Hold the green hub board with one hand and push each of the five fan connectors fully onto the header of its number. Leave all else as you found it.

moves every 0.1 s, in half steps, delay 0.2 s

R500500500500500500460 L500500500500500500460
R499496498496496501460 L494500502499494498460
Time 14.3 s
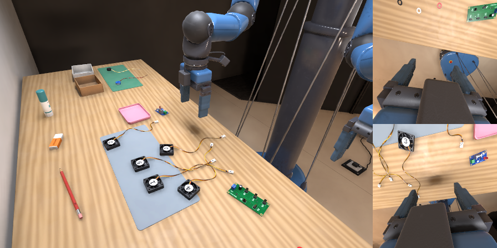C535 R514587394500600500449500586094e556531462 L593578319500600500449500586094e625539390

R494488495488488501460 L486500505499486498460
R487480492474478501500 L472500509497472495500
R479472487462466502500 L454502514494454492500
R475466485455458502460 L440502519492442491460
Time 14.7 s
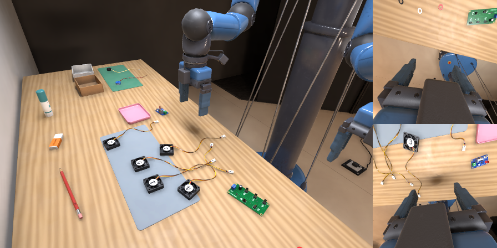C535 R513585393500600493444505582087e556532463 L591578320501600499443501582086e625539390

R473464482451456502460 L435504518489436491462
R475462481449454503467 L433504519487436492500
R475462481449454503500 L435504518487436492500
R474462479448454502500 L433504519484434494500
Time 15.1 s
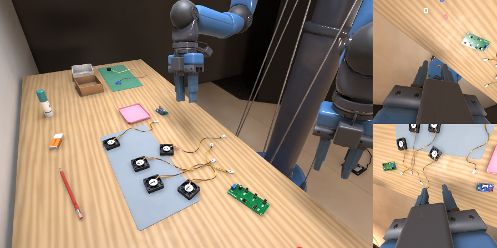C535 R508578389507591460421529554029e556534471 L578579324511599495413512549028e621538388

R474460479448452502500 L430504519479432495500
R474458479446450503500 L430504521478432496500
R472460480448452502500 L431504520478436496500
R473462482451456502500 L433504519474438498500
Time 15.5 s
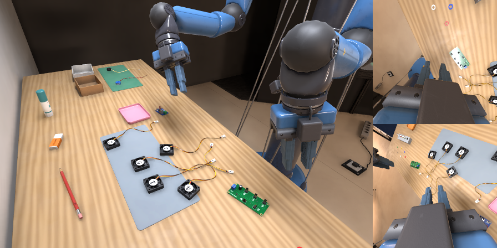C535 R502569384526570433409541508018e551534474 L563580328520597489402520498026e612536385

R476464483453458503500 L435504518471440500500
R484470487462466502500 L438504518469442504500
R489478491474478501500 L439502517467446508500
R495490496487488502500 L450502515471456508500
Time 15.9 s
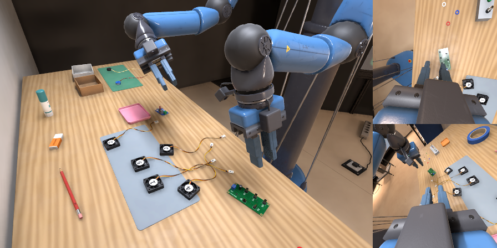C535 R497562381547546425413537468018e536526468 L549581331529594482412518456026e601533383

L464500510480470506500
L480498506489482505500
R503498501500500500500
hold
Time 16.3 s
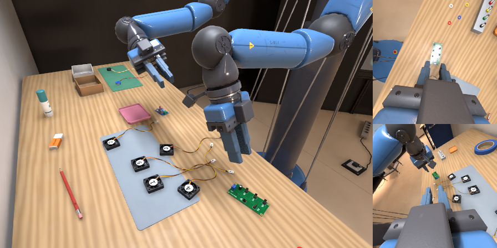C535 R496559380555537425417531454018e530521465 L538582334533590472433502426026e592529384

L502500499
hold
R500506500 L500506500
R500518500e499516498 L500518500e501518502
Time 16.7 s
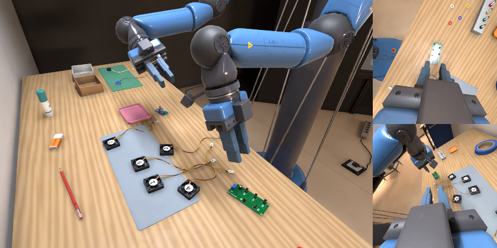C535 R496559380555537425417531454018e530521465 L537582334532590472434501425026e591529384

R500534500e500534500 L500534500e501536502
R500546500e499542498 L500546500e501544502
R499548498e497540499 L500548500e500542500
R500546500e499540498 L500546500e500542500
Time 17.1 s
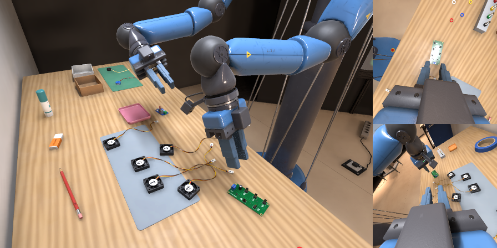C535 R496565380555537425417531454018e530525465 L537587334532590472434500425026e591532384

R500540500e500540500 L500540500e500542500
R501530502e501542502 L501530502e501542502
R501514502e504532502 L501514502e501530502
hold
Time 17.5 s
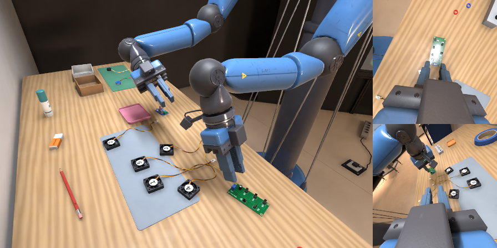C535 R496575379555537425417532454018e529534465 L537597334532590472434501425026e591542384

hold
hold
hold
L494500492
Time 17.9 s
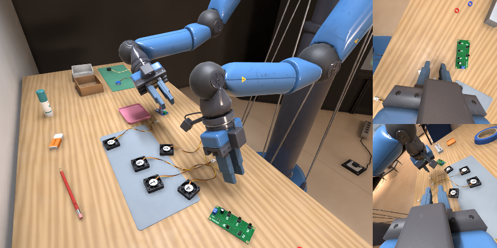C535 R496576380555537425417531454018e530538465 L537598334532590472434500425026e591545384

L487500485500498500500
L478502474498494501500
L471504464498494501500
L470506463501494502500
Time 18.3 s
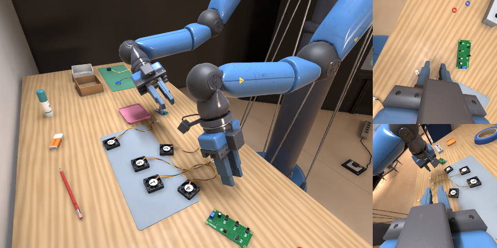C535 R496576380555537425417531454018e530538465 L536598333532590472434500425026e589544383

L473510468501494502500
L481516479
L490518490
L498518497
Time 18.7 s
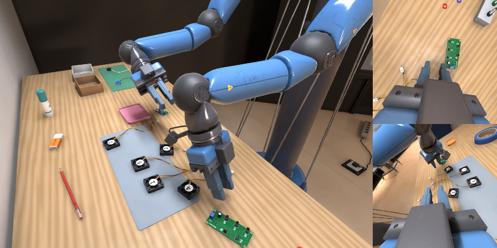C535 R496576379555537425417531454018e530538465 L529600324533591474438500421026e581537376

L499516498
L500512500500498500500
L500508500
hold
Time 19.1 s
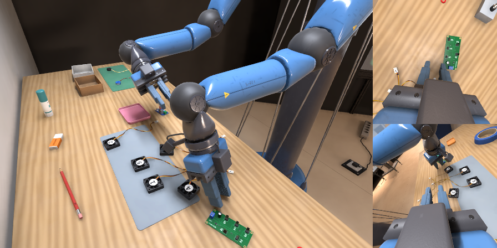C535 R496576380555537425417531454018e530538465 L529604323533591474438500421026e579535375

hold
hold
L501500502
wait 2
L500500500500500500474
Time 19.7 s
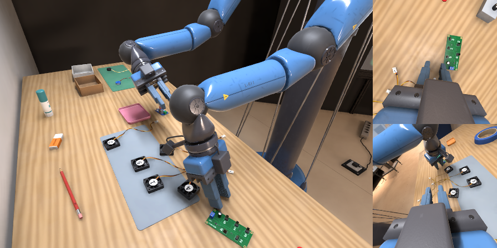C535 R496576380555537425417531454018e530538465 L529605323534591474439500421026e578534374

hold
hold
hold
hold
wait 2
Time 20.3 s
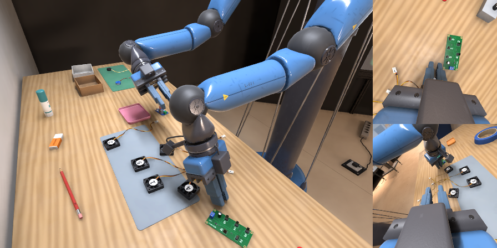C535 R496576380555537425417531454018e530538465 L529605323534591474439500421002e578534374

hold
L500490500500500500526
L499482498
L494480492502500503500
L487478485505498507500
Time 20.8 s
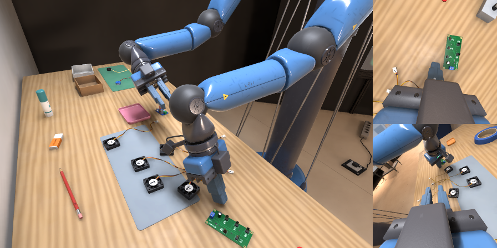C535 R496576380555537425417531454018e530538465 L528605323534591474439500421000e578535374

L480484475506496508500
L475492466508496512500
L477496470507496510500
L484498480507496507500
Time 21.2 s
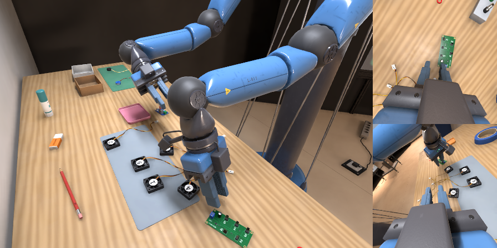C535 R496576380555537425417531454018e530538465 L526600320530593477440500420026e577532372

L492498491
L496498498
hold
hold
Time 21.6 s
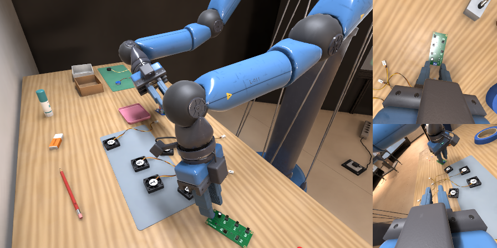C535 R496576379555537425417531454018e530538465 L522600315525595482442500418026e574527366

hold
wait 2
L500504500
L500508500498502501500
L500512500
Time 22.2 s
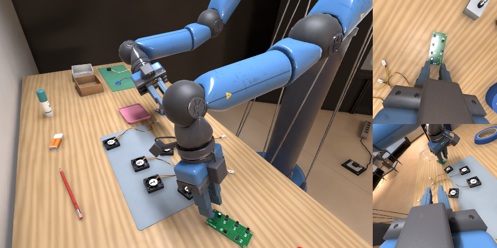C535 R496576380555537425417531454018e530538465 L522600315525595482442500418026e574527366

L500516500
L500518500
L500516500
L500510500
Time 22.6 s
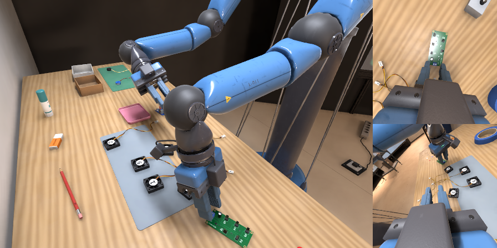C535 R496576380555537425417531454018e530538465 L522603315525595481441499419026e573526366

L500504500
L500502500
hold
hold
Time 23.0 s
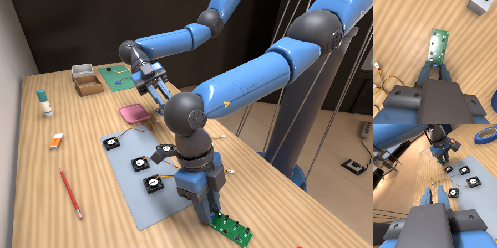C535 R496576380555537425417531454018e530538465 L522606315525595481441499419026e572525366

L500500500500500500474
hold
hold
hold
hold
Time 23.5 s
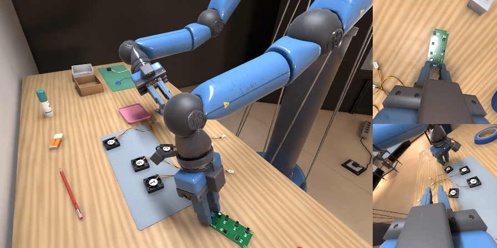C535 R496576380555537425417531454018e530538465 L522606315525595481441499419024e572525366

hold
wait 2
L501492502
L501484504500502500500
L501478516500514500500
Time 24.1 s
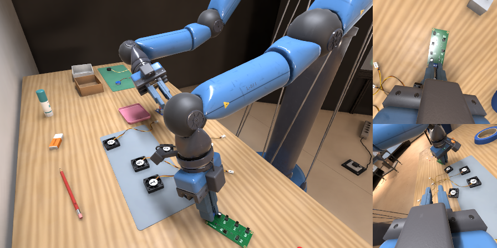C535 R496576380555537425417531454018e530538465 L522606315525595481441499419009e572525366

L499474530500528500500
L501480548500542500500
L501484558500552500500
L501490565499558498500
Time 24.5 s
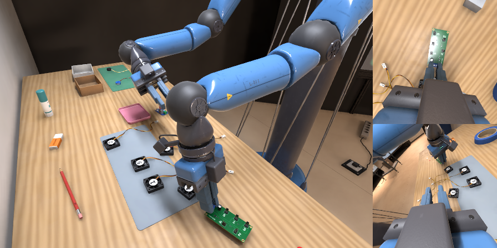C535 R496576379555537425417531454018e530538465 L521602318522595479433499426009e577532370

L501492565499560498500
L502496564500562500500
L503500561502564499500
L502502559502564499500
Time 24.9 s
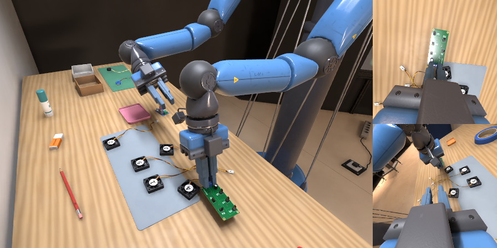C535 R496576380555537425417531454018e530538465 L521599332511595471408499460009e587543382

L502500557500562500500
L504500553500562500500
L502500549500562500500
L502500545500558500500
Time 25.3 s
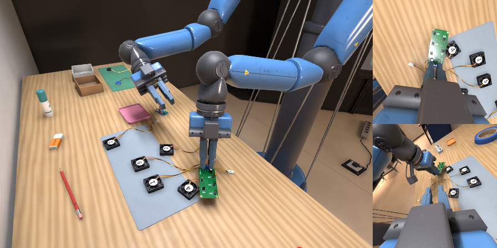C535 R496576380555537425417531454018e530538465 L522599345497595469400499508009e598550390

L501500540500556500500
L500500539500558500500
L497500538500562500500
L497500538502564499500
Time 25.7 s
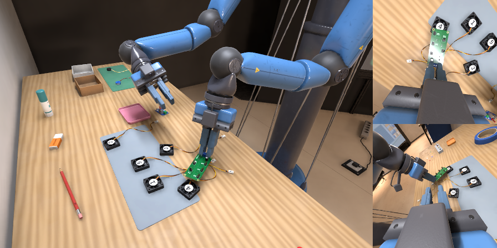C535 R496576380555537425417531454018e530538465 L522599355484595473414500551009e607553394

L496500537500562500500
L492500534500562500500
L488500532500562500500
L485500532500562500500
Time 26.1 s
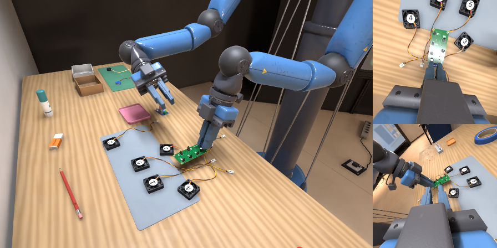C535 R496576380555537425417531454018e530538465 L521599364473595484447500585009e612554396

L485504532500562500500
L481508532502564499500
L479510529502562499500
L483512524500552500500
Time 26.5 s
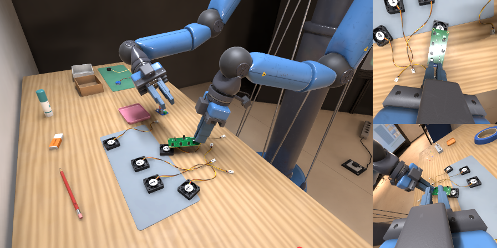C535 R496576380555537425417531454018e530538465 L518599370469595496487500599009e612554396

L486514519501540502500
L492518513501524502500
L496518505500510500500
L499514503500504500500
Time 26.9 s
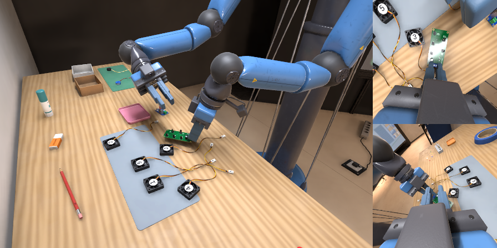C535 R496576380555537425417531454018e530538465 L514602376471595511532499595009e607553394

L501510502
hold
L500502500
hold
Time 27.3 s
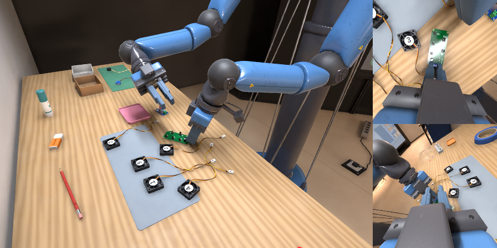C535 R496576380555537425417531454018e530538465 L513606377472595512537499593009e606553394

hold
L500500500500500500515
hold
hold
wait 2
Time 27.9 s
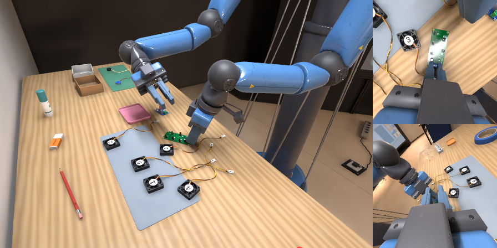C535 R496576380555537425417531454018e530538465 L513606377472595512537499593013e606553394

hold
R500500500502502499500 L502488499
R500502500503506498500 L503476498500498500500
R500504500505506497500 L510468493501492497500
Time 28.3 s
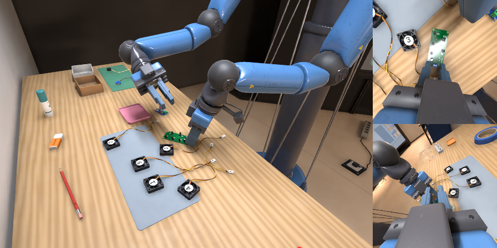C535 R496576380555537425417532454018e530538465 L513606377472595512537499593024e606553394

R502504499 L517466486500482493500
R502502499502502499500 L527472472498466487500
R500500500 L535482462500450483500
L538492457501444480500
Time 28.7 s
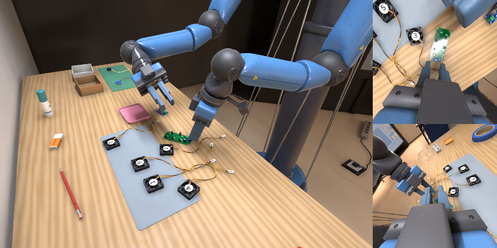C535 R496577379553538425416534458018e531539466 L516599375474596509527498596024e606553394

L542500455501444477500
L541504453501442477500
L540510456500440478500
L531520467499450481500
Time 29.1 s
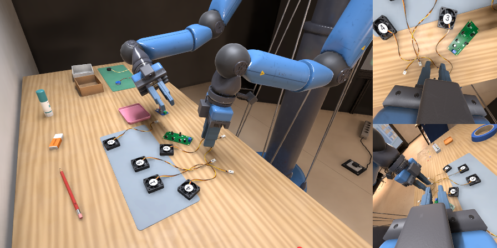C535 R496577379553538424416535459018e531539466 L525598365487599502484496599024e606552392

L520526479500464486500
L511524488500478493500
L505516497501490497500
L503508501
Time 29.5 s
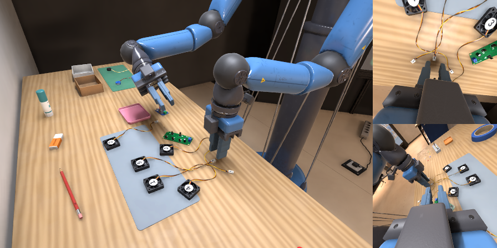C535 R496577379553538424416535459018e531539466 L530602359499600500453499589024e604552390

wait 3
L500500500
hold
hold
L500502500
L500508500
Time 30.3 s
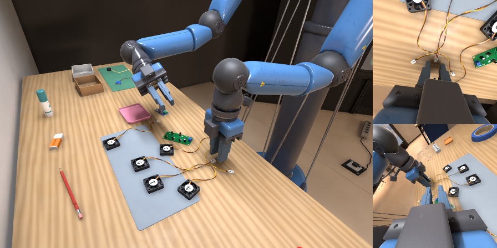C535 R496577379553538424416535459018e531539466 L531604358500600500450500586024e604552390

L500512500
L501514502
L501512502
L500506500
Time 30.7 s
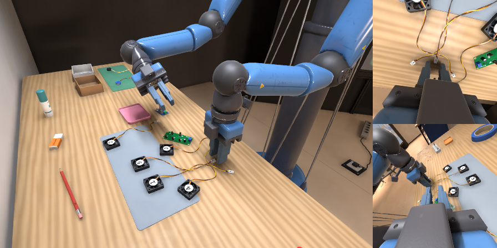C535 R496577379553538424416535459018e531539466 L531606358500600500450500586024e604552390

L500502500
hold
hold
hold
L500500500500500500476
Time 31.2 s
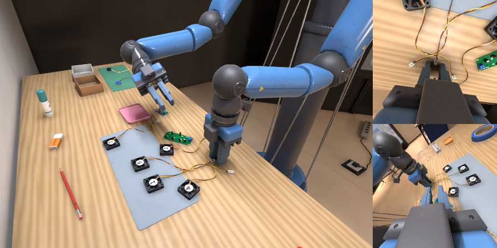C535 R496577379553538424416535459018e531539466 L531607358500600500450500586024e604552390

hold
hold
hold
hold
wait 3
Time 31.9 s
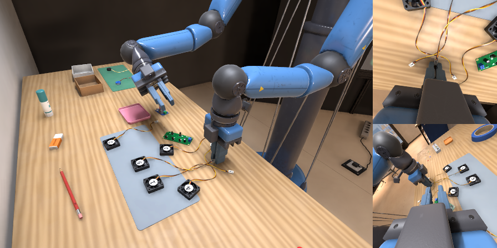C535 R496577379553538424416535459018e531539466 L531607358500600500450500586008e604552390

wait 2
L500492500500502500500
R502500499 L498482501502506503500
R502502499 L497468502508516512500
R504502499501498502500 L495458503514528517500
R503502498 L492452506519538524500
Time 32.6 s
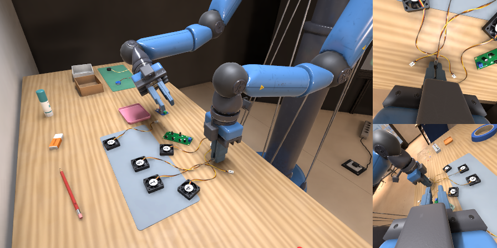C535 R496577379553538424416535459018e531539466 L531606358499600501452499587008e605552390

R503502498 L487454509522546529500
R503504498 L479464515523550530500
L469474519524552532500
R502502499 L461484524525552534500
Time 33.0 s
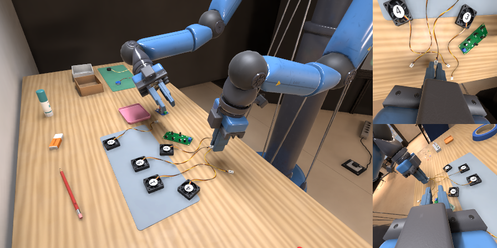C535 R496577379553539425416534458018e531539465 L529597359486598513474483595008e607552389

R502504499 L454492529525552534500
R503504498501498502500 L453498530525554534500
R502502496 L453498530524554535500
R501502497 L453496530524552535500
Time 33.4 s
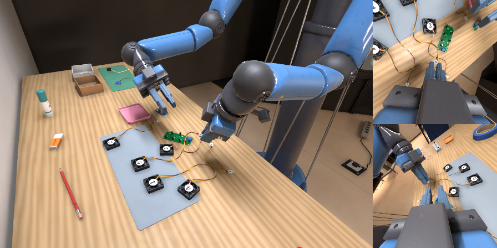C535 R497578379553539425416534458018e531539465 L520592365472586543525463590008e603550383

R503504498 L454496529524550532500
R505506497 L458498527522546529500
R507508495 L464498522518540526500
R510512493 L479498515511526517500
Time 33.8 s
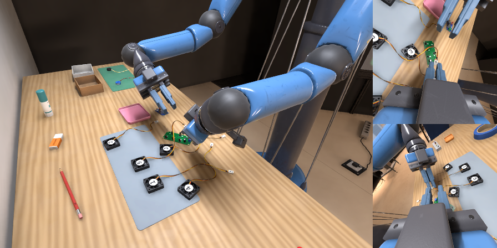C535 R497579378554540426416534457018e531539465 L510592371475568569567461563008e591543375

R513518491 L491498508506514508500
R516520491
R514518493
R510512493 L500500500
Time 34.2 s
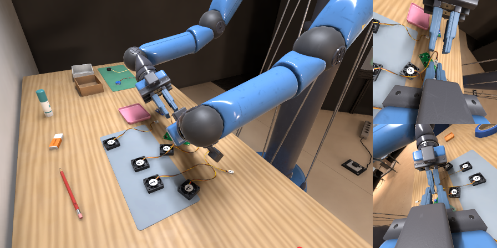C535 R499582376554540426416534457018e532539464 L504591375482558580583466543008e579533369

R504506495
hold
hold
hold
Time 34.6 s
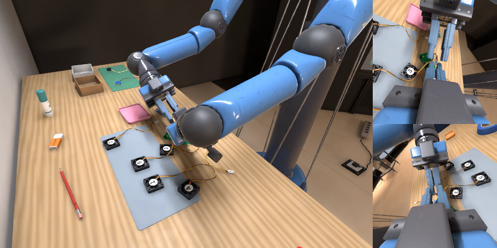C535 R501585375554540426416534457018e532539463 L504591375482558580584466543008e579532369

hold
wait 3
R503500501501496502500
R503500501501494502500
hold
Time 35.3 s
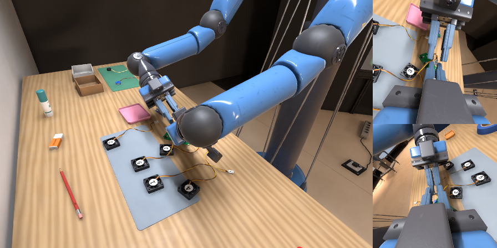C535 R501585375554540426416534457018e532539463 L504591375482558580584466543008e579532369

R500500500500498500500
hold
hold
hold
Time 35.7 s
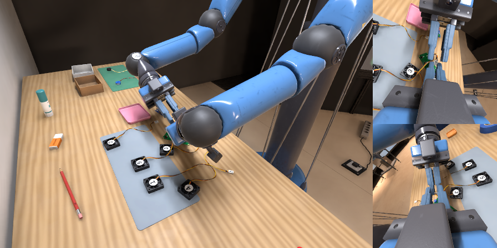C535 R502585375556541427417533455018e531537462 L504591375482558580584466543008e579532369

R502498499500500500482
hold
hold
hold
hold
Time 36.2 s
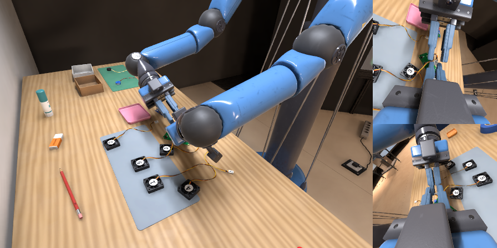C535 R502585375556541428417533455018e531537462 L504591375482558580584466543008e579532369

R501500502
hold
hold
hold
L500498500500500500529
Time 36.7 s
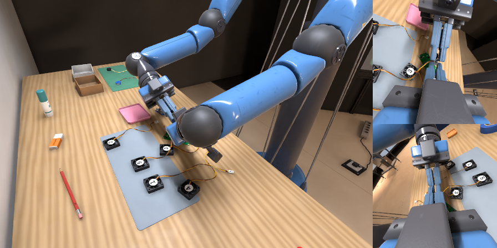C535 R502585375556540428417533455007e531537462 L504591375482558580584466543008e579532369

hold
hold
hold
hold
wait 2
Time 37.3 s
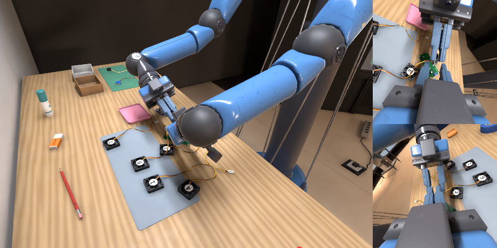C535 R502585375556540428417534455007e531537462 L504591375483558580584466543036e579532369

hold
L502500499
L504500492
R500500500501502502500 L509500489497494502500
R500504500506508505500 L515502490493486505500
R503506501513514508500 L522504497489476505500
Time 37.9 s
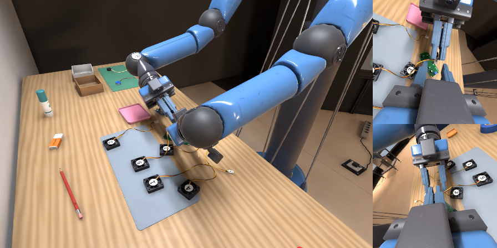C535 R502585375556540428417533455007e531537462 L504591374483558580584466543037e579532368

R506508501518522509500 L525504505486468507500
R506508501521528513500 L527504511484464509500
R506512501526532516500 L525506512482460510500
R506514501531538520500 L526512514478452510500
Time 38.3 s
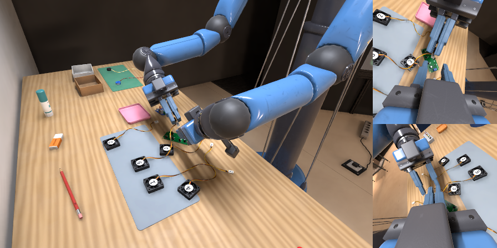C535 R502587375543552426410532470007e538543465 L509592373464564568574475562037e593544376

R504516499534542521500 L522516511476450511500
R504516499535544522500 L516518509479456512500
R502518499535544522500 L508514504485466510500
R500520500534544521500 L503510501492480506500
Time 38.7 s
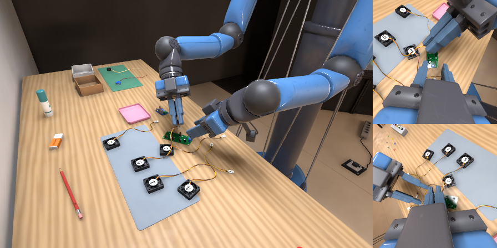C535 R503590375512573433402520504007e551549471 L514595376440570539549493587037e616555392

R497522499527534515500 L500506500497492502500
R497524499517520510500
R498522501509510506500
R501516502 L500500500
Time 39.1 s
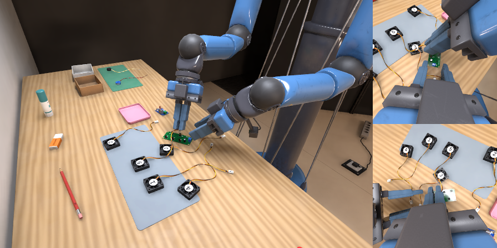C535 R503595375484586451406502534007e558551469 L515597376433569527537499593037e624556398

R501508502
hold
hold
hold
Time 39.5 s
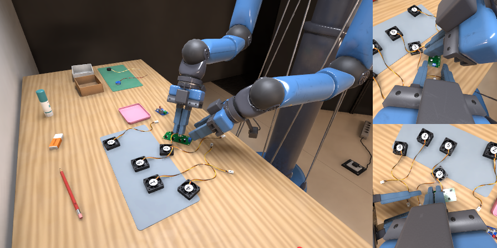C535 R503598375481587454407500537007e559551468 L515597376433569527537499593037e624556398

R500500500
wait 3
L497506502500498500486
R500500500502498499500 L493512505
R502502499502496496500 L489520505499498498500
R502504499502494496500 L487526506
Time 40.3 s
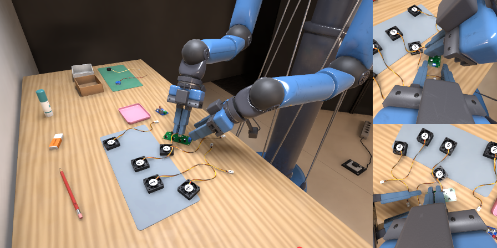C535 R503598375482587454407500537007e559551468 L515598376433569527537499593037e624556398

R500504500503496498500 L492524506500498500500
R500504500 L497518502
R502504499 L498512501
L500508500
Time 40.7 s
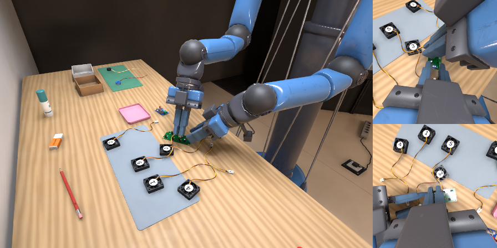C535 R503599375485588455406501534007e557550467 L512603377433570526535499594023e623556398

hold
hold
hold
L500500500500500500478
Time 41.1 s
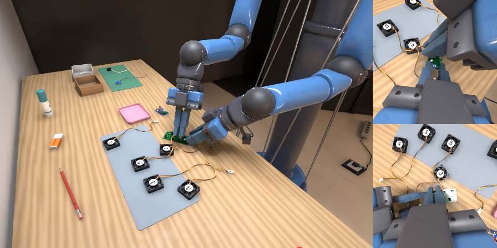C535 R503599375485588455406501534007e557550467 L512605377433570526535499594023e623556398

hold
hold
hold
hold
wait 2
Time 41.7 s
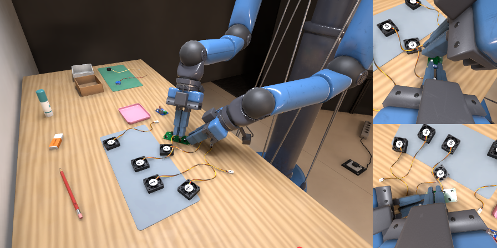C535 R503599375485588455406501534007e557550467 L512605377433570526535499594010e623556398

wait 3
R501500502500498500500
hold
R498502501
R498504501498498501500
R500506500
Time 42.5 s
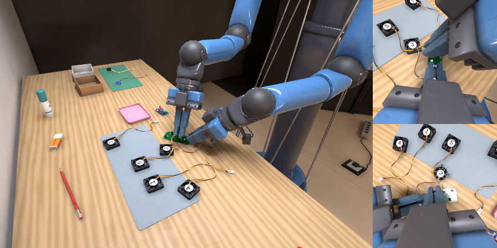C535 R504599375485588455406501533007e557550467 L512605377433570526535499594009e623556398

R501508502500500500500
R500510500
R500514500
R501518502
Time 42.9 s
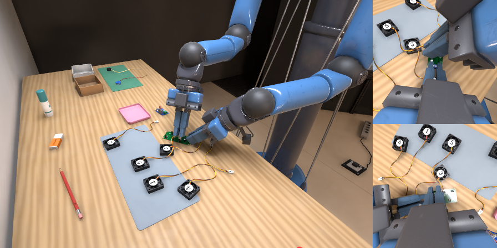C535 R503600375485588454405501532007e557550467 L512605377433570526535499594009e623556398

R501522502
hold
R500514500
R501512502
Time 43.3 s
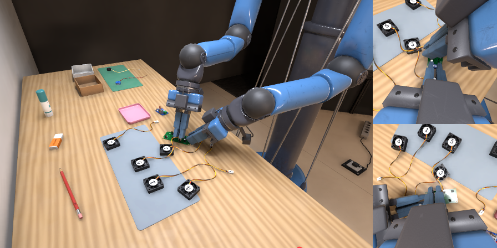C535 R503602375485588454405501532007e557550468 L512605377433570526535499594009e623556398

R501508502
R501504502
R501498502
hold
R500498500
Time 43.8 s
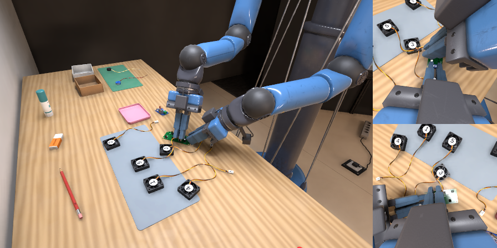C535 R503602375485588454405501532007e557550468 L512605377433570525535499594009e623556398

hold
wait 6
R501496502
hold
hold
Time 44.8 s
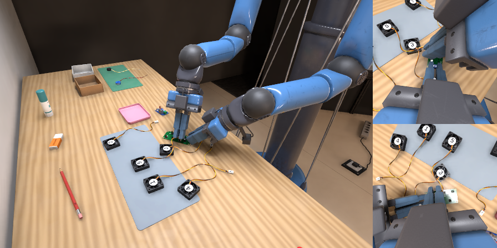C535 R503602375485588455405501532007e557550467 L512605378433570526535499594009e623556398

hold
R500500500500500500510 L500502500499500498513
R500500500500500500507
L500500500
hold
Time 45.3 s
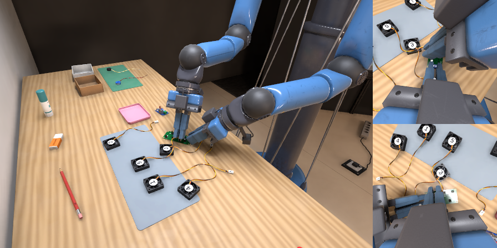C535 R503602375485588454405501532007e557550467 L512605378433570526535500593009e623556398

hold
hold
hold
hold
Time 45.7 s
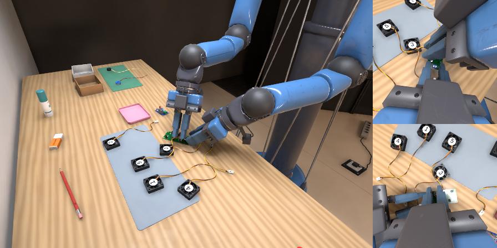C535 R503601375485588454405501532014e557550467 L512605378433570526535500594022e623556398

hold
R501494502 L503490498
R501484502 L508478497500500500503
R500464500 L513464494499498496500
R499444498 L517450486497498488500
R499426498501504497500 L529446471491496477500
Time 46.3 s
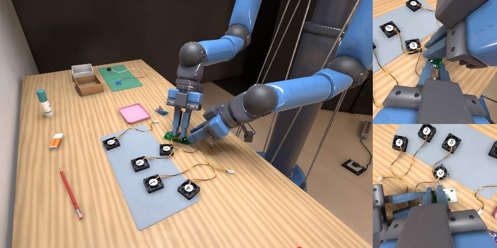C535 R504599375485588455405501532014e558550468 L513602377434570525535499594022e623556398

R495420496504508495500 L540450456489494466500
R489438491510518486500 L551468441488494462500
R482462484514530478500 L559486431487494460500
R474482479519540470500 L565498424487494460500
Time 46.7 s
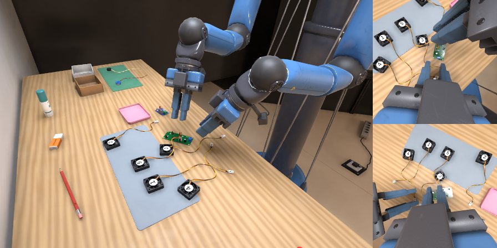C535 R503583375486589457407503537014e556549465 L521591370448583519532499595025e621556397

R469492475521548464500 L568504422486494459500
R466494475523552463500 L562522431487494456500
R467494477524550464500 L550538442487494456500
R471494479521546466500 L535552459488494465500
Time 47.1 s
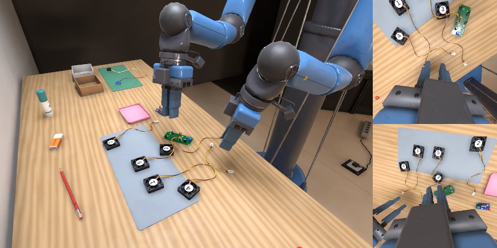C535 R497580369497596474426516566014e546539451 L535591354475596508526499596025e616555392

R476494483515538473500 L521556478489496473500
R486496490510526483500 L512542489494498485500
R493498497506514491500 L505524497498498494500
R497498499 L502510499
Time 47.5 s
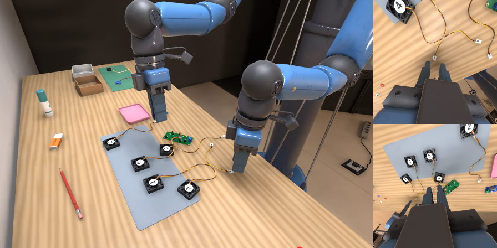C535 R491579365513598487455518588014e533521437 L542602346498600501523500597025e610553389

hold
R500500500500500500500
hold
hold
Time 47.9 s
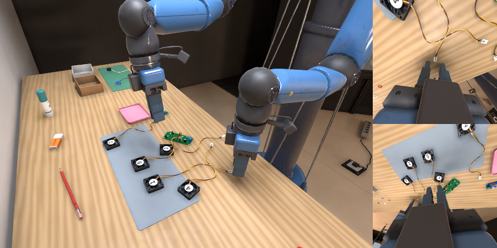C535 R490578365515598488459517590014e530516435 L542604346500600500522500598025e610553388

hold
hold
L500504500499502498500
L499508498
L499512498500502500500
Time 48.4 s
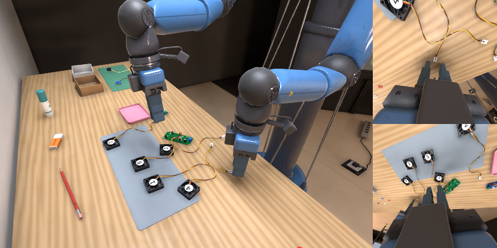C535 R490579365515598488459517590014e530516435 L542604346500600500522500598025e610553388

L499514498500502500500
L499512498
L500506500
hold
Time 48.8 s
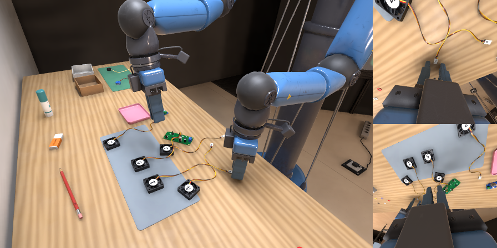C535 R490579365515598488459517590014e530516435 L542606345500600500523500597025e609553388

hold
L500500500
hold
L500500500500500500475
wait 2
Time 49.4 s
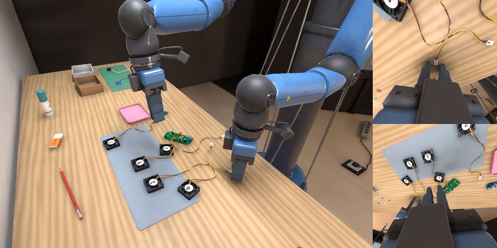C535 R490579365515598488459517590014e530516435 L542607345500600500524500597025e609553388

hold
hold
hold
hold
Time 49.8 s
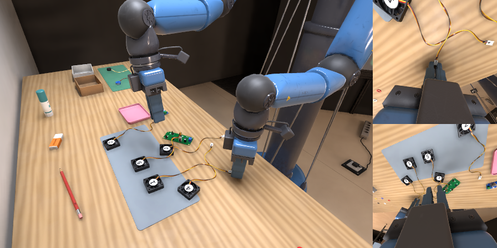C535 R490579365515598488459517590014e530516435 L542607345500600500524500597008e609553388

hold
R502500499499500498504 L500492500498500501500
R503500501 L498480501498498504500
R501502502496500498500 L492460506495494513500
R502504503495500496500 L483444511491490523500
R502504503495500496500 L472442516487484531500
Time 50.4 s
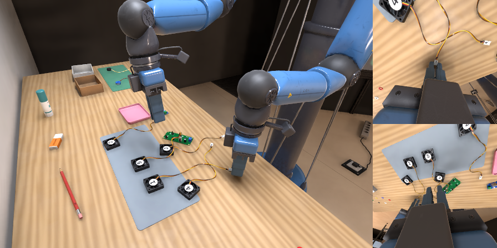C535 R490579364516598487460518590014e530516435 L541604345498600498522502597008e610553388

R502504503495500496500 L460452523485482535500
R502504503494500495500 L444470531483480538500
R501506502494500495500 L431486537482478541500
R501506502495500496500 L424494542482480544500
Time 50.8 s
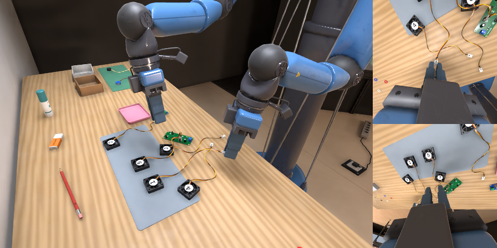C535 R491580365519597484460522589018e530518437 L536594349479597488511514598008e616555394

R504506502495500496500 L423496543482480544500
R504504502494500495500 L423498543482478544500
R501504502494500495500 L424498542483480543500
R504506502495500496500 L429498539484482540500
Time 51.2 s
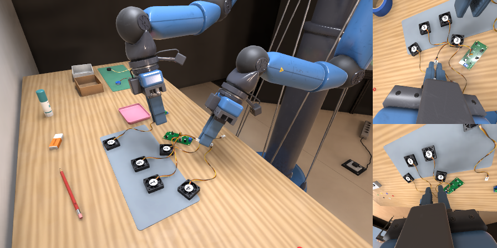C535 R491581366523595480461528588018e529520438 L517592358451581467485530594008e622556399

R507510503495500496500 L439498535487484533500
R513516501 L461500524490490521500
R517518500 L480498514495496511500
R519518499 L493498505499500506500
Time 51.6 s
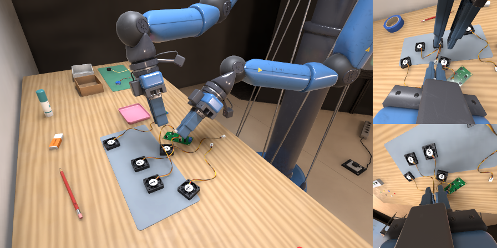C535 R492583366526593476462533586018e529521440 L503591366438561451464533587008e620556401

R517518500
R512512499
R506504498
R503502501
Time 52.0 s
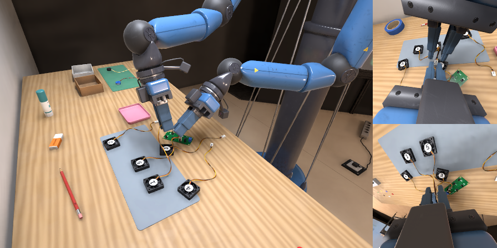C535 R496587366526593476462533587018e531524441 L502591367436558450462533587008e619556401

hold
hold
hold
hold
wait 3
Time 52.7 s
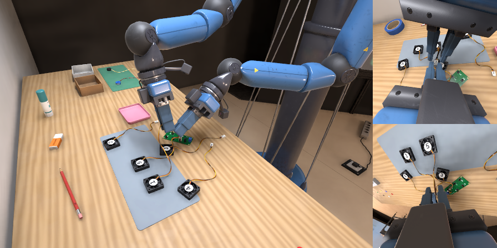C535 R497588366526593476462533586018e532525441 L502591367436558450462533587008e619556401

R501500502498502501500
R503500501498504504500
hold
hold
L500500500
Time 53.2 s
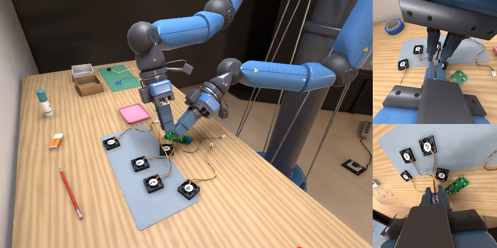C535 R497588366524594474463533587018e533527443 L502591367436558450462533587008e619556401

hold
hold
hold
R501500502500500500482
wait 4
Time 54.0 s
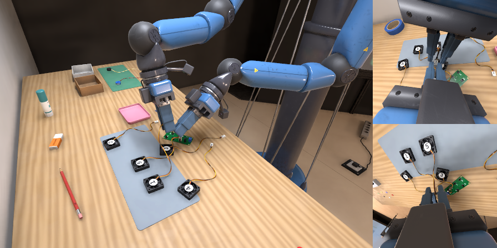C535 R497588366524594474463533587018e533527443 L502591367436558450462533587008e619556401

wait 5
L500500500500500500529
hold
hold
R500498500
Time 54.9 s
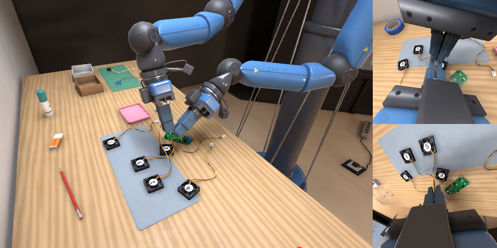C535 R497588366524594474463533587007e533527443 L501591367436558450462533587008e619556401

hold
hold
L503498501
L508498504
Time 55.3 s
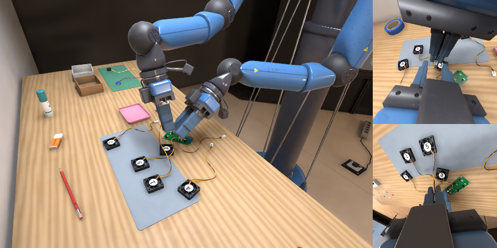C535 R497588366524594474463533587007e533527443 L501591367436558450462533587037e619556401

R501500502499498503500 L516500509502504496500
R502500506497494507500 L523500513505512494500
R502502513494484516500 L528502517512524489500
R504504519492474527500 L531506520519538485500
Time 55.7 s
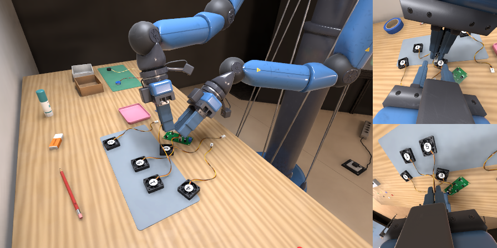C535 R497588366523594474462533586007e534527443 L504591368436560452465533588037e621556401

R505508525488466535500 L530508523524546481500
R503508529487462541500 L528506527525548480500
R504508531486458543500 L525510526524550479500
R505512528487456545500 L521516520524552479500
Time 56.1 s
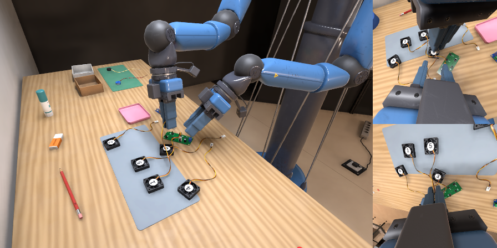C535 R497589371508595470438528573007e541536450 L510593373434573482495521598037e627556401

R503518522486458543500 L513518513522544483500
R502522513487464538500 L506514505515530487500
R500526507490474528500 L501508502509516492500
R499528503494484519500 L500504500
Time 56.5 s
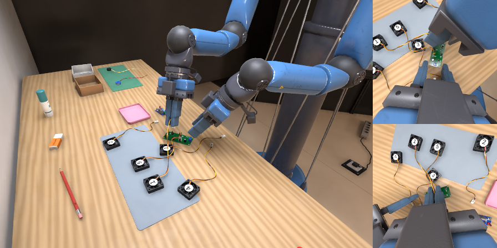C535 R498592377489591459412510546007e552547463 L514596377444581516531502595037e622556398

R500522500497492509500
R503516501
R500508500 L500500500500502500500
hold
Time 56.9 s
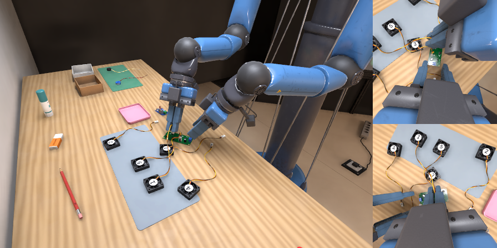C535 R498597377483587454407500536007e556550468 L514597377447582521535499594037e619555396

hold
hold
hold
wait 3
L497504502500498500486
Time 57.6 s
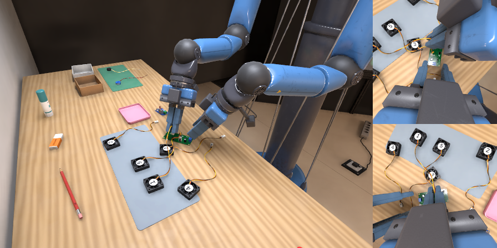C535 R498598377483587454407500536007e556550468 L514597377447582521536499593037e618555396

R503500501 L493512505
R503502501498498501500 L491520504
R503504501 L489522505
L492522503499498498500
R500504500 L497518502
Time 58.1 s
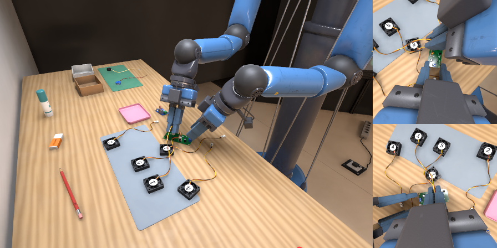C535 R498598377483587453406500535007e556550468 L513599377447582521535499594023e618555396

R500504500 L499514503
R500502500 L500508500
L500504500
hold
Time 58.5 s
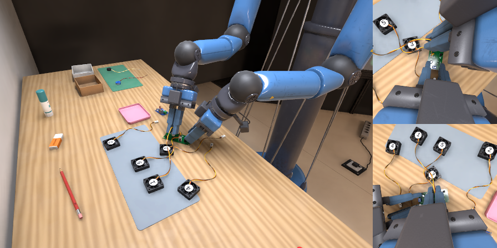C535 R498599377483587453406500535007e557550469 L512604378447582520534499594023e617555396

hold
hold
L500500500500500500478
hold
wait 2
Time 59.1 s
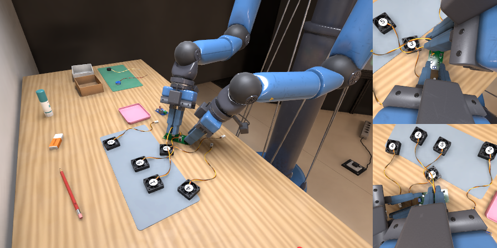C535 R498600377483587453406500535007e557550469 L512604378447582520534499594023e617555396

hold
R501500502
hold
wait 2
R500500500499500503500
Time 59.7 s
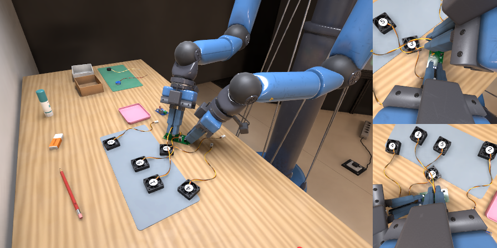C535 R498600377483587453406500535007e557550469 L512604378447582520534499594009e617555396

R500502500
R503504501498502501500
R501504502
R500506500
R500508500
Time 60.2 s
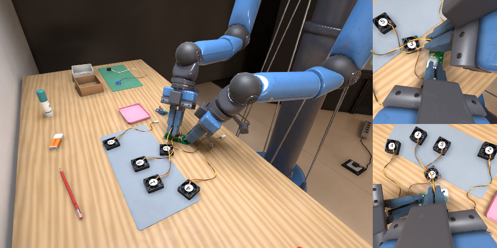C535 R499600377481586453406499535007e557551469 L512604378447582520534499594009e617555396

R500510500 L500498500
R500514500
R500518500
R500522500
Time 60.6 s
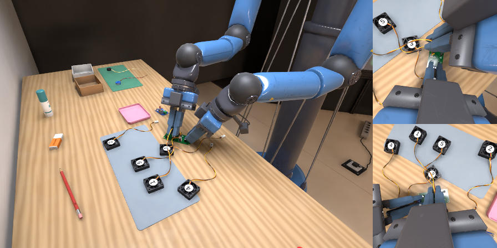C535 R499601377481586452407499536007e557551469 L512604378447582520534499594009e617555396

R500520500
R500514500
R501512502
R501508502
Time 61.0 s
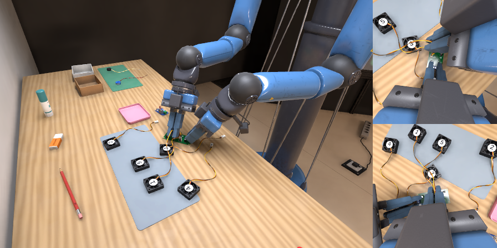C535 R498602377481586452407499536007e557551469 L512604378447582520534499594009e617555396

R501502502
R501498502
hold
hold
hold
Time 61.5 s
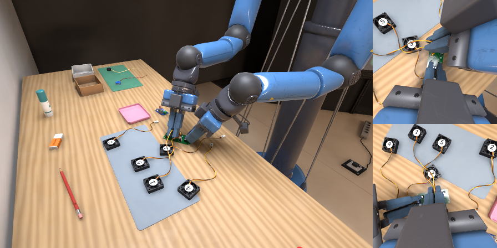C535 R498602377481586452407499536007e557551469 L512604378447582520534499594009e617555396

hold
hold
hold
hold
R500500500500500500510 L500500500498500501513
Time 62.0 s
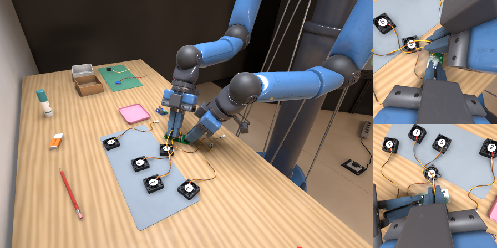C535 R498602377481586452407499536007e557551469 L512604378447582520535499594009e617555396

R500500500500500500507
hold
hold
hold
hold
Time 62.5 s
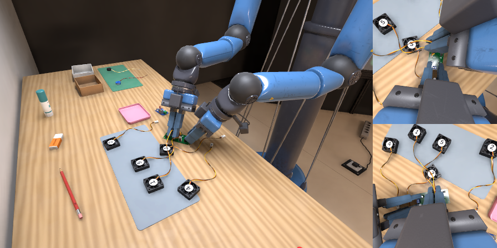C535 R498602377481586452407499536008e557551469 L512604378447582520535500594022e617555396

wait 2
R501494502 L504490499500500500503
R502486503 L506480498502498499500
R506472515502502499500 L511472498502490496500
R509458528503504498500 L515468497504480492500
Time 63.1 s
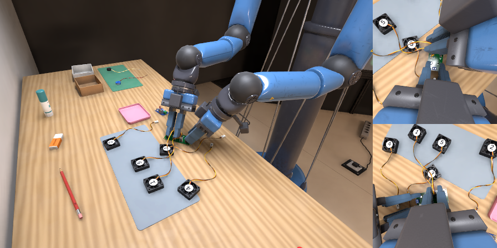C535 R499602377481586452407499536014e557551470 L512603378447582520535500594022e617555396

R509448530510516493500 L519476499508464487500
R505444525519528485500 L522488500509448482500
R492444510527540479500 L523498499510440479500
R481448496532548476500 L522500497511438478500
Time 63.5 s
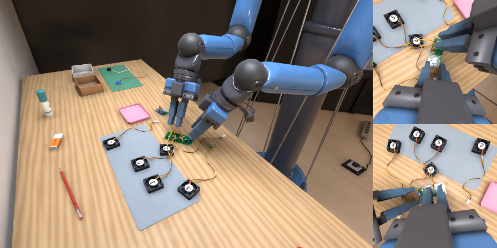C535 R500594382481588457409500541014e559552471 L515598377449585515519494598025e619555397

R466454489534552475500 L522500497513438477500
R455460487535552474500 L523500499514438478500
R452466489534550475500 L523500501513440479500
R453470491531546479500 L522500500510442479500
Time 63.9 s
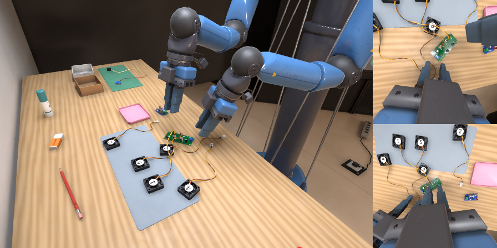C535 R497583383485597479425502566014e549543456 L520597377459591502477487596025e619556398

R461474493525536483500 L522502500511442478500
R473480492515526487500 L522502500511440478500
R486490497510516493500 L520506501511438478500
R496496501 L516512501511438478500
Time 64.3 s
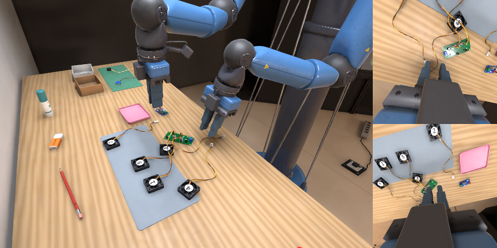C535 R486576380501600509455493589014e534523439 L525597377477597495430487570025e615555398

R500498500500500500500 L513518501511446480500
L507522500509456484500
L504520499507472488500
L502516499504488495500
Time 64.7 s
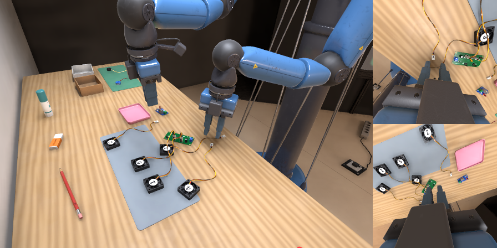C535 R484575380505599513462490592014e530517435 L529600377495600497405496532025e609554397

L500508500
hold
hold
hold
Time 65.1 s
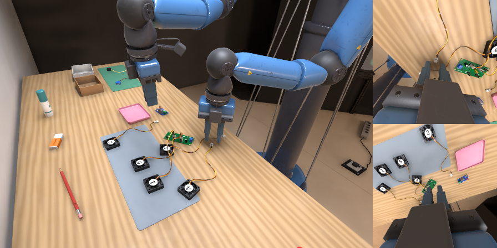C535 R484575380505599513462490592014e530517435 L529604377500600500402500519025e606553396

hold
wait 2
L500504500
L500508500
L500512500
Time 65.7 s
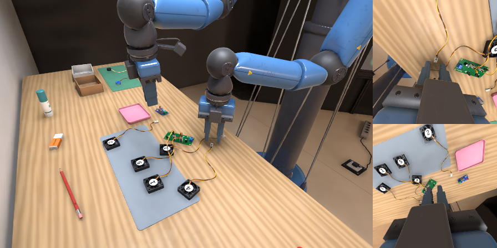C535 R484575380505599513461490592014e530517435 L529604377500600500402500519025e607553396

L501514502500498500500
L501512502
L498508501
hold
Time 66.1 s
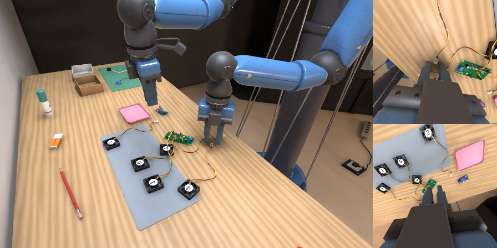C535 R484575380505599513461490592014e530517435 L529606377500600500402500519025e607553396

L500500500
hold
hold
L500500500500500500475
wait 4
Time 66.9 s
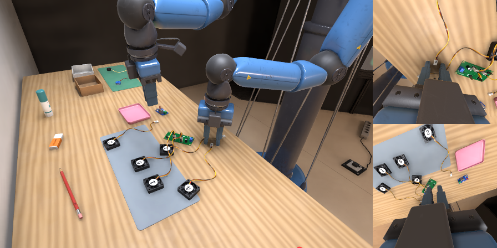C535 R484575380505599513461490592014e530517435 L529607377500600500402500518025e607553396

hold
hold
hold
R505502497500500500504 L500492500498502501500
R510504493 L500484500495504503500
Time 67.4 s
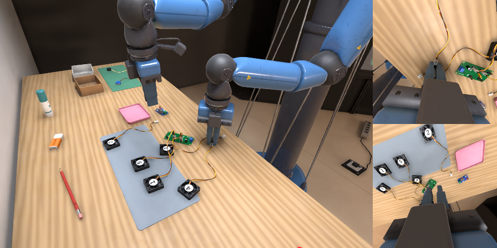C535 R484575380505599513461490592014e530517435 L529607377500600500402500518008e607553396

R518506490 L500472500490512510500
R523508487 L497462499484522516500
R526508485 L497458499478530525500
R529508482 L494458499471536532500
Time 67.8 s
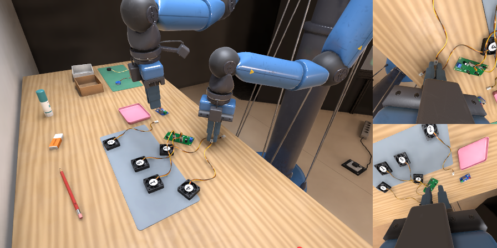C535 R487576378505599513461490592018e531518435 L529603377495600495403496525008e609553397

R529510482 L486460497468540534500
R529510482 L478466493466544535500
R530510480 L466478489464544536500
R528510481500502500500 L456490489464544536500
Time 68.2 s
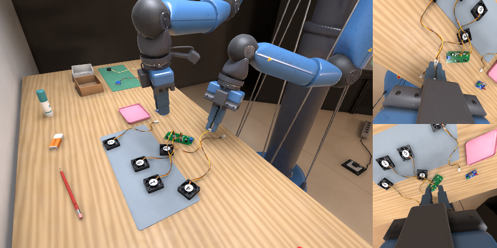C535 R493578375505599513461490592018e534518433 L526594377468592478417484553008e621556400

R526510482 L453496488466542535500
R526510482 L456496489468540534500
R524510486 L462496490473534531500
R525512490 L470498491478528525500
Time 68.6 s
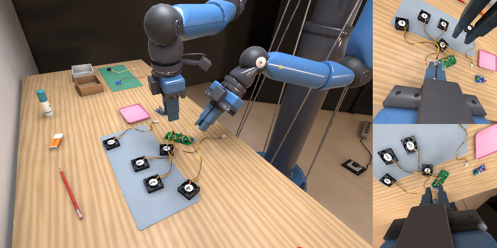C535 R499580370505599513462490592018e537518431 L517592374438573471444484581008e632556402

R522520497 L482500495486518515500
R519524504 L492500498495508506500
R517522508
R512516507
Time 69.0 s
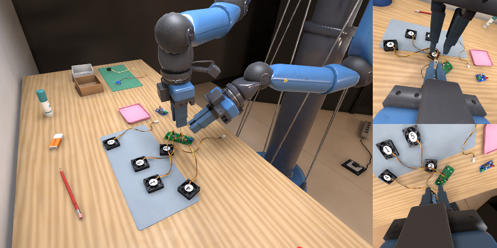C535 R504583369505599513462490592018e540519431 L512591372423559474461490592008e635556402

R508510504
R504506502
hold
hold
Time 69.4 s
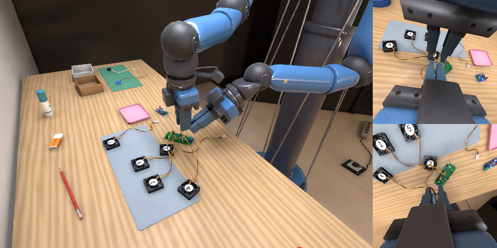C535 R507587370505599513462490592018e542522432 L511591372423558475462490592008e635556402

L500500500
hold
hold
hold
hold
R500500500500500500482
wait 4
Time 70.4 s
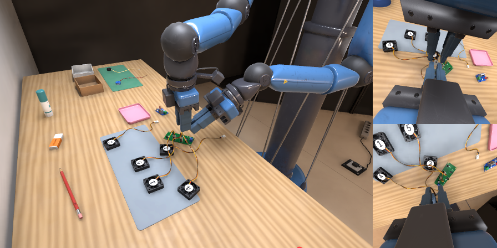C535 R507588370505599513462490592018e542522432 L511591372423558475462489592008e635556402

hold
hold
L500500500498500501500
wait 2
R501498502
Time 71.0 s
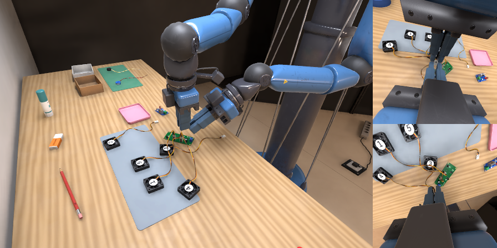C535 R507588370505599513462490592007e542522432 L511591372422558475462490592008e635556402

hold
hold
L500500500500500500529
hold
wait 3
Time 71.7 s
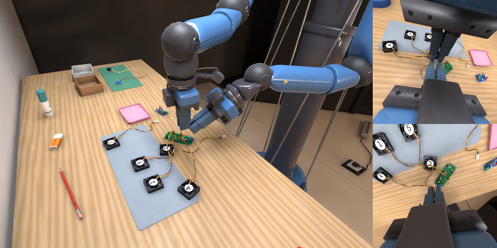C535 R507588370505599513462490592007e542523433 L511591372422558475462490592008e635556402

hold
hold
hold
L503498501
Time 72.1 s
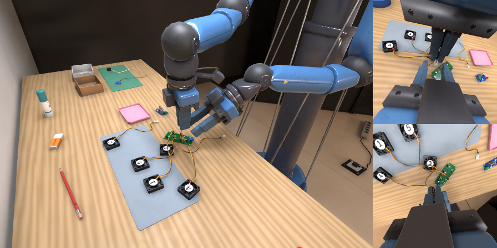C535 R507588370505599513462490592007e542523432 L511591372422558475462490592037e635556402

L508498502
R499500503497496502500 L519498504501506497500
R499500506495490506500 L533496506498518494500
R499504513490478510500 L542494505495530489500
R496504519480466514500 L543494502494544485500
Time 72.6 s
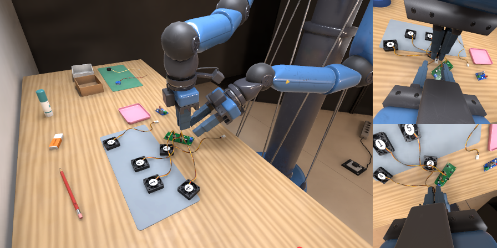C535 R507588370504599512461491592007e542524433 L513591373422558476464490593037e637556403

R493506529474456518500 L523502506494554480500
R491506533470450520500 L496516512493560478500
R493510532469448521500 L477524513492558481500
R492512527470450520500 L469526511493550483500
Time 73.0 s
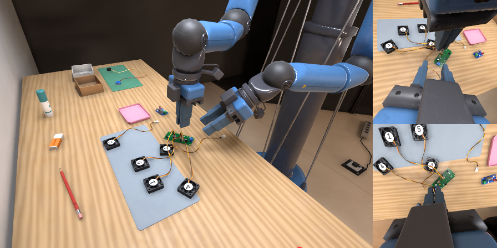C535 R506588373495600501445497583007e549537445 L521590373424565494488495599037e639556405

R494516519472452519500 L475520510495538486500
R498520511474456518500 L485510506497522492500
R502524506477466516500 L494506502498508497500
R502526503485478510500 L498502501499502498500
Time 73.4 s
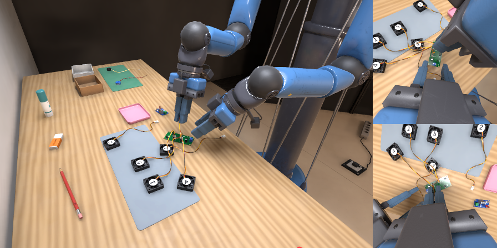C535 R504591380485594471415502552007e556549464 L516596376438576521531499595037e624556399

R501524502492488506500 L501500502
R497518499
R499510498
hold
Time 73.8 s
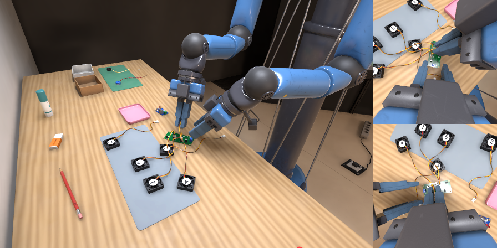C535 R504596381484589456406500535007e560552471 L515596377440577522534499594037e622556398

hold
hold
hold
hold
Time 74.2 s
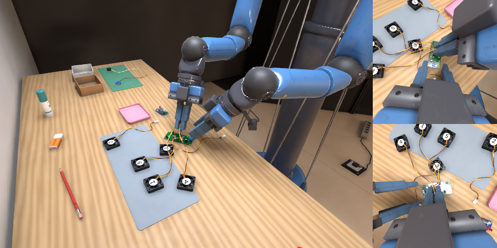C535 R504598381484588456406500535007e560552472 L515597377440577522534499594037e622556398

hold
hold
R501500502500498500500 L497504502500500500486
L492512503
R498502501 L489520505
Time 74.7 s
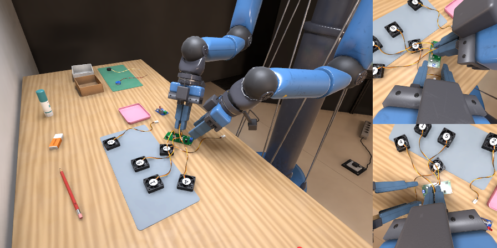C535 R504598381484588456406500535007e560552472 L515597377440577522534499594037e622556398

R498504501501500502500 L487524506
R500506500 L491522504
R500506500 L496520501
R500504500 L498514501
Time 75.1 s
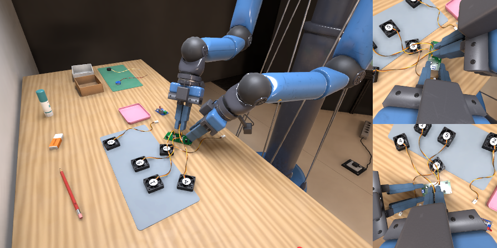C535 R504598381484589457406500534007e560552472 L512601378440577522534499594023e621556397

R500502500 L500508500
hold
hold
R501500502
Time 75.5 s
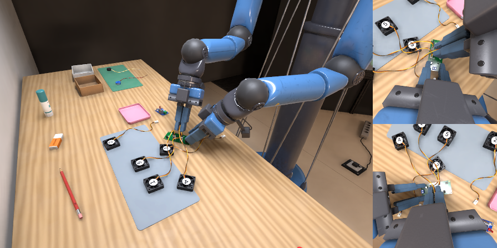C535 R504599381484589456406499534007e560552472 L512604378440577522534499594023e620556397

hold
hold
hold
L501500502500500500478
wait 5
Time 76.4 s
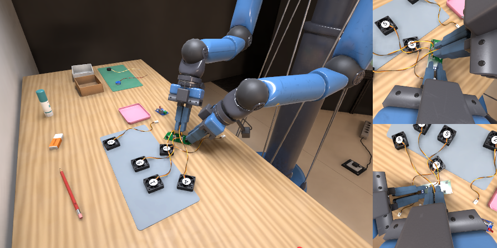C535 R504599381484589457406500534007e560552472 L512604378440577522534499594010e620556397

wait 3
R500500500500498500500
R502502499
R502504499
R500506500
R500508500
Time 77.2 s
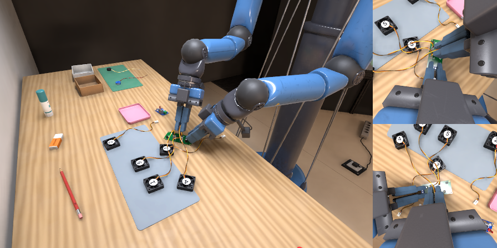C535 R504600381484589456406500533007e560552472 L512604378440577522534499594009e620556397

R500512500
R500514500
R500518500
R500522500
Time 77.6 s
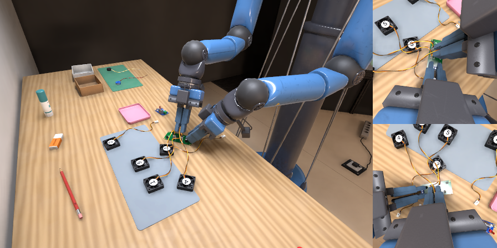C535 R504601381484589456406499533007e560552472 L512604378440577522534500594009e620556397

R500520500
R500516500
R500510500502500499500
R500508500
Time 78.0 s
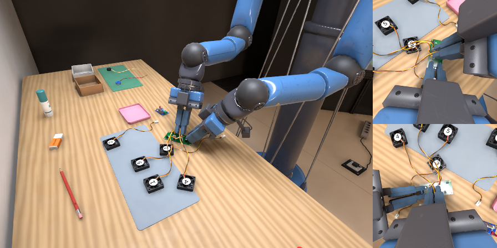C535 R504602381484588456406500533007e560552472 L512604378440577522534500594009e620556397

R500502500
R500498500
hold
L500500500500500500500
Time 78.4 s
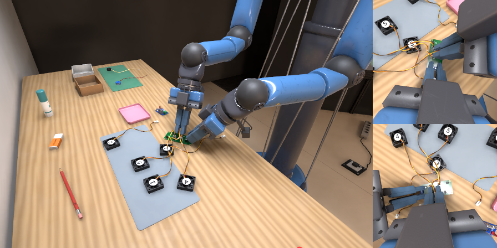C535 R504602381484589456406500533007e560552472 L512604378440577522534499594009e620556397

hold
hold
R500498500
hold
hold
R500498500500500500510 L500500500500500500513
R500500500500500500507
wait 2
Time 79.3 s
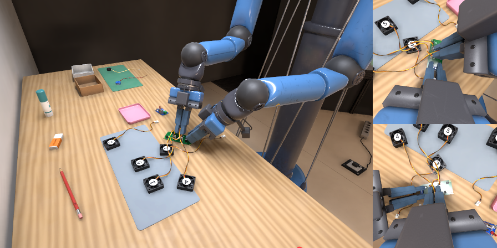C535 R504602381484589456406500533007e560552472 L512604378440577523534499594009e620556397

hold
hold
hold
hold
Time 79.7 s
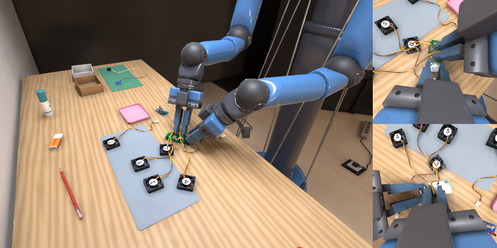C535 R504602381484589456406500533014e560552472 L512604378440577523534499594022e620556397

hold
hold
hold
R502502499
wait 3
R500496500 L502492499500500500503
R501488504 L503482498
R503476512 L508476497
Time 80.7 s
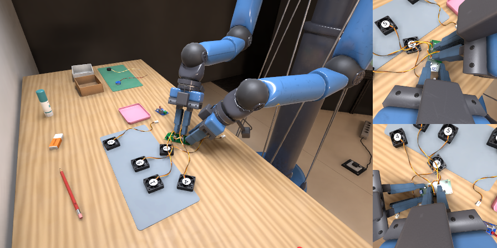C535 R504602381484589456406500533014e560552472 L512604378440577523534499594022e620556397

R506464523 L509472499
R499448534505504497500 L504476499499498498500
R487436541508506494500 L501482502499496496500
R460436534510510490500 L491474511499490488500
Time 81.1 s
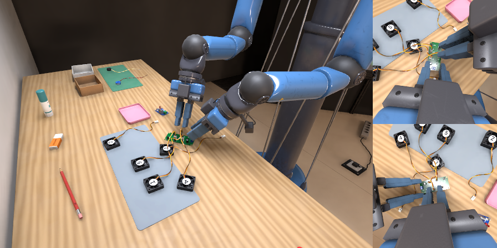C535 R505596385485589457406500534014e561553474 L513599377440577522534499594025e621556397

R438446526515512487500 L479466522501480480500
R421458523517514486500 L462466536501470470500
R413470525515514487500 L450474551500466464500
R409476530515514487500 L439484563500464461500
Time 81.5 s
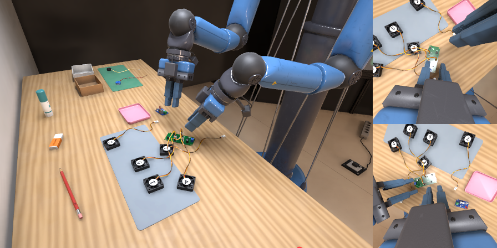C535 R495583392488593466409503541014e555550470 L510593381447583516522495597025e618555397

R409478530515514487500 L435496568500462461500
R411476529517514489500 L439508566500460461500
R411476529517514489500 L444518560500462461500
R416478526514514488500 L460532544499466467500
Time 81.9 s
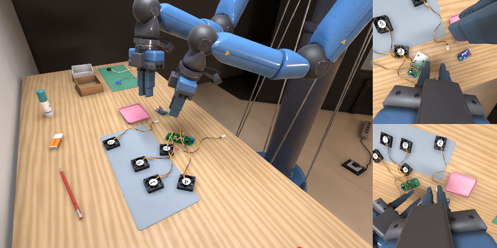C535 R475578398495598479415507551014e539542461 L497590394471595504492493599025e596549398

R422480524512512489500 L474546530501472473500
R426480524513512491500 L485548520501478477500
R430480521513512491500 L492536510500486486500
R436482520512510492500 L498526504500492493500
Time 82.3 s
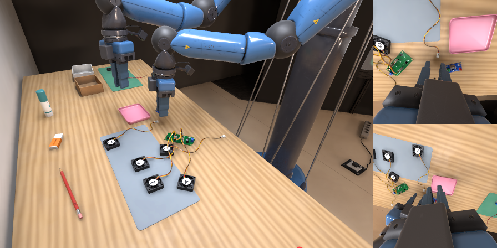C535 R456574403502599490421508560014e522527456 L488599403495600500467498594025e573536402

R451486517508508494500 L501516502501496497500
R469490511505504497500
R485496506503502498500
R497498502
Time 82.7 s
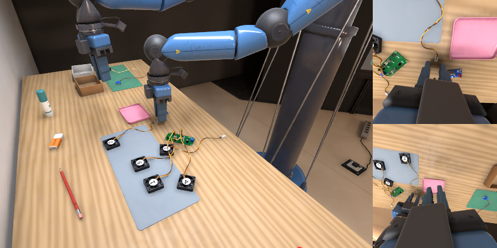C535 R444570407508600497426508567014e508507451 L487604404500600500462500592025e566529403

hold
L500502500
hold
hold
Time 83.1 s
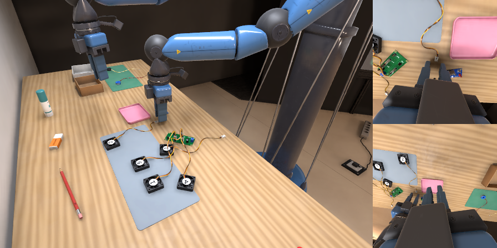C535 R442570407508600498426508567014e505501450 L487604404500600500462500592025e566529403

L500498500
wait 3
L500504500
L498508501500502500500
L498512501
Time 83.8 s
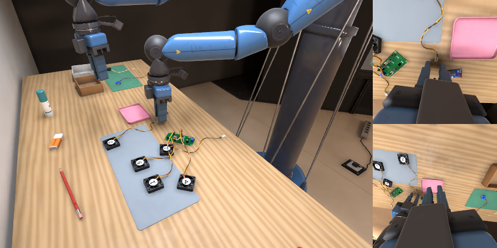C535 R442570407508600498426508567014e505501450 L487604404500600500462500592025e566529403

L498514501
L498510501
L500506500
hold
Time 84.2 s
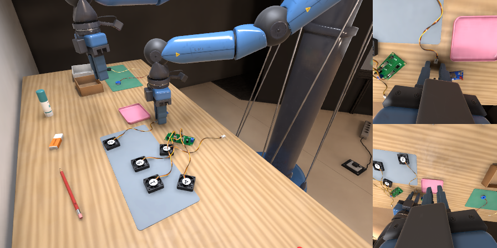C535 R442570407508600498426508567014e505501450 L487606404500600500463500593025e564527403

hold
hold
L500500500500500500475
hold
hold
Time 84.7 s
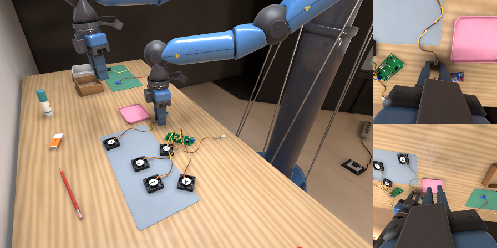C535 R442570407508600498426508567014e505501450 L487607404500600500463500593025e564527403

hold
hold
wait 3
R500498500500500500504 L500494500
L500484500497502502500
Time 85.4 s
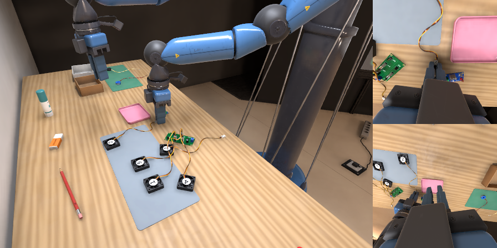C535 R442570407508600498426508567014e505501450 L487607404500600500463500593008e564527403

R502500499 L501468497488504511500
R505502497500502500500 L503454493480506521500
R521506488498506497500 L504446485468508531500
R537510477496510491500 L505446475459510540500
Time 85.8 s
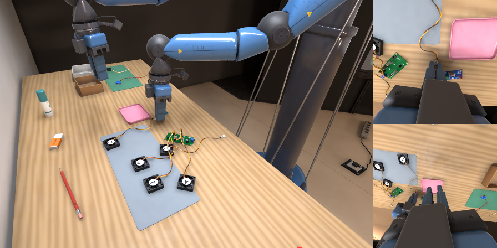C535 R442570407509600498426508567018e505501450 L487603404494600494464503593008e567531404

R554518466494516487500 L506460459457510544500
R566524455491522484500 L508476444457510544500
R573530450491524480500 L509486436458510541500
R574528449491526480500 L509492438461508539500
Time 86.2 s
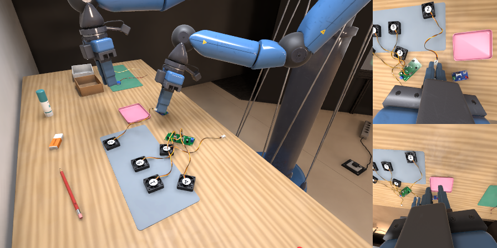C535 R452573401515599493434515574018e508506450 L488593397465588468468521592008e585544407

R575528451489526481500 L506496455471506529500
R575526451489524481500 L504496473482504517500
R568526458491520484500 L501498487491502508500
R560526464493516486500 L501500497
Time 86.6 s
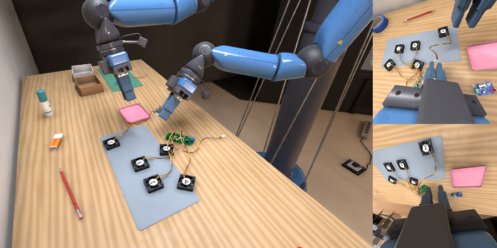C535 R469580390528594482453529583018e515515449 L490591385444567451466535587008e601551405

R547526477495512489500
R536524490
R527520496499502498500
R517514500
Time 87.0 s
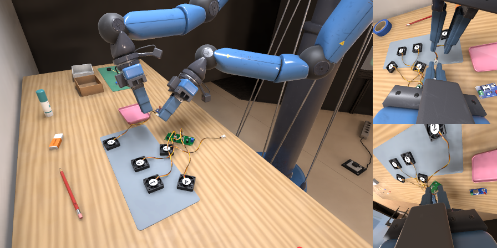C535 R481585384534591475465537586018e521522449 L490591384442564450465537586008e603552405

R510508500
R506506501
hold
L500500500
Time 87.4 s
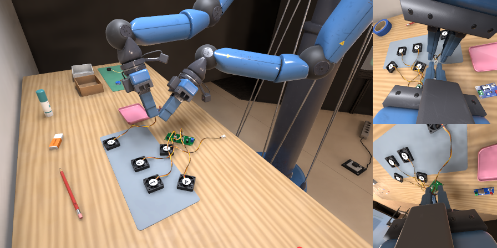C535 R484588384534590475466537586018e524526450 L490591385443565450466537586008e603552405

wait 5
R502498499500500500482
hold
hold
R500500500
hold
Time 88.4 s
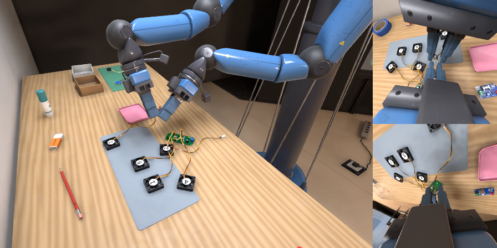C535 R485588384534590475466537586018e525526450 L490591385443565450466537586008e603552405

hold
hold
hold
L500498500500500500529
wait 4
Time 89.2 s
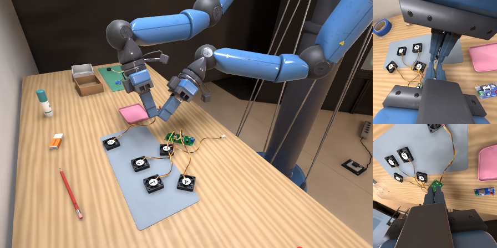C535 R484588384534590475466537586007e525526450 L490591384443565450466537586008e603552405

L501500502
hold
hold
L503500501
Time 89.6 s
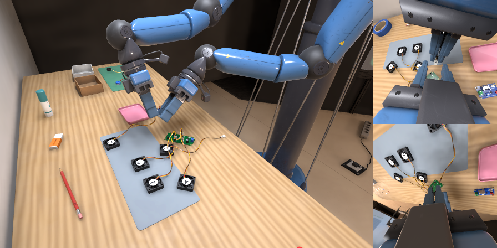C535 R484589384534590475466537586007e525526450 L490591385443565450465537586037e603552405

L509498503500502500500
R503500501498496501500 L520498501503506498500
R504500499497488502500 L537500497509514496500
R509500499492476506500 L551504487516526491500
R514500500485460510500 L567506474525540488500
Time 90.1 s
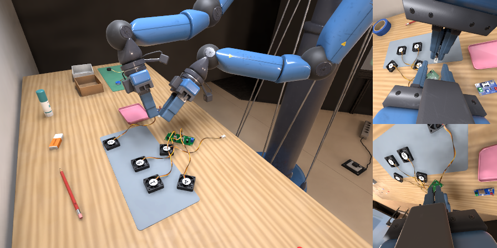C535 R485589384534590475465538586007e525526450 L492591385442565452468536587037e606553404

R520500501481446511500 L572508468531550486500
R522500500479440512500 L572512468533554485500
R521502498479440512500 L561514473531550486500
R519504499479442512500 L542518483525542488500
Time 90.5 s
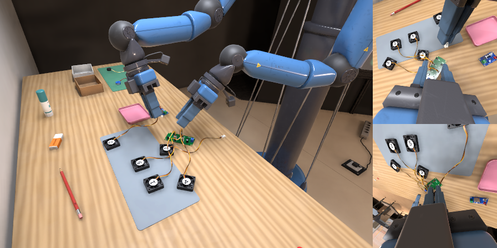C535 R487589384536590475440543568007e526527451 L506592380439577482496521598037e621556400

R517502500478442510500 L520518491516530491500
R520502501478440510500 L508512497509514496500
R520502501476438511500 L503506501503504498500
R522500500475438510500
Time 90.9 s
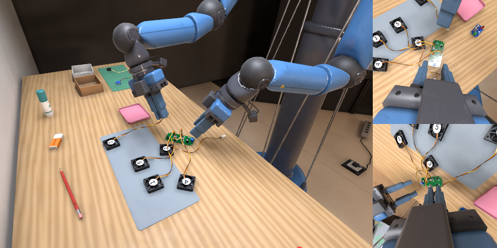C535 R492589383539589477414544526007e528529450 L516596376445582516528501596037e622556398

R523500499475438510500 L500500500
R522502500475438510500
R520504501474440508500
R519502499474442508500 L500500500
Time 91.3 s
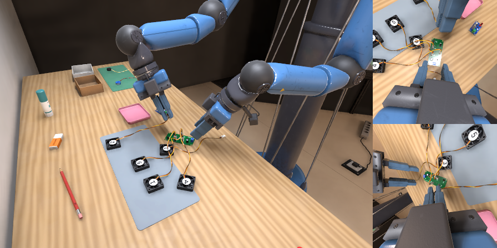C535 R496590383542588480410537476007e529529450 L516597376446582518530499595037e621556397

R517504500474442508500
R514506500472442509500
R510510500471442508500
R504516499473444506500
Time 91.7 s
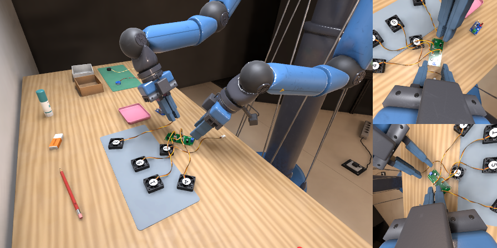C535 R501591383545587483430523432007e530530449 L516597376446582518530499595037e621556397

R499520498479454505500
R500524500486470505500
R500522500492486503500
R501516502
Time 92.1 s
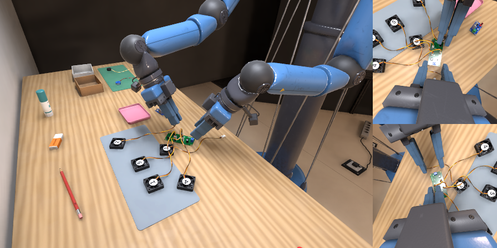C535 R502594383549586485463504407007e529527448 L516597376446582518530499595037e621556397

R500508500498498501500
R500504500
hold
hold
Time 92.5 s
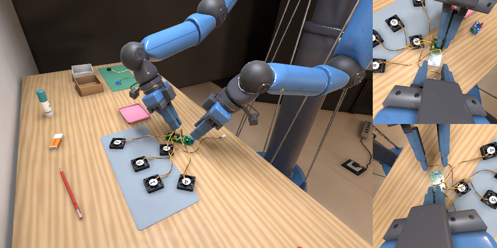C535 R502598383549586485470500405007e528526447 L516597376446582518530499595037e621556397

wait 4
L497504502500500500486
R501500502 L492512503
R501502502499500503500 L491520504
R501504502 L489526505499502503500
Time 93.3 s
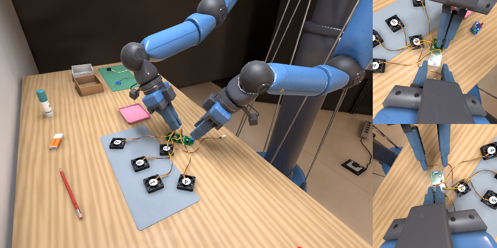C535 R502598383548586485470500405007e528526447 L516597376446582518530499595037e621556397

R501504502499500503500 L492524506
R501504502 L497518502
L498512501
R500502500 L500508500
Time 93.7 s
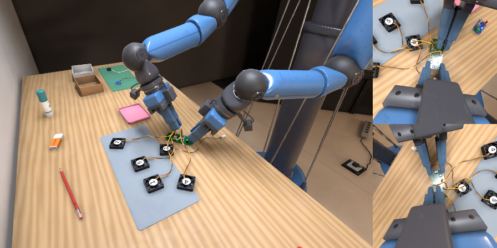C535 R502599384547587485470499405007e529528448 L513602377445582518531500595023e620556397

hold
L500502500
hold
hold
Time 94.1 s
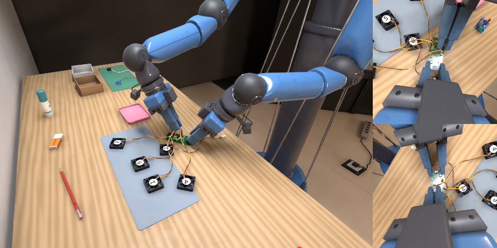C535 R502600384547587485470499405007e529528448 L513604377445581518531500595023e620555397

L501498502500500500478
hold
hold
hold
hold
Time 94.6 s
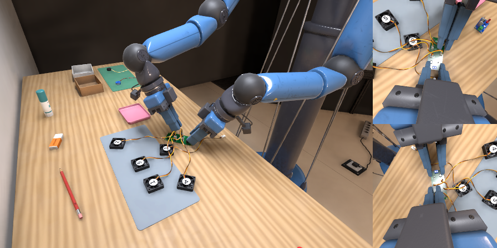C535 R502599384547587485470499405007e529528448 L513604377445581518531500595020e620555397

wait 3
R500500500498498501500
R500500500499498503500
R500502500
R500504500501498502500
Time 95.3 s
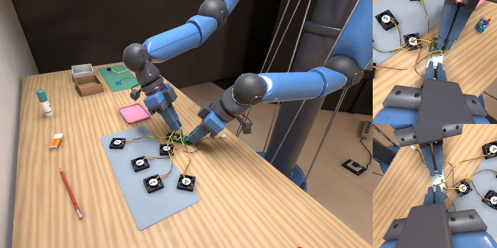C535 R502600384546587484470499405007e529528448 L513604377445581518531500595009e620556397

R500506500
R500508500
R500510500
R500514500 L500500500
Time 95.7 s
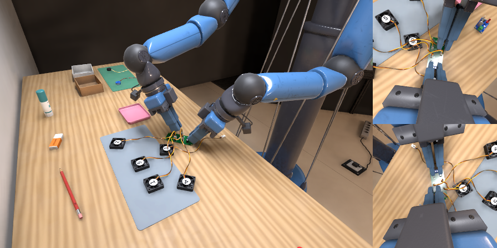C535 R502600384546588486471499404007e529527447 L513604377445582518531500595009e620555397

R500518500
R500520500
R500518500
hold
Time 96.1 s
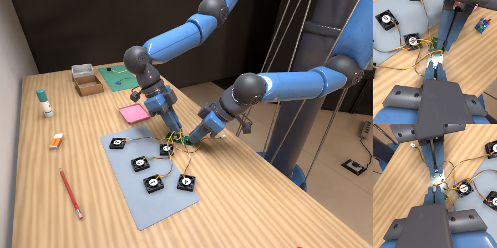C535 R502602384546588486472499404007e528526446 L513604377445582518531500595009e619555397

R500510500
R500508500
R500502500
R500498500
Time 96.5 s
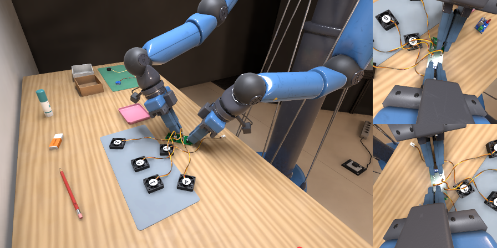C535 R502602384546588486472499404007e528526446 L513604377445581518530500595009e619555397

L500500500500500500500
hold
hold
hold
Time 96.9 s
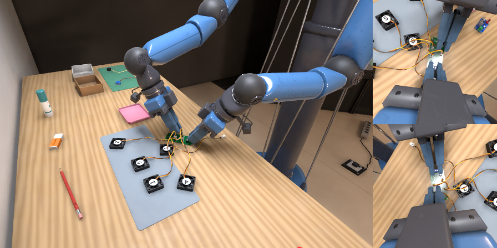C535 R502602384545588486471499404007e529527447 L513604377445581518531500595009e620556397

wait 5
R502496499
hold
hold
R500498500
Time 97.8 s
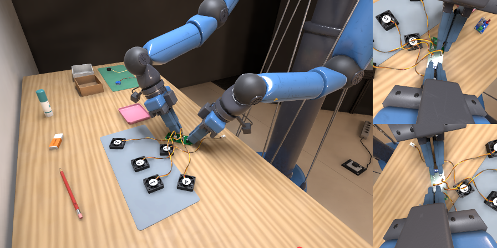C535 R502602384545588486471499404007e529527447 L513604377444581518530500595009e620556397

hold
R500498500498500501510 L500502500500500500513
R500500500498500501507
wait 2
L500498500
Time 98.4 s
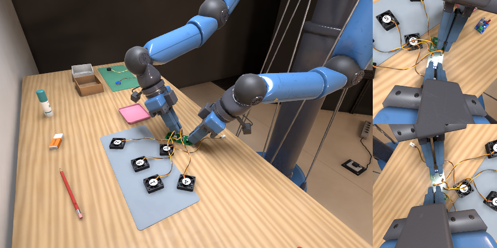C535 R502602384545588485471498404009e529528447 L513605377444581518530500595013e620556397

hold
hold
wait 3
R501494502 L502490499500500500503
R501482502 L506478498501500497500
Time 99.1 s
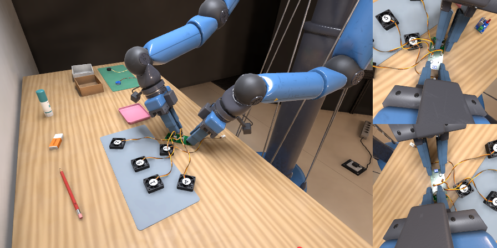C535 R502602384545588485471498404014e529528447 L513605377444581518530500595022e620556397

R500464500 L512462499500494493500
R500446500 L517450500500484490500
R501430502501502497500 L532448507503472479500
R498422501500506493500 L545454513503462469500
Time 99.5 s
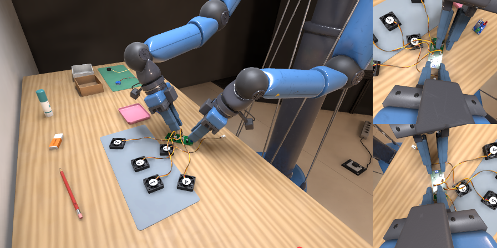C535 R502599384545588485471498404014e531529448 L514601377446582518530499595022e620556397

R491434501498518482500 L562470520504454463500
R487454502495530472500 L579490526505448461500
R482472502494540463500 L582508528503446459500
R481484504493546458500 L575524524503448459500
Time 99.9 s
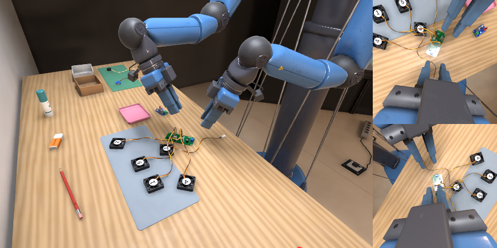C535 R501583384549585481465500406014e530530450 L524590380461592506501493600025e621556399

R481490504494546456500 L553544517505454461500
R479492502493546458500 L534558511504460466500
R479492502493544461500 L518550505503474479500
R482492502494540463500 L508536502502486489500
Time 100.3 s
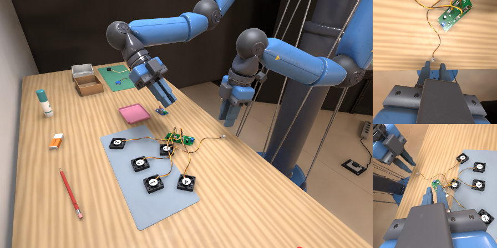C535 R497578385563567459438511423014e524529456 L540595385489599500461496592025e623556400

R487490502495532472500 L504518502501494494500
R492494503498522482500 L501506502
R498498501499510491500
hold
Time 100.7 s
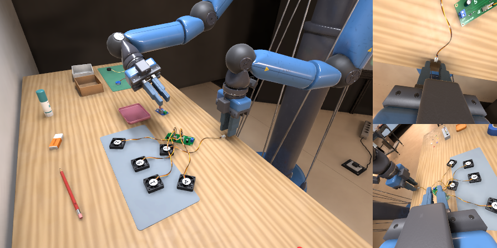C535 R493577385563549440423527442014e523532462 L542603386500600500449500586025e620556400

hold
R500500500500500500500
hold
hold
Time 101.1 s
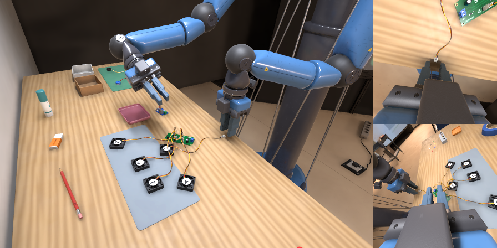C535 R493576385561545435421531447014e524533463 L542604386500600500449500586025e620556400

hold
R496514498504504509486
R493532493510510518500
R488552486516516530500
R485570481523520540500
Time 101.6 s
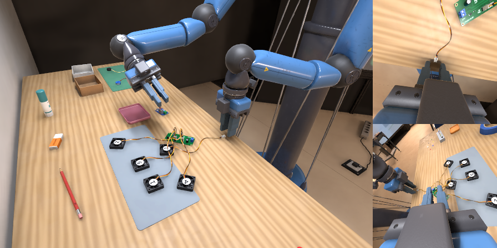C535 R492578385558549435419528449014e524534463 L542604386500600500449500586025e620556400

R485580481525522544500
R485578481524522542500
R489562481516516530500
R496544481507508517500
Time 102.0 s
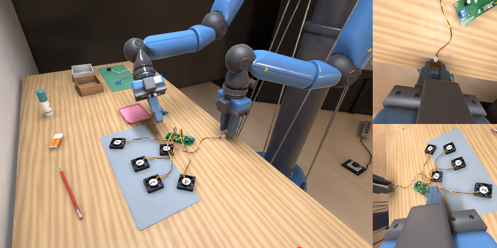C535 R489592381535570437408512463000e533540464 L542604386500600500449500586025e620556400

R499532481503504508500
R504520481
R505510482
R504504485
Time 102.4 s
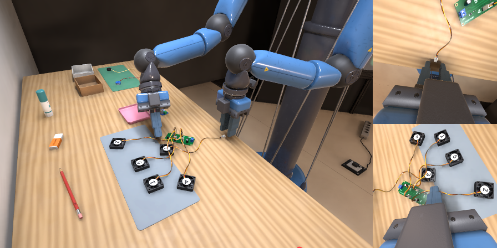C535 R488603376518578441404500471000e537541462 L542604386500600500449500586025e620556400

R503502486
R503500491
R501494497
R499488506
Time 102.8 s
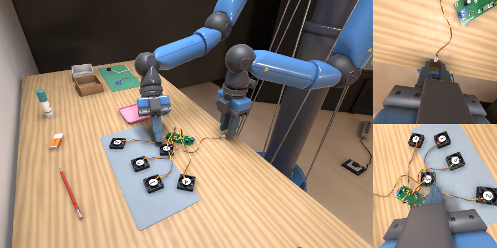C535 R489605373518578441404500471000e536539460 L542604386500600500449500586025e620556400

R499476516498498497500
R499460523495494489500
R505440528488488475500
R510422532480482463500
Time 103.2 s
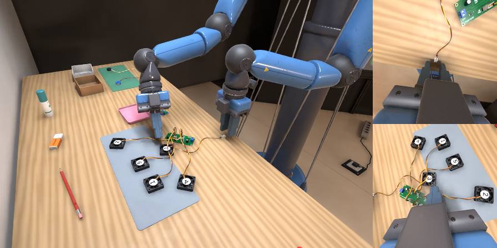C535 R489601375520577440405502470000e537540461 L542604386500600500449500586025e620556400

R515416533475478456500
R514418531475476456500
R511436524481480465500
R509454516486488476500
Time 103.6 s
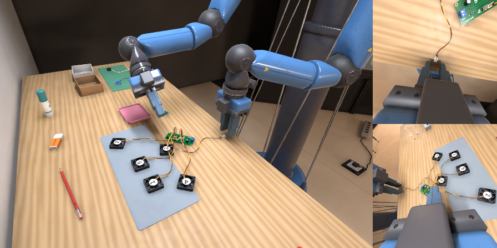C535 R491586381544562435411519458000e530538463 L542604386500600500449500586025e620556400

R506476508494494487500
R502492503
hold
hold
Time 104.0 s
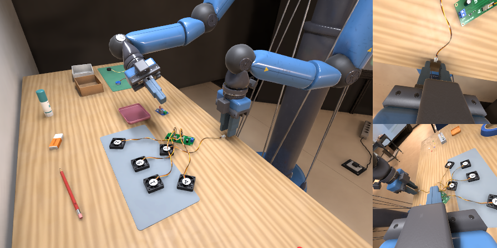C535 R492576385561545435421530447000e524533463 L542604386500600500449500586025e620556400

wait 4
L500504500
L500508500500498500500
L501512502
L501514502
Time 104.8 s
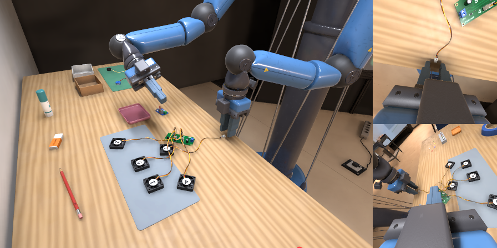C535 R492576385561545435421531447000e524533463 L542604386500600500448500586025e620556400

L500512500
L500508500
hold
hold
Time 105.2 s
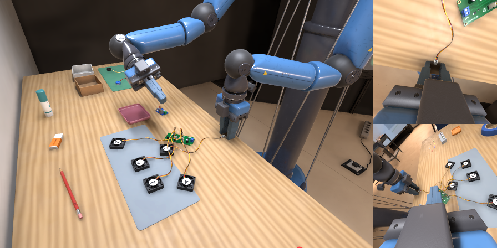C535 R492576385561545435421531447000e524533463 L542607386500600500448500585025e620556400

hold
L500500500500500500475
hold
hold
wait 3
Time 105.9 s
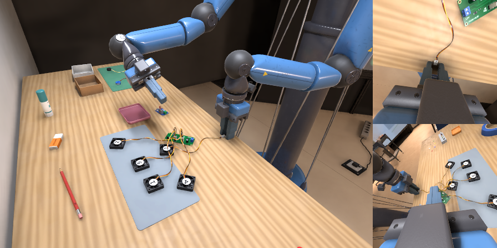C535 R492576385561545435421531447000e524533463 L542607386500600500448500585011e620556400

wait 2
R500500500499500498518 L500492500
R502502499 L498482501502504503500
R502502499500498500500 L494468499505514511500
R504502499 L489456498509524520500
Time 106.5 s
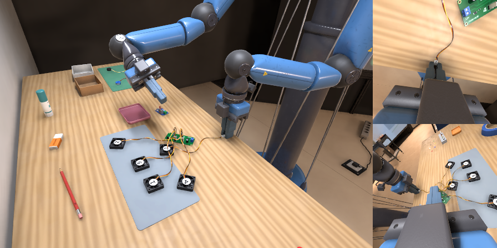C535 R492576385561545435421531447000e524533463 L542607386500600500448500585008e620556400

R503502498 L480448499516536530500
R503502498501500502500 L470448499520546537500
R502502499 L456462496522548539500
R502504499 L441478495520548540500
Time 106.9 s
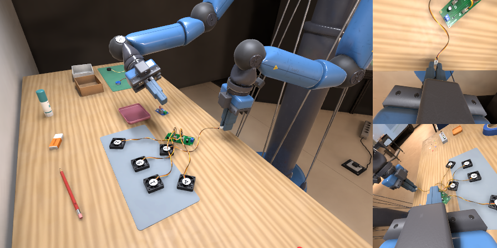C535 R493577385562545435422531446000e523532463 L539598386486599509465487593008e624556400

R502504499500498500500 L433490495520548540500
R502504499 L433496495522546539500
R503504498 L431496494522546539500
L431496494520548540500
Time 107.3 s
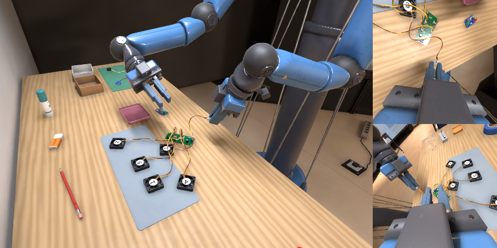C535 R494578384562545436422530446018e524532462 L527592385465588533508468594008e620556397

R503502498499498503500 L433498495520546540500
R503504498 L435498494519544538500
R503506498 L439498496516542535500
R506510498 L446498496516536530500
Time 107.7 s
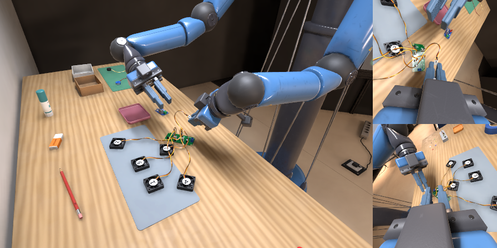C535 R494578384562546436422530445018e524532462 L512592383458568560550463578008e606552388

R511516495 L467498498509524520500
R514520493 L486498500504512509500
R514520493 L497498502
R514516495
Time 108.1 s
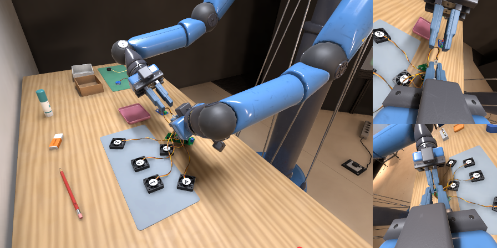C535 R495581383562546437422530445018e524533462 L501591382463552577576469557008e590543377

R509510496
R505506497
hold
R500502500
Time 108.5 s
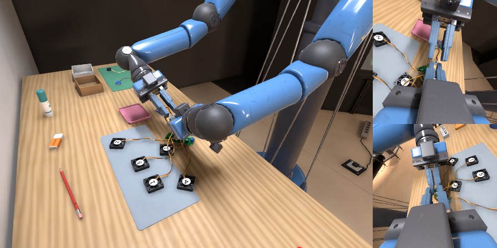C535 R498585382562546437422529445018e525533461 L500591382464551578578470556008e588542376

hold
hold
hold
R500498500 L500500500
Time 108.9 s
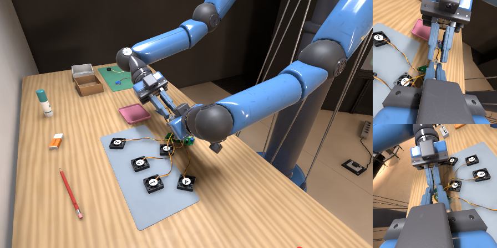C535 R498585382562546437422529445018e525533461 L500591382464551578577470556008e588542376

hold
hold
R500500500500500500482
hold
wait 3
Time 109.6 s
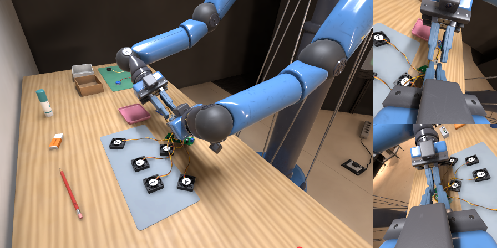C535 R498585382562546437422529445018e525533461 L500591382464551578577470556008e588542376

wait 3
L500500500500500500529
hold
hold
R501498502
hold
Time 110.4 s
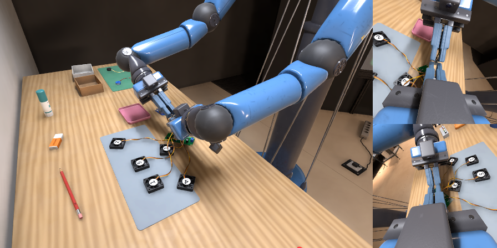C535 R498585382562546437422529445007e525533461 L500591382464551578577470556008e588541376

hold
hold
hold
L503498498
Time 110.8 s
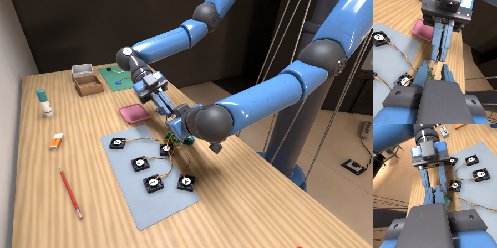C535 R498585382562546437422529445007e525533461 L500591382464551578577470556037e588541376

L505498494
R499500498501504502500 L514502488494496499500
R498502497506510505500 L525504483488486496500
R497508495514518510500 L535506484479476495500
R495510493519530514500 L540506487471466493500
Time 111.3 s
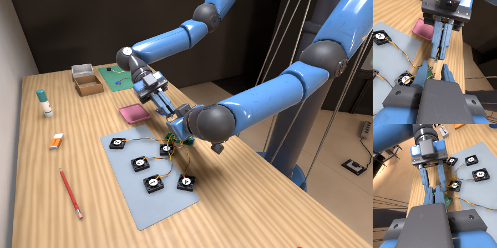C535 R498585381561546436421529446007e526533461 L501591381463552577577470557037e590543376

R493512490524540517500 L542506491467460491500
R490514490529546521500 L545510491463454489500
R489516488531550525500 L539514493462454490500
R490518490531550525500 L525516495468462493500
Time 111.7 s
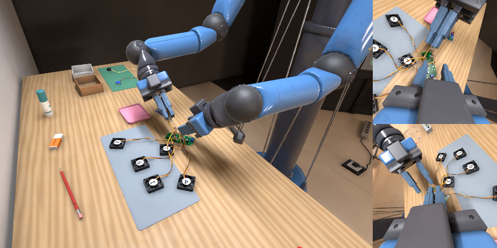C535 R497588380542561433409527468007e537542466 L510593378451568554559480579037e607552387

R493520493530548523500 L512516497478474496500
R497522495528544520500 L503510498489486498500
R499524498524538517500 L501506497496494498500
R500526500516526513500
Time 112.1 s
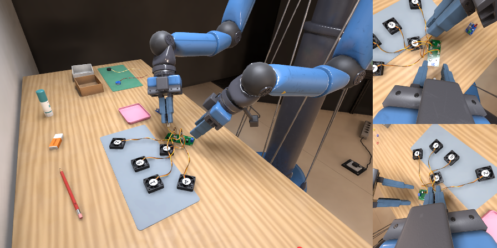C535 R495591378509579439401514504007e549548468 L516596377445580523534497594037e621556397

R500522500507514507500 L501500502500500500500
R500516500
R499510503
R499504503502500499500 L498500501
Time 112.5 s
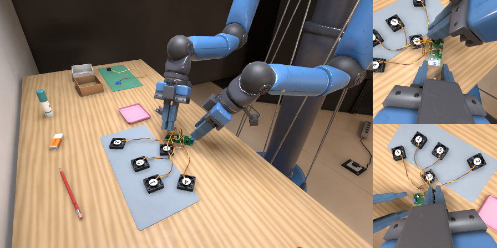C535 R495597377485587453405500530007e554549467 L516597376445581518530499595037e622556398

R500502500
hold
hold
hold
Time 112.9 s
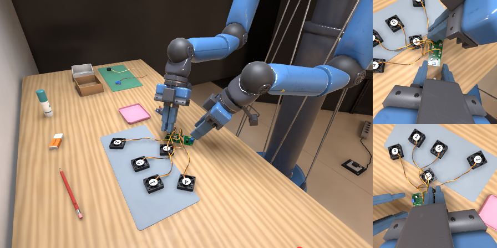C535 R495598378485587453405499530007e554549467 L516597376445581518530499595037e622556398

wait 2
R503498501 L497506502500500500486
R506498501501500502500 L492514503
R507500503 L488520503499500498500
R507502503503500501500 L486524505
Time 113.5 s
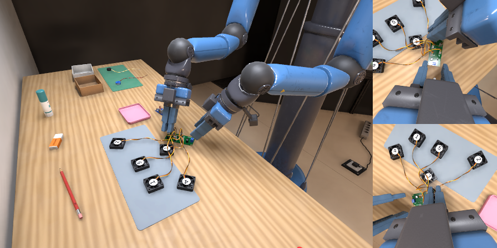C535 R495598378485587453405500530007e554549467 L516598377445581518530499595037e621556398

R507504503 L491522504
R503506501 L497518502
R500506500 L500512500
R497504499
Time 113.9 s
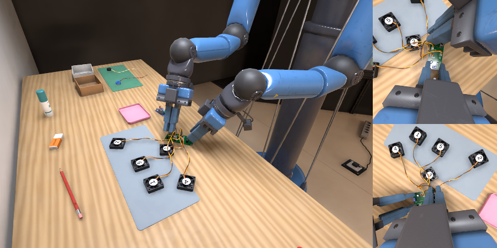C535 R496598378484588455405498530007e555550467 L513603377445582517530500595023e619555397

R494502499
R493500497 L501500502
R493498497
R494498499
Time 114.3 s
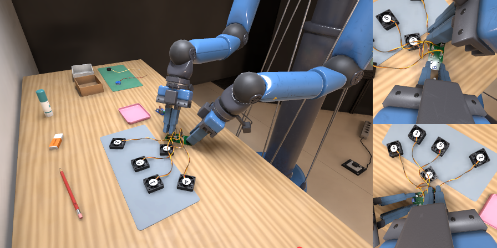C535 R496599378484588455405498530007e554549467 L513604377445582517530500595023e619555397

R497500499
hold
hold
L500500500500498500478
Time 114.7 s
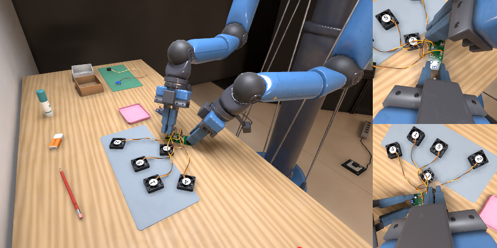C535 R494600378484588455405498530007e554549466 L513604378445582517530500595023e619555397

hold
hold
hold
hold
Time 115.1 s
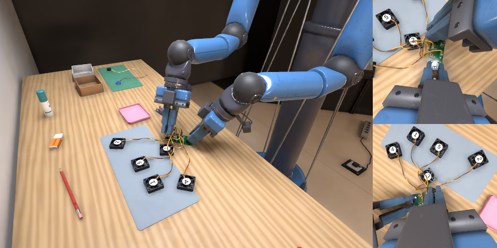C535 R494600377484588455405498530007e554549466 L513604378445582517529500596017e620556397

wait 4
R500500500
R500502500499500498500
R500504500
R500506500
R500506500
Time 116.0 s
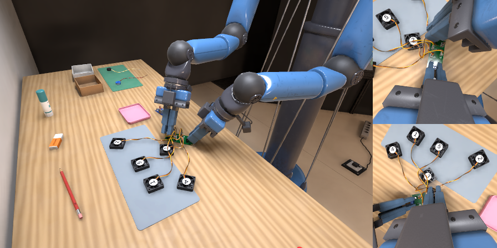C535 R494600377485588454405499530007e554549466 L513604377445582517529500596009e620556397

R500510500
R500514500
R500518500
R500522500 L500498500500502500500
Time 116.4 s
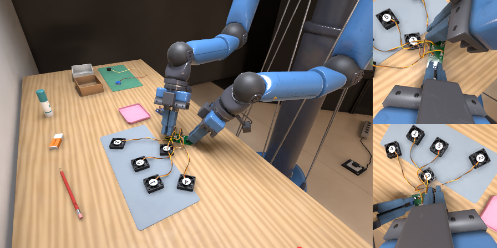C535 R494601378485588454405499530007e553549466 L513604378445582517529500596009e620555397

R500520500
hold
R500510500
R500506500
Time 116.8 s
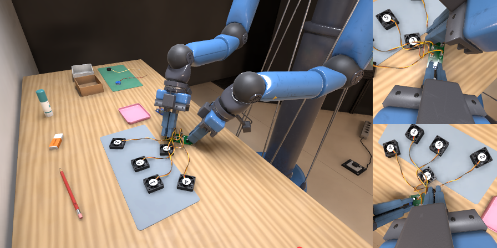C535 R494602377485587454405499530007e553549466 L513604378445582517529500596009e619555397

R500502500
R500498500
R500496500 L502500499
hold
hold
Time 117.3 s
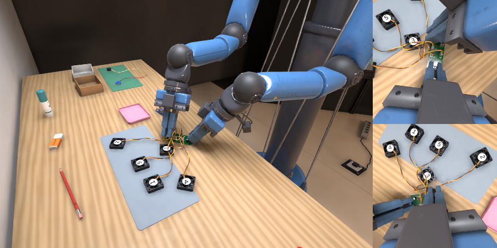C535 R494602377485588454405499530007e553549466 L513604377445582517530500596009e620556397

hold
hold
L500502500
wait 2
R501500502500500500510 L500500500499500498513
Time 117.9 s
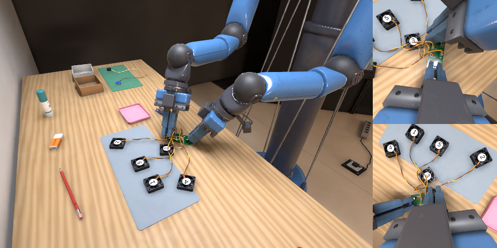C535 R494602377485588454405499530007e553549466 L513604377445582517530500596009e620556397

R501500502500500500507
R500500500
hold
hold
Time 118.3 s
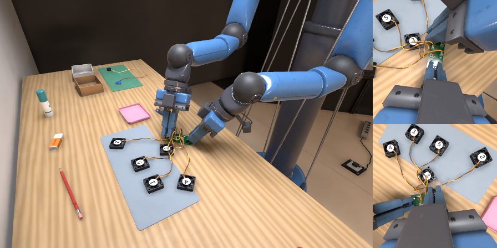C535 R494602378485588454405499530008e553549467 L513604377445582517530500595009e619555397

hold
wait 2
R501494502 L504488499
R501482502 L508476497
R500460500 L515458490
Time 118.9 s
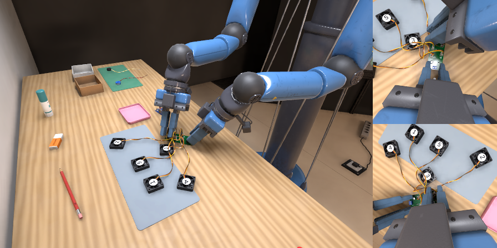C535 R494602377485588454405499530014e553549466 L513604377446582517530500596022e619555397

R500438500 L524440481
R497418509 L530428472
R493412522 L533426467
R484432545 L525446473
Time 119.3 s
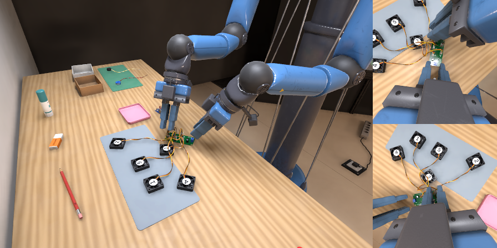C535 R494594378485588454405499530014e553549466 L517595375446582517529500596022e621556397

R478456561 L514470485
R478476556 L504486495
R484488540
R495496521
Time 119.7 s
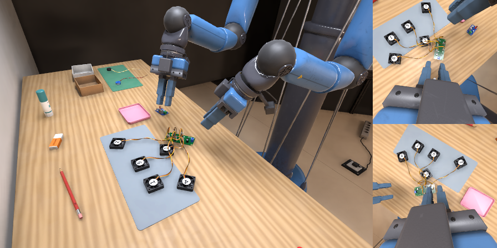C535 R491579386485588454405499530014e552550469 L522583370445582517530500596022e622556397

R499500506
L502500499
hold
hold
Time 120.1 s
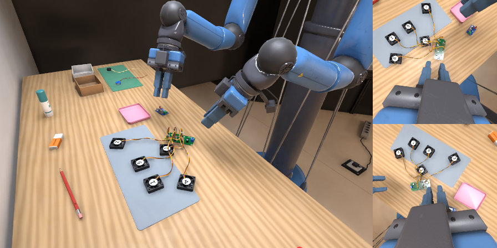C535 R489577392485588454405499530014e552550472 L522583370446582517530500596022e622556397

R500498500
hold
hold
hold
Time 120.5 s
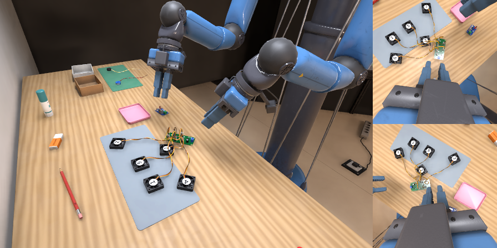C535 R489577392485588454405499530014e552550471 L522583370446582517530500596022e622556397

hold
hold
hold
hold
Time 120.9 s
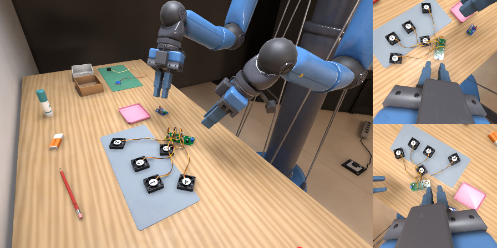C535 R489577392485588454405499530014e552550471 L522583370446582517530500596022e622556397

hold
hold
hold
hold
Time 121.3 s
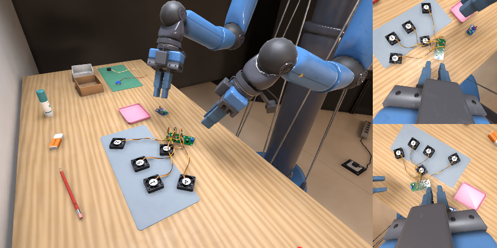C535 R489577392485588454405499530014e552550471 L522583370446582517530500596022e622556397

done
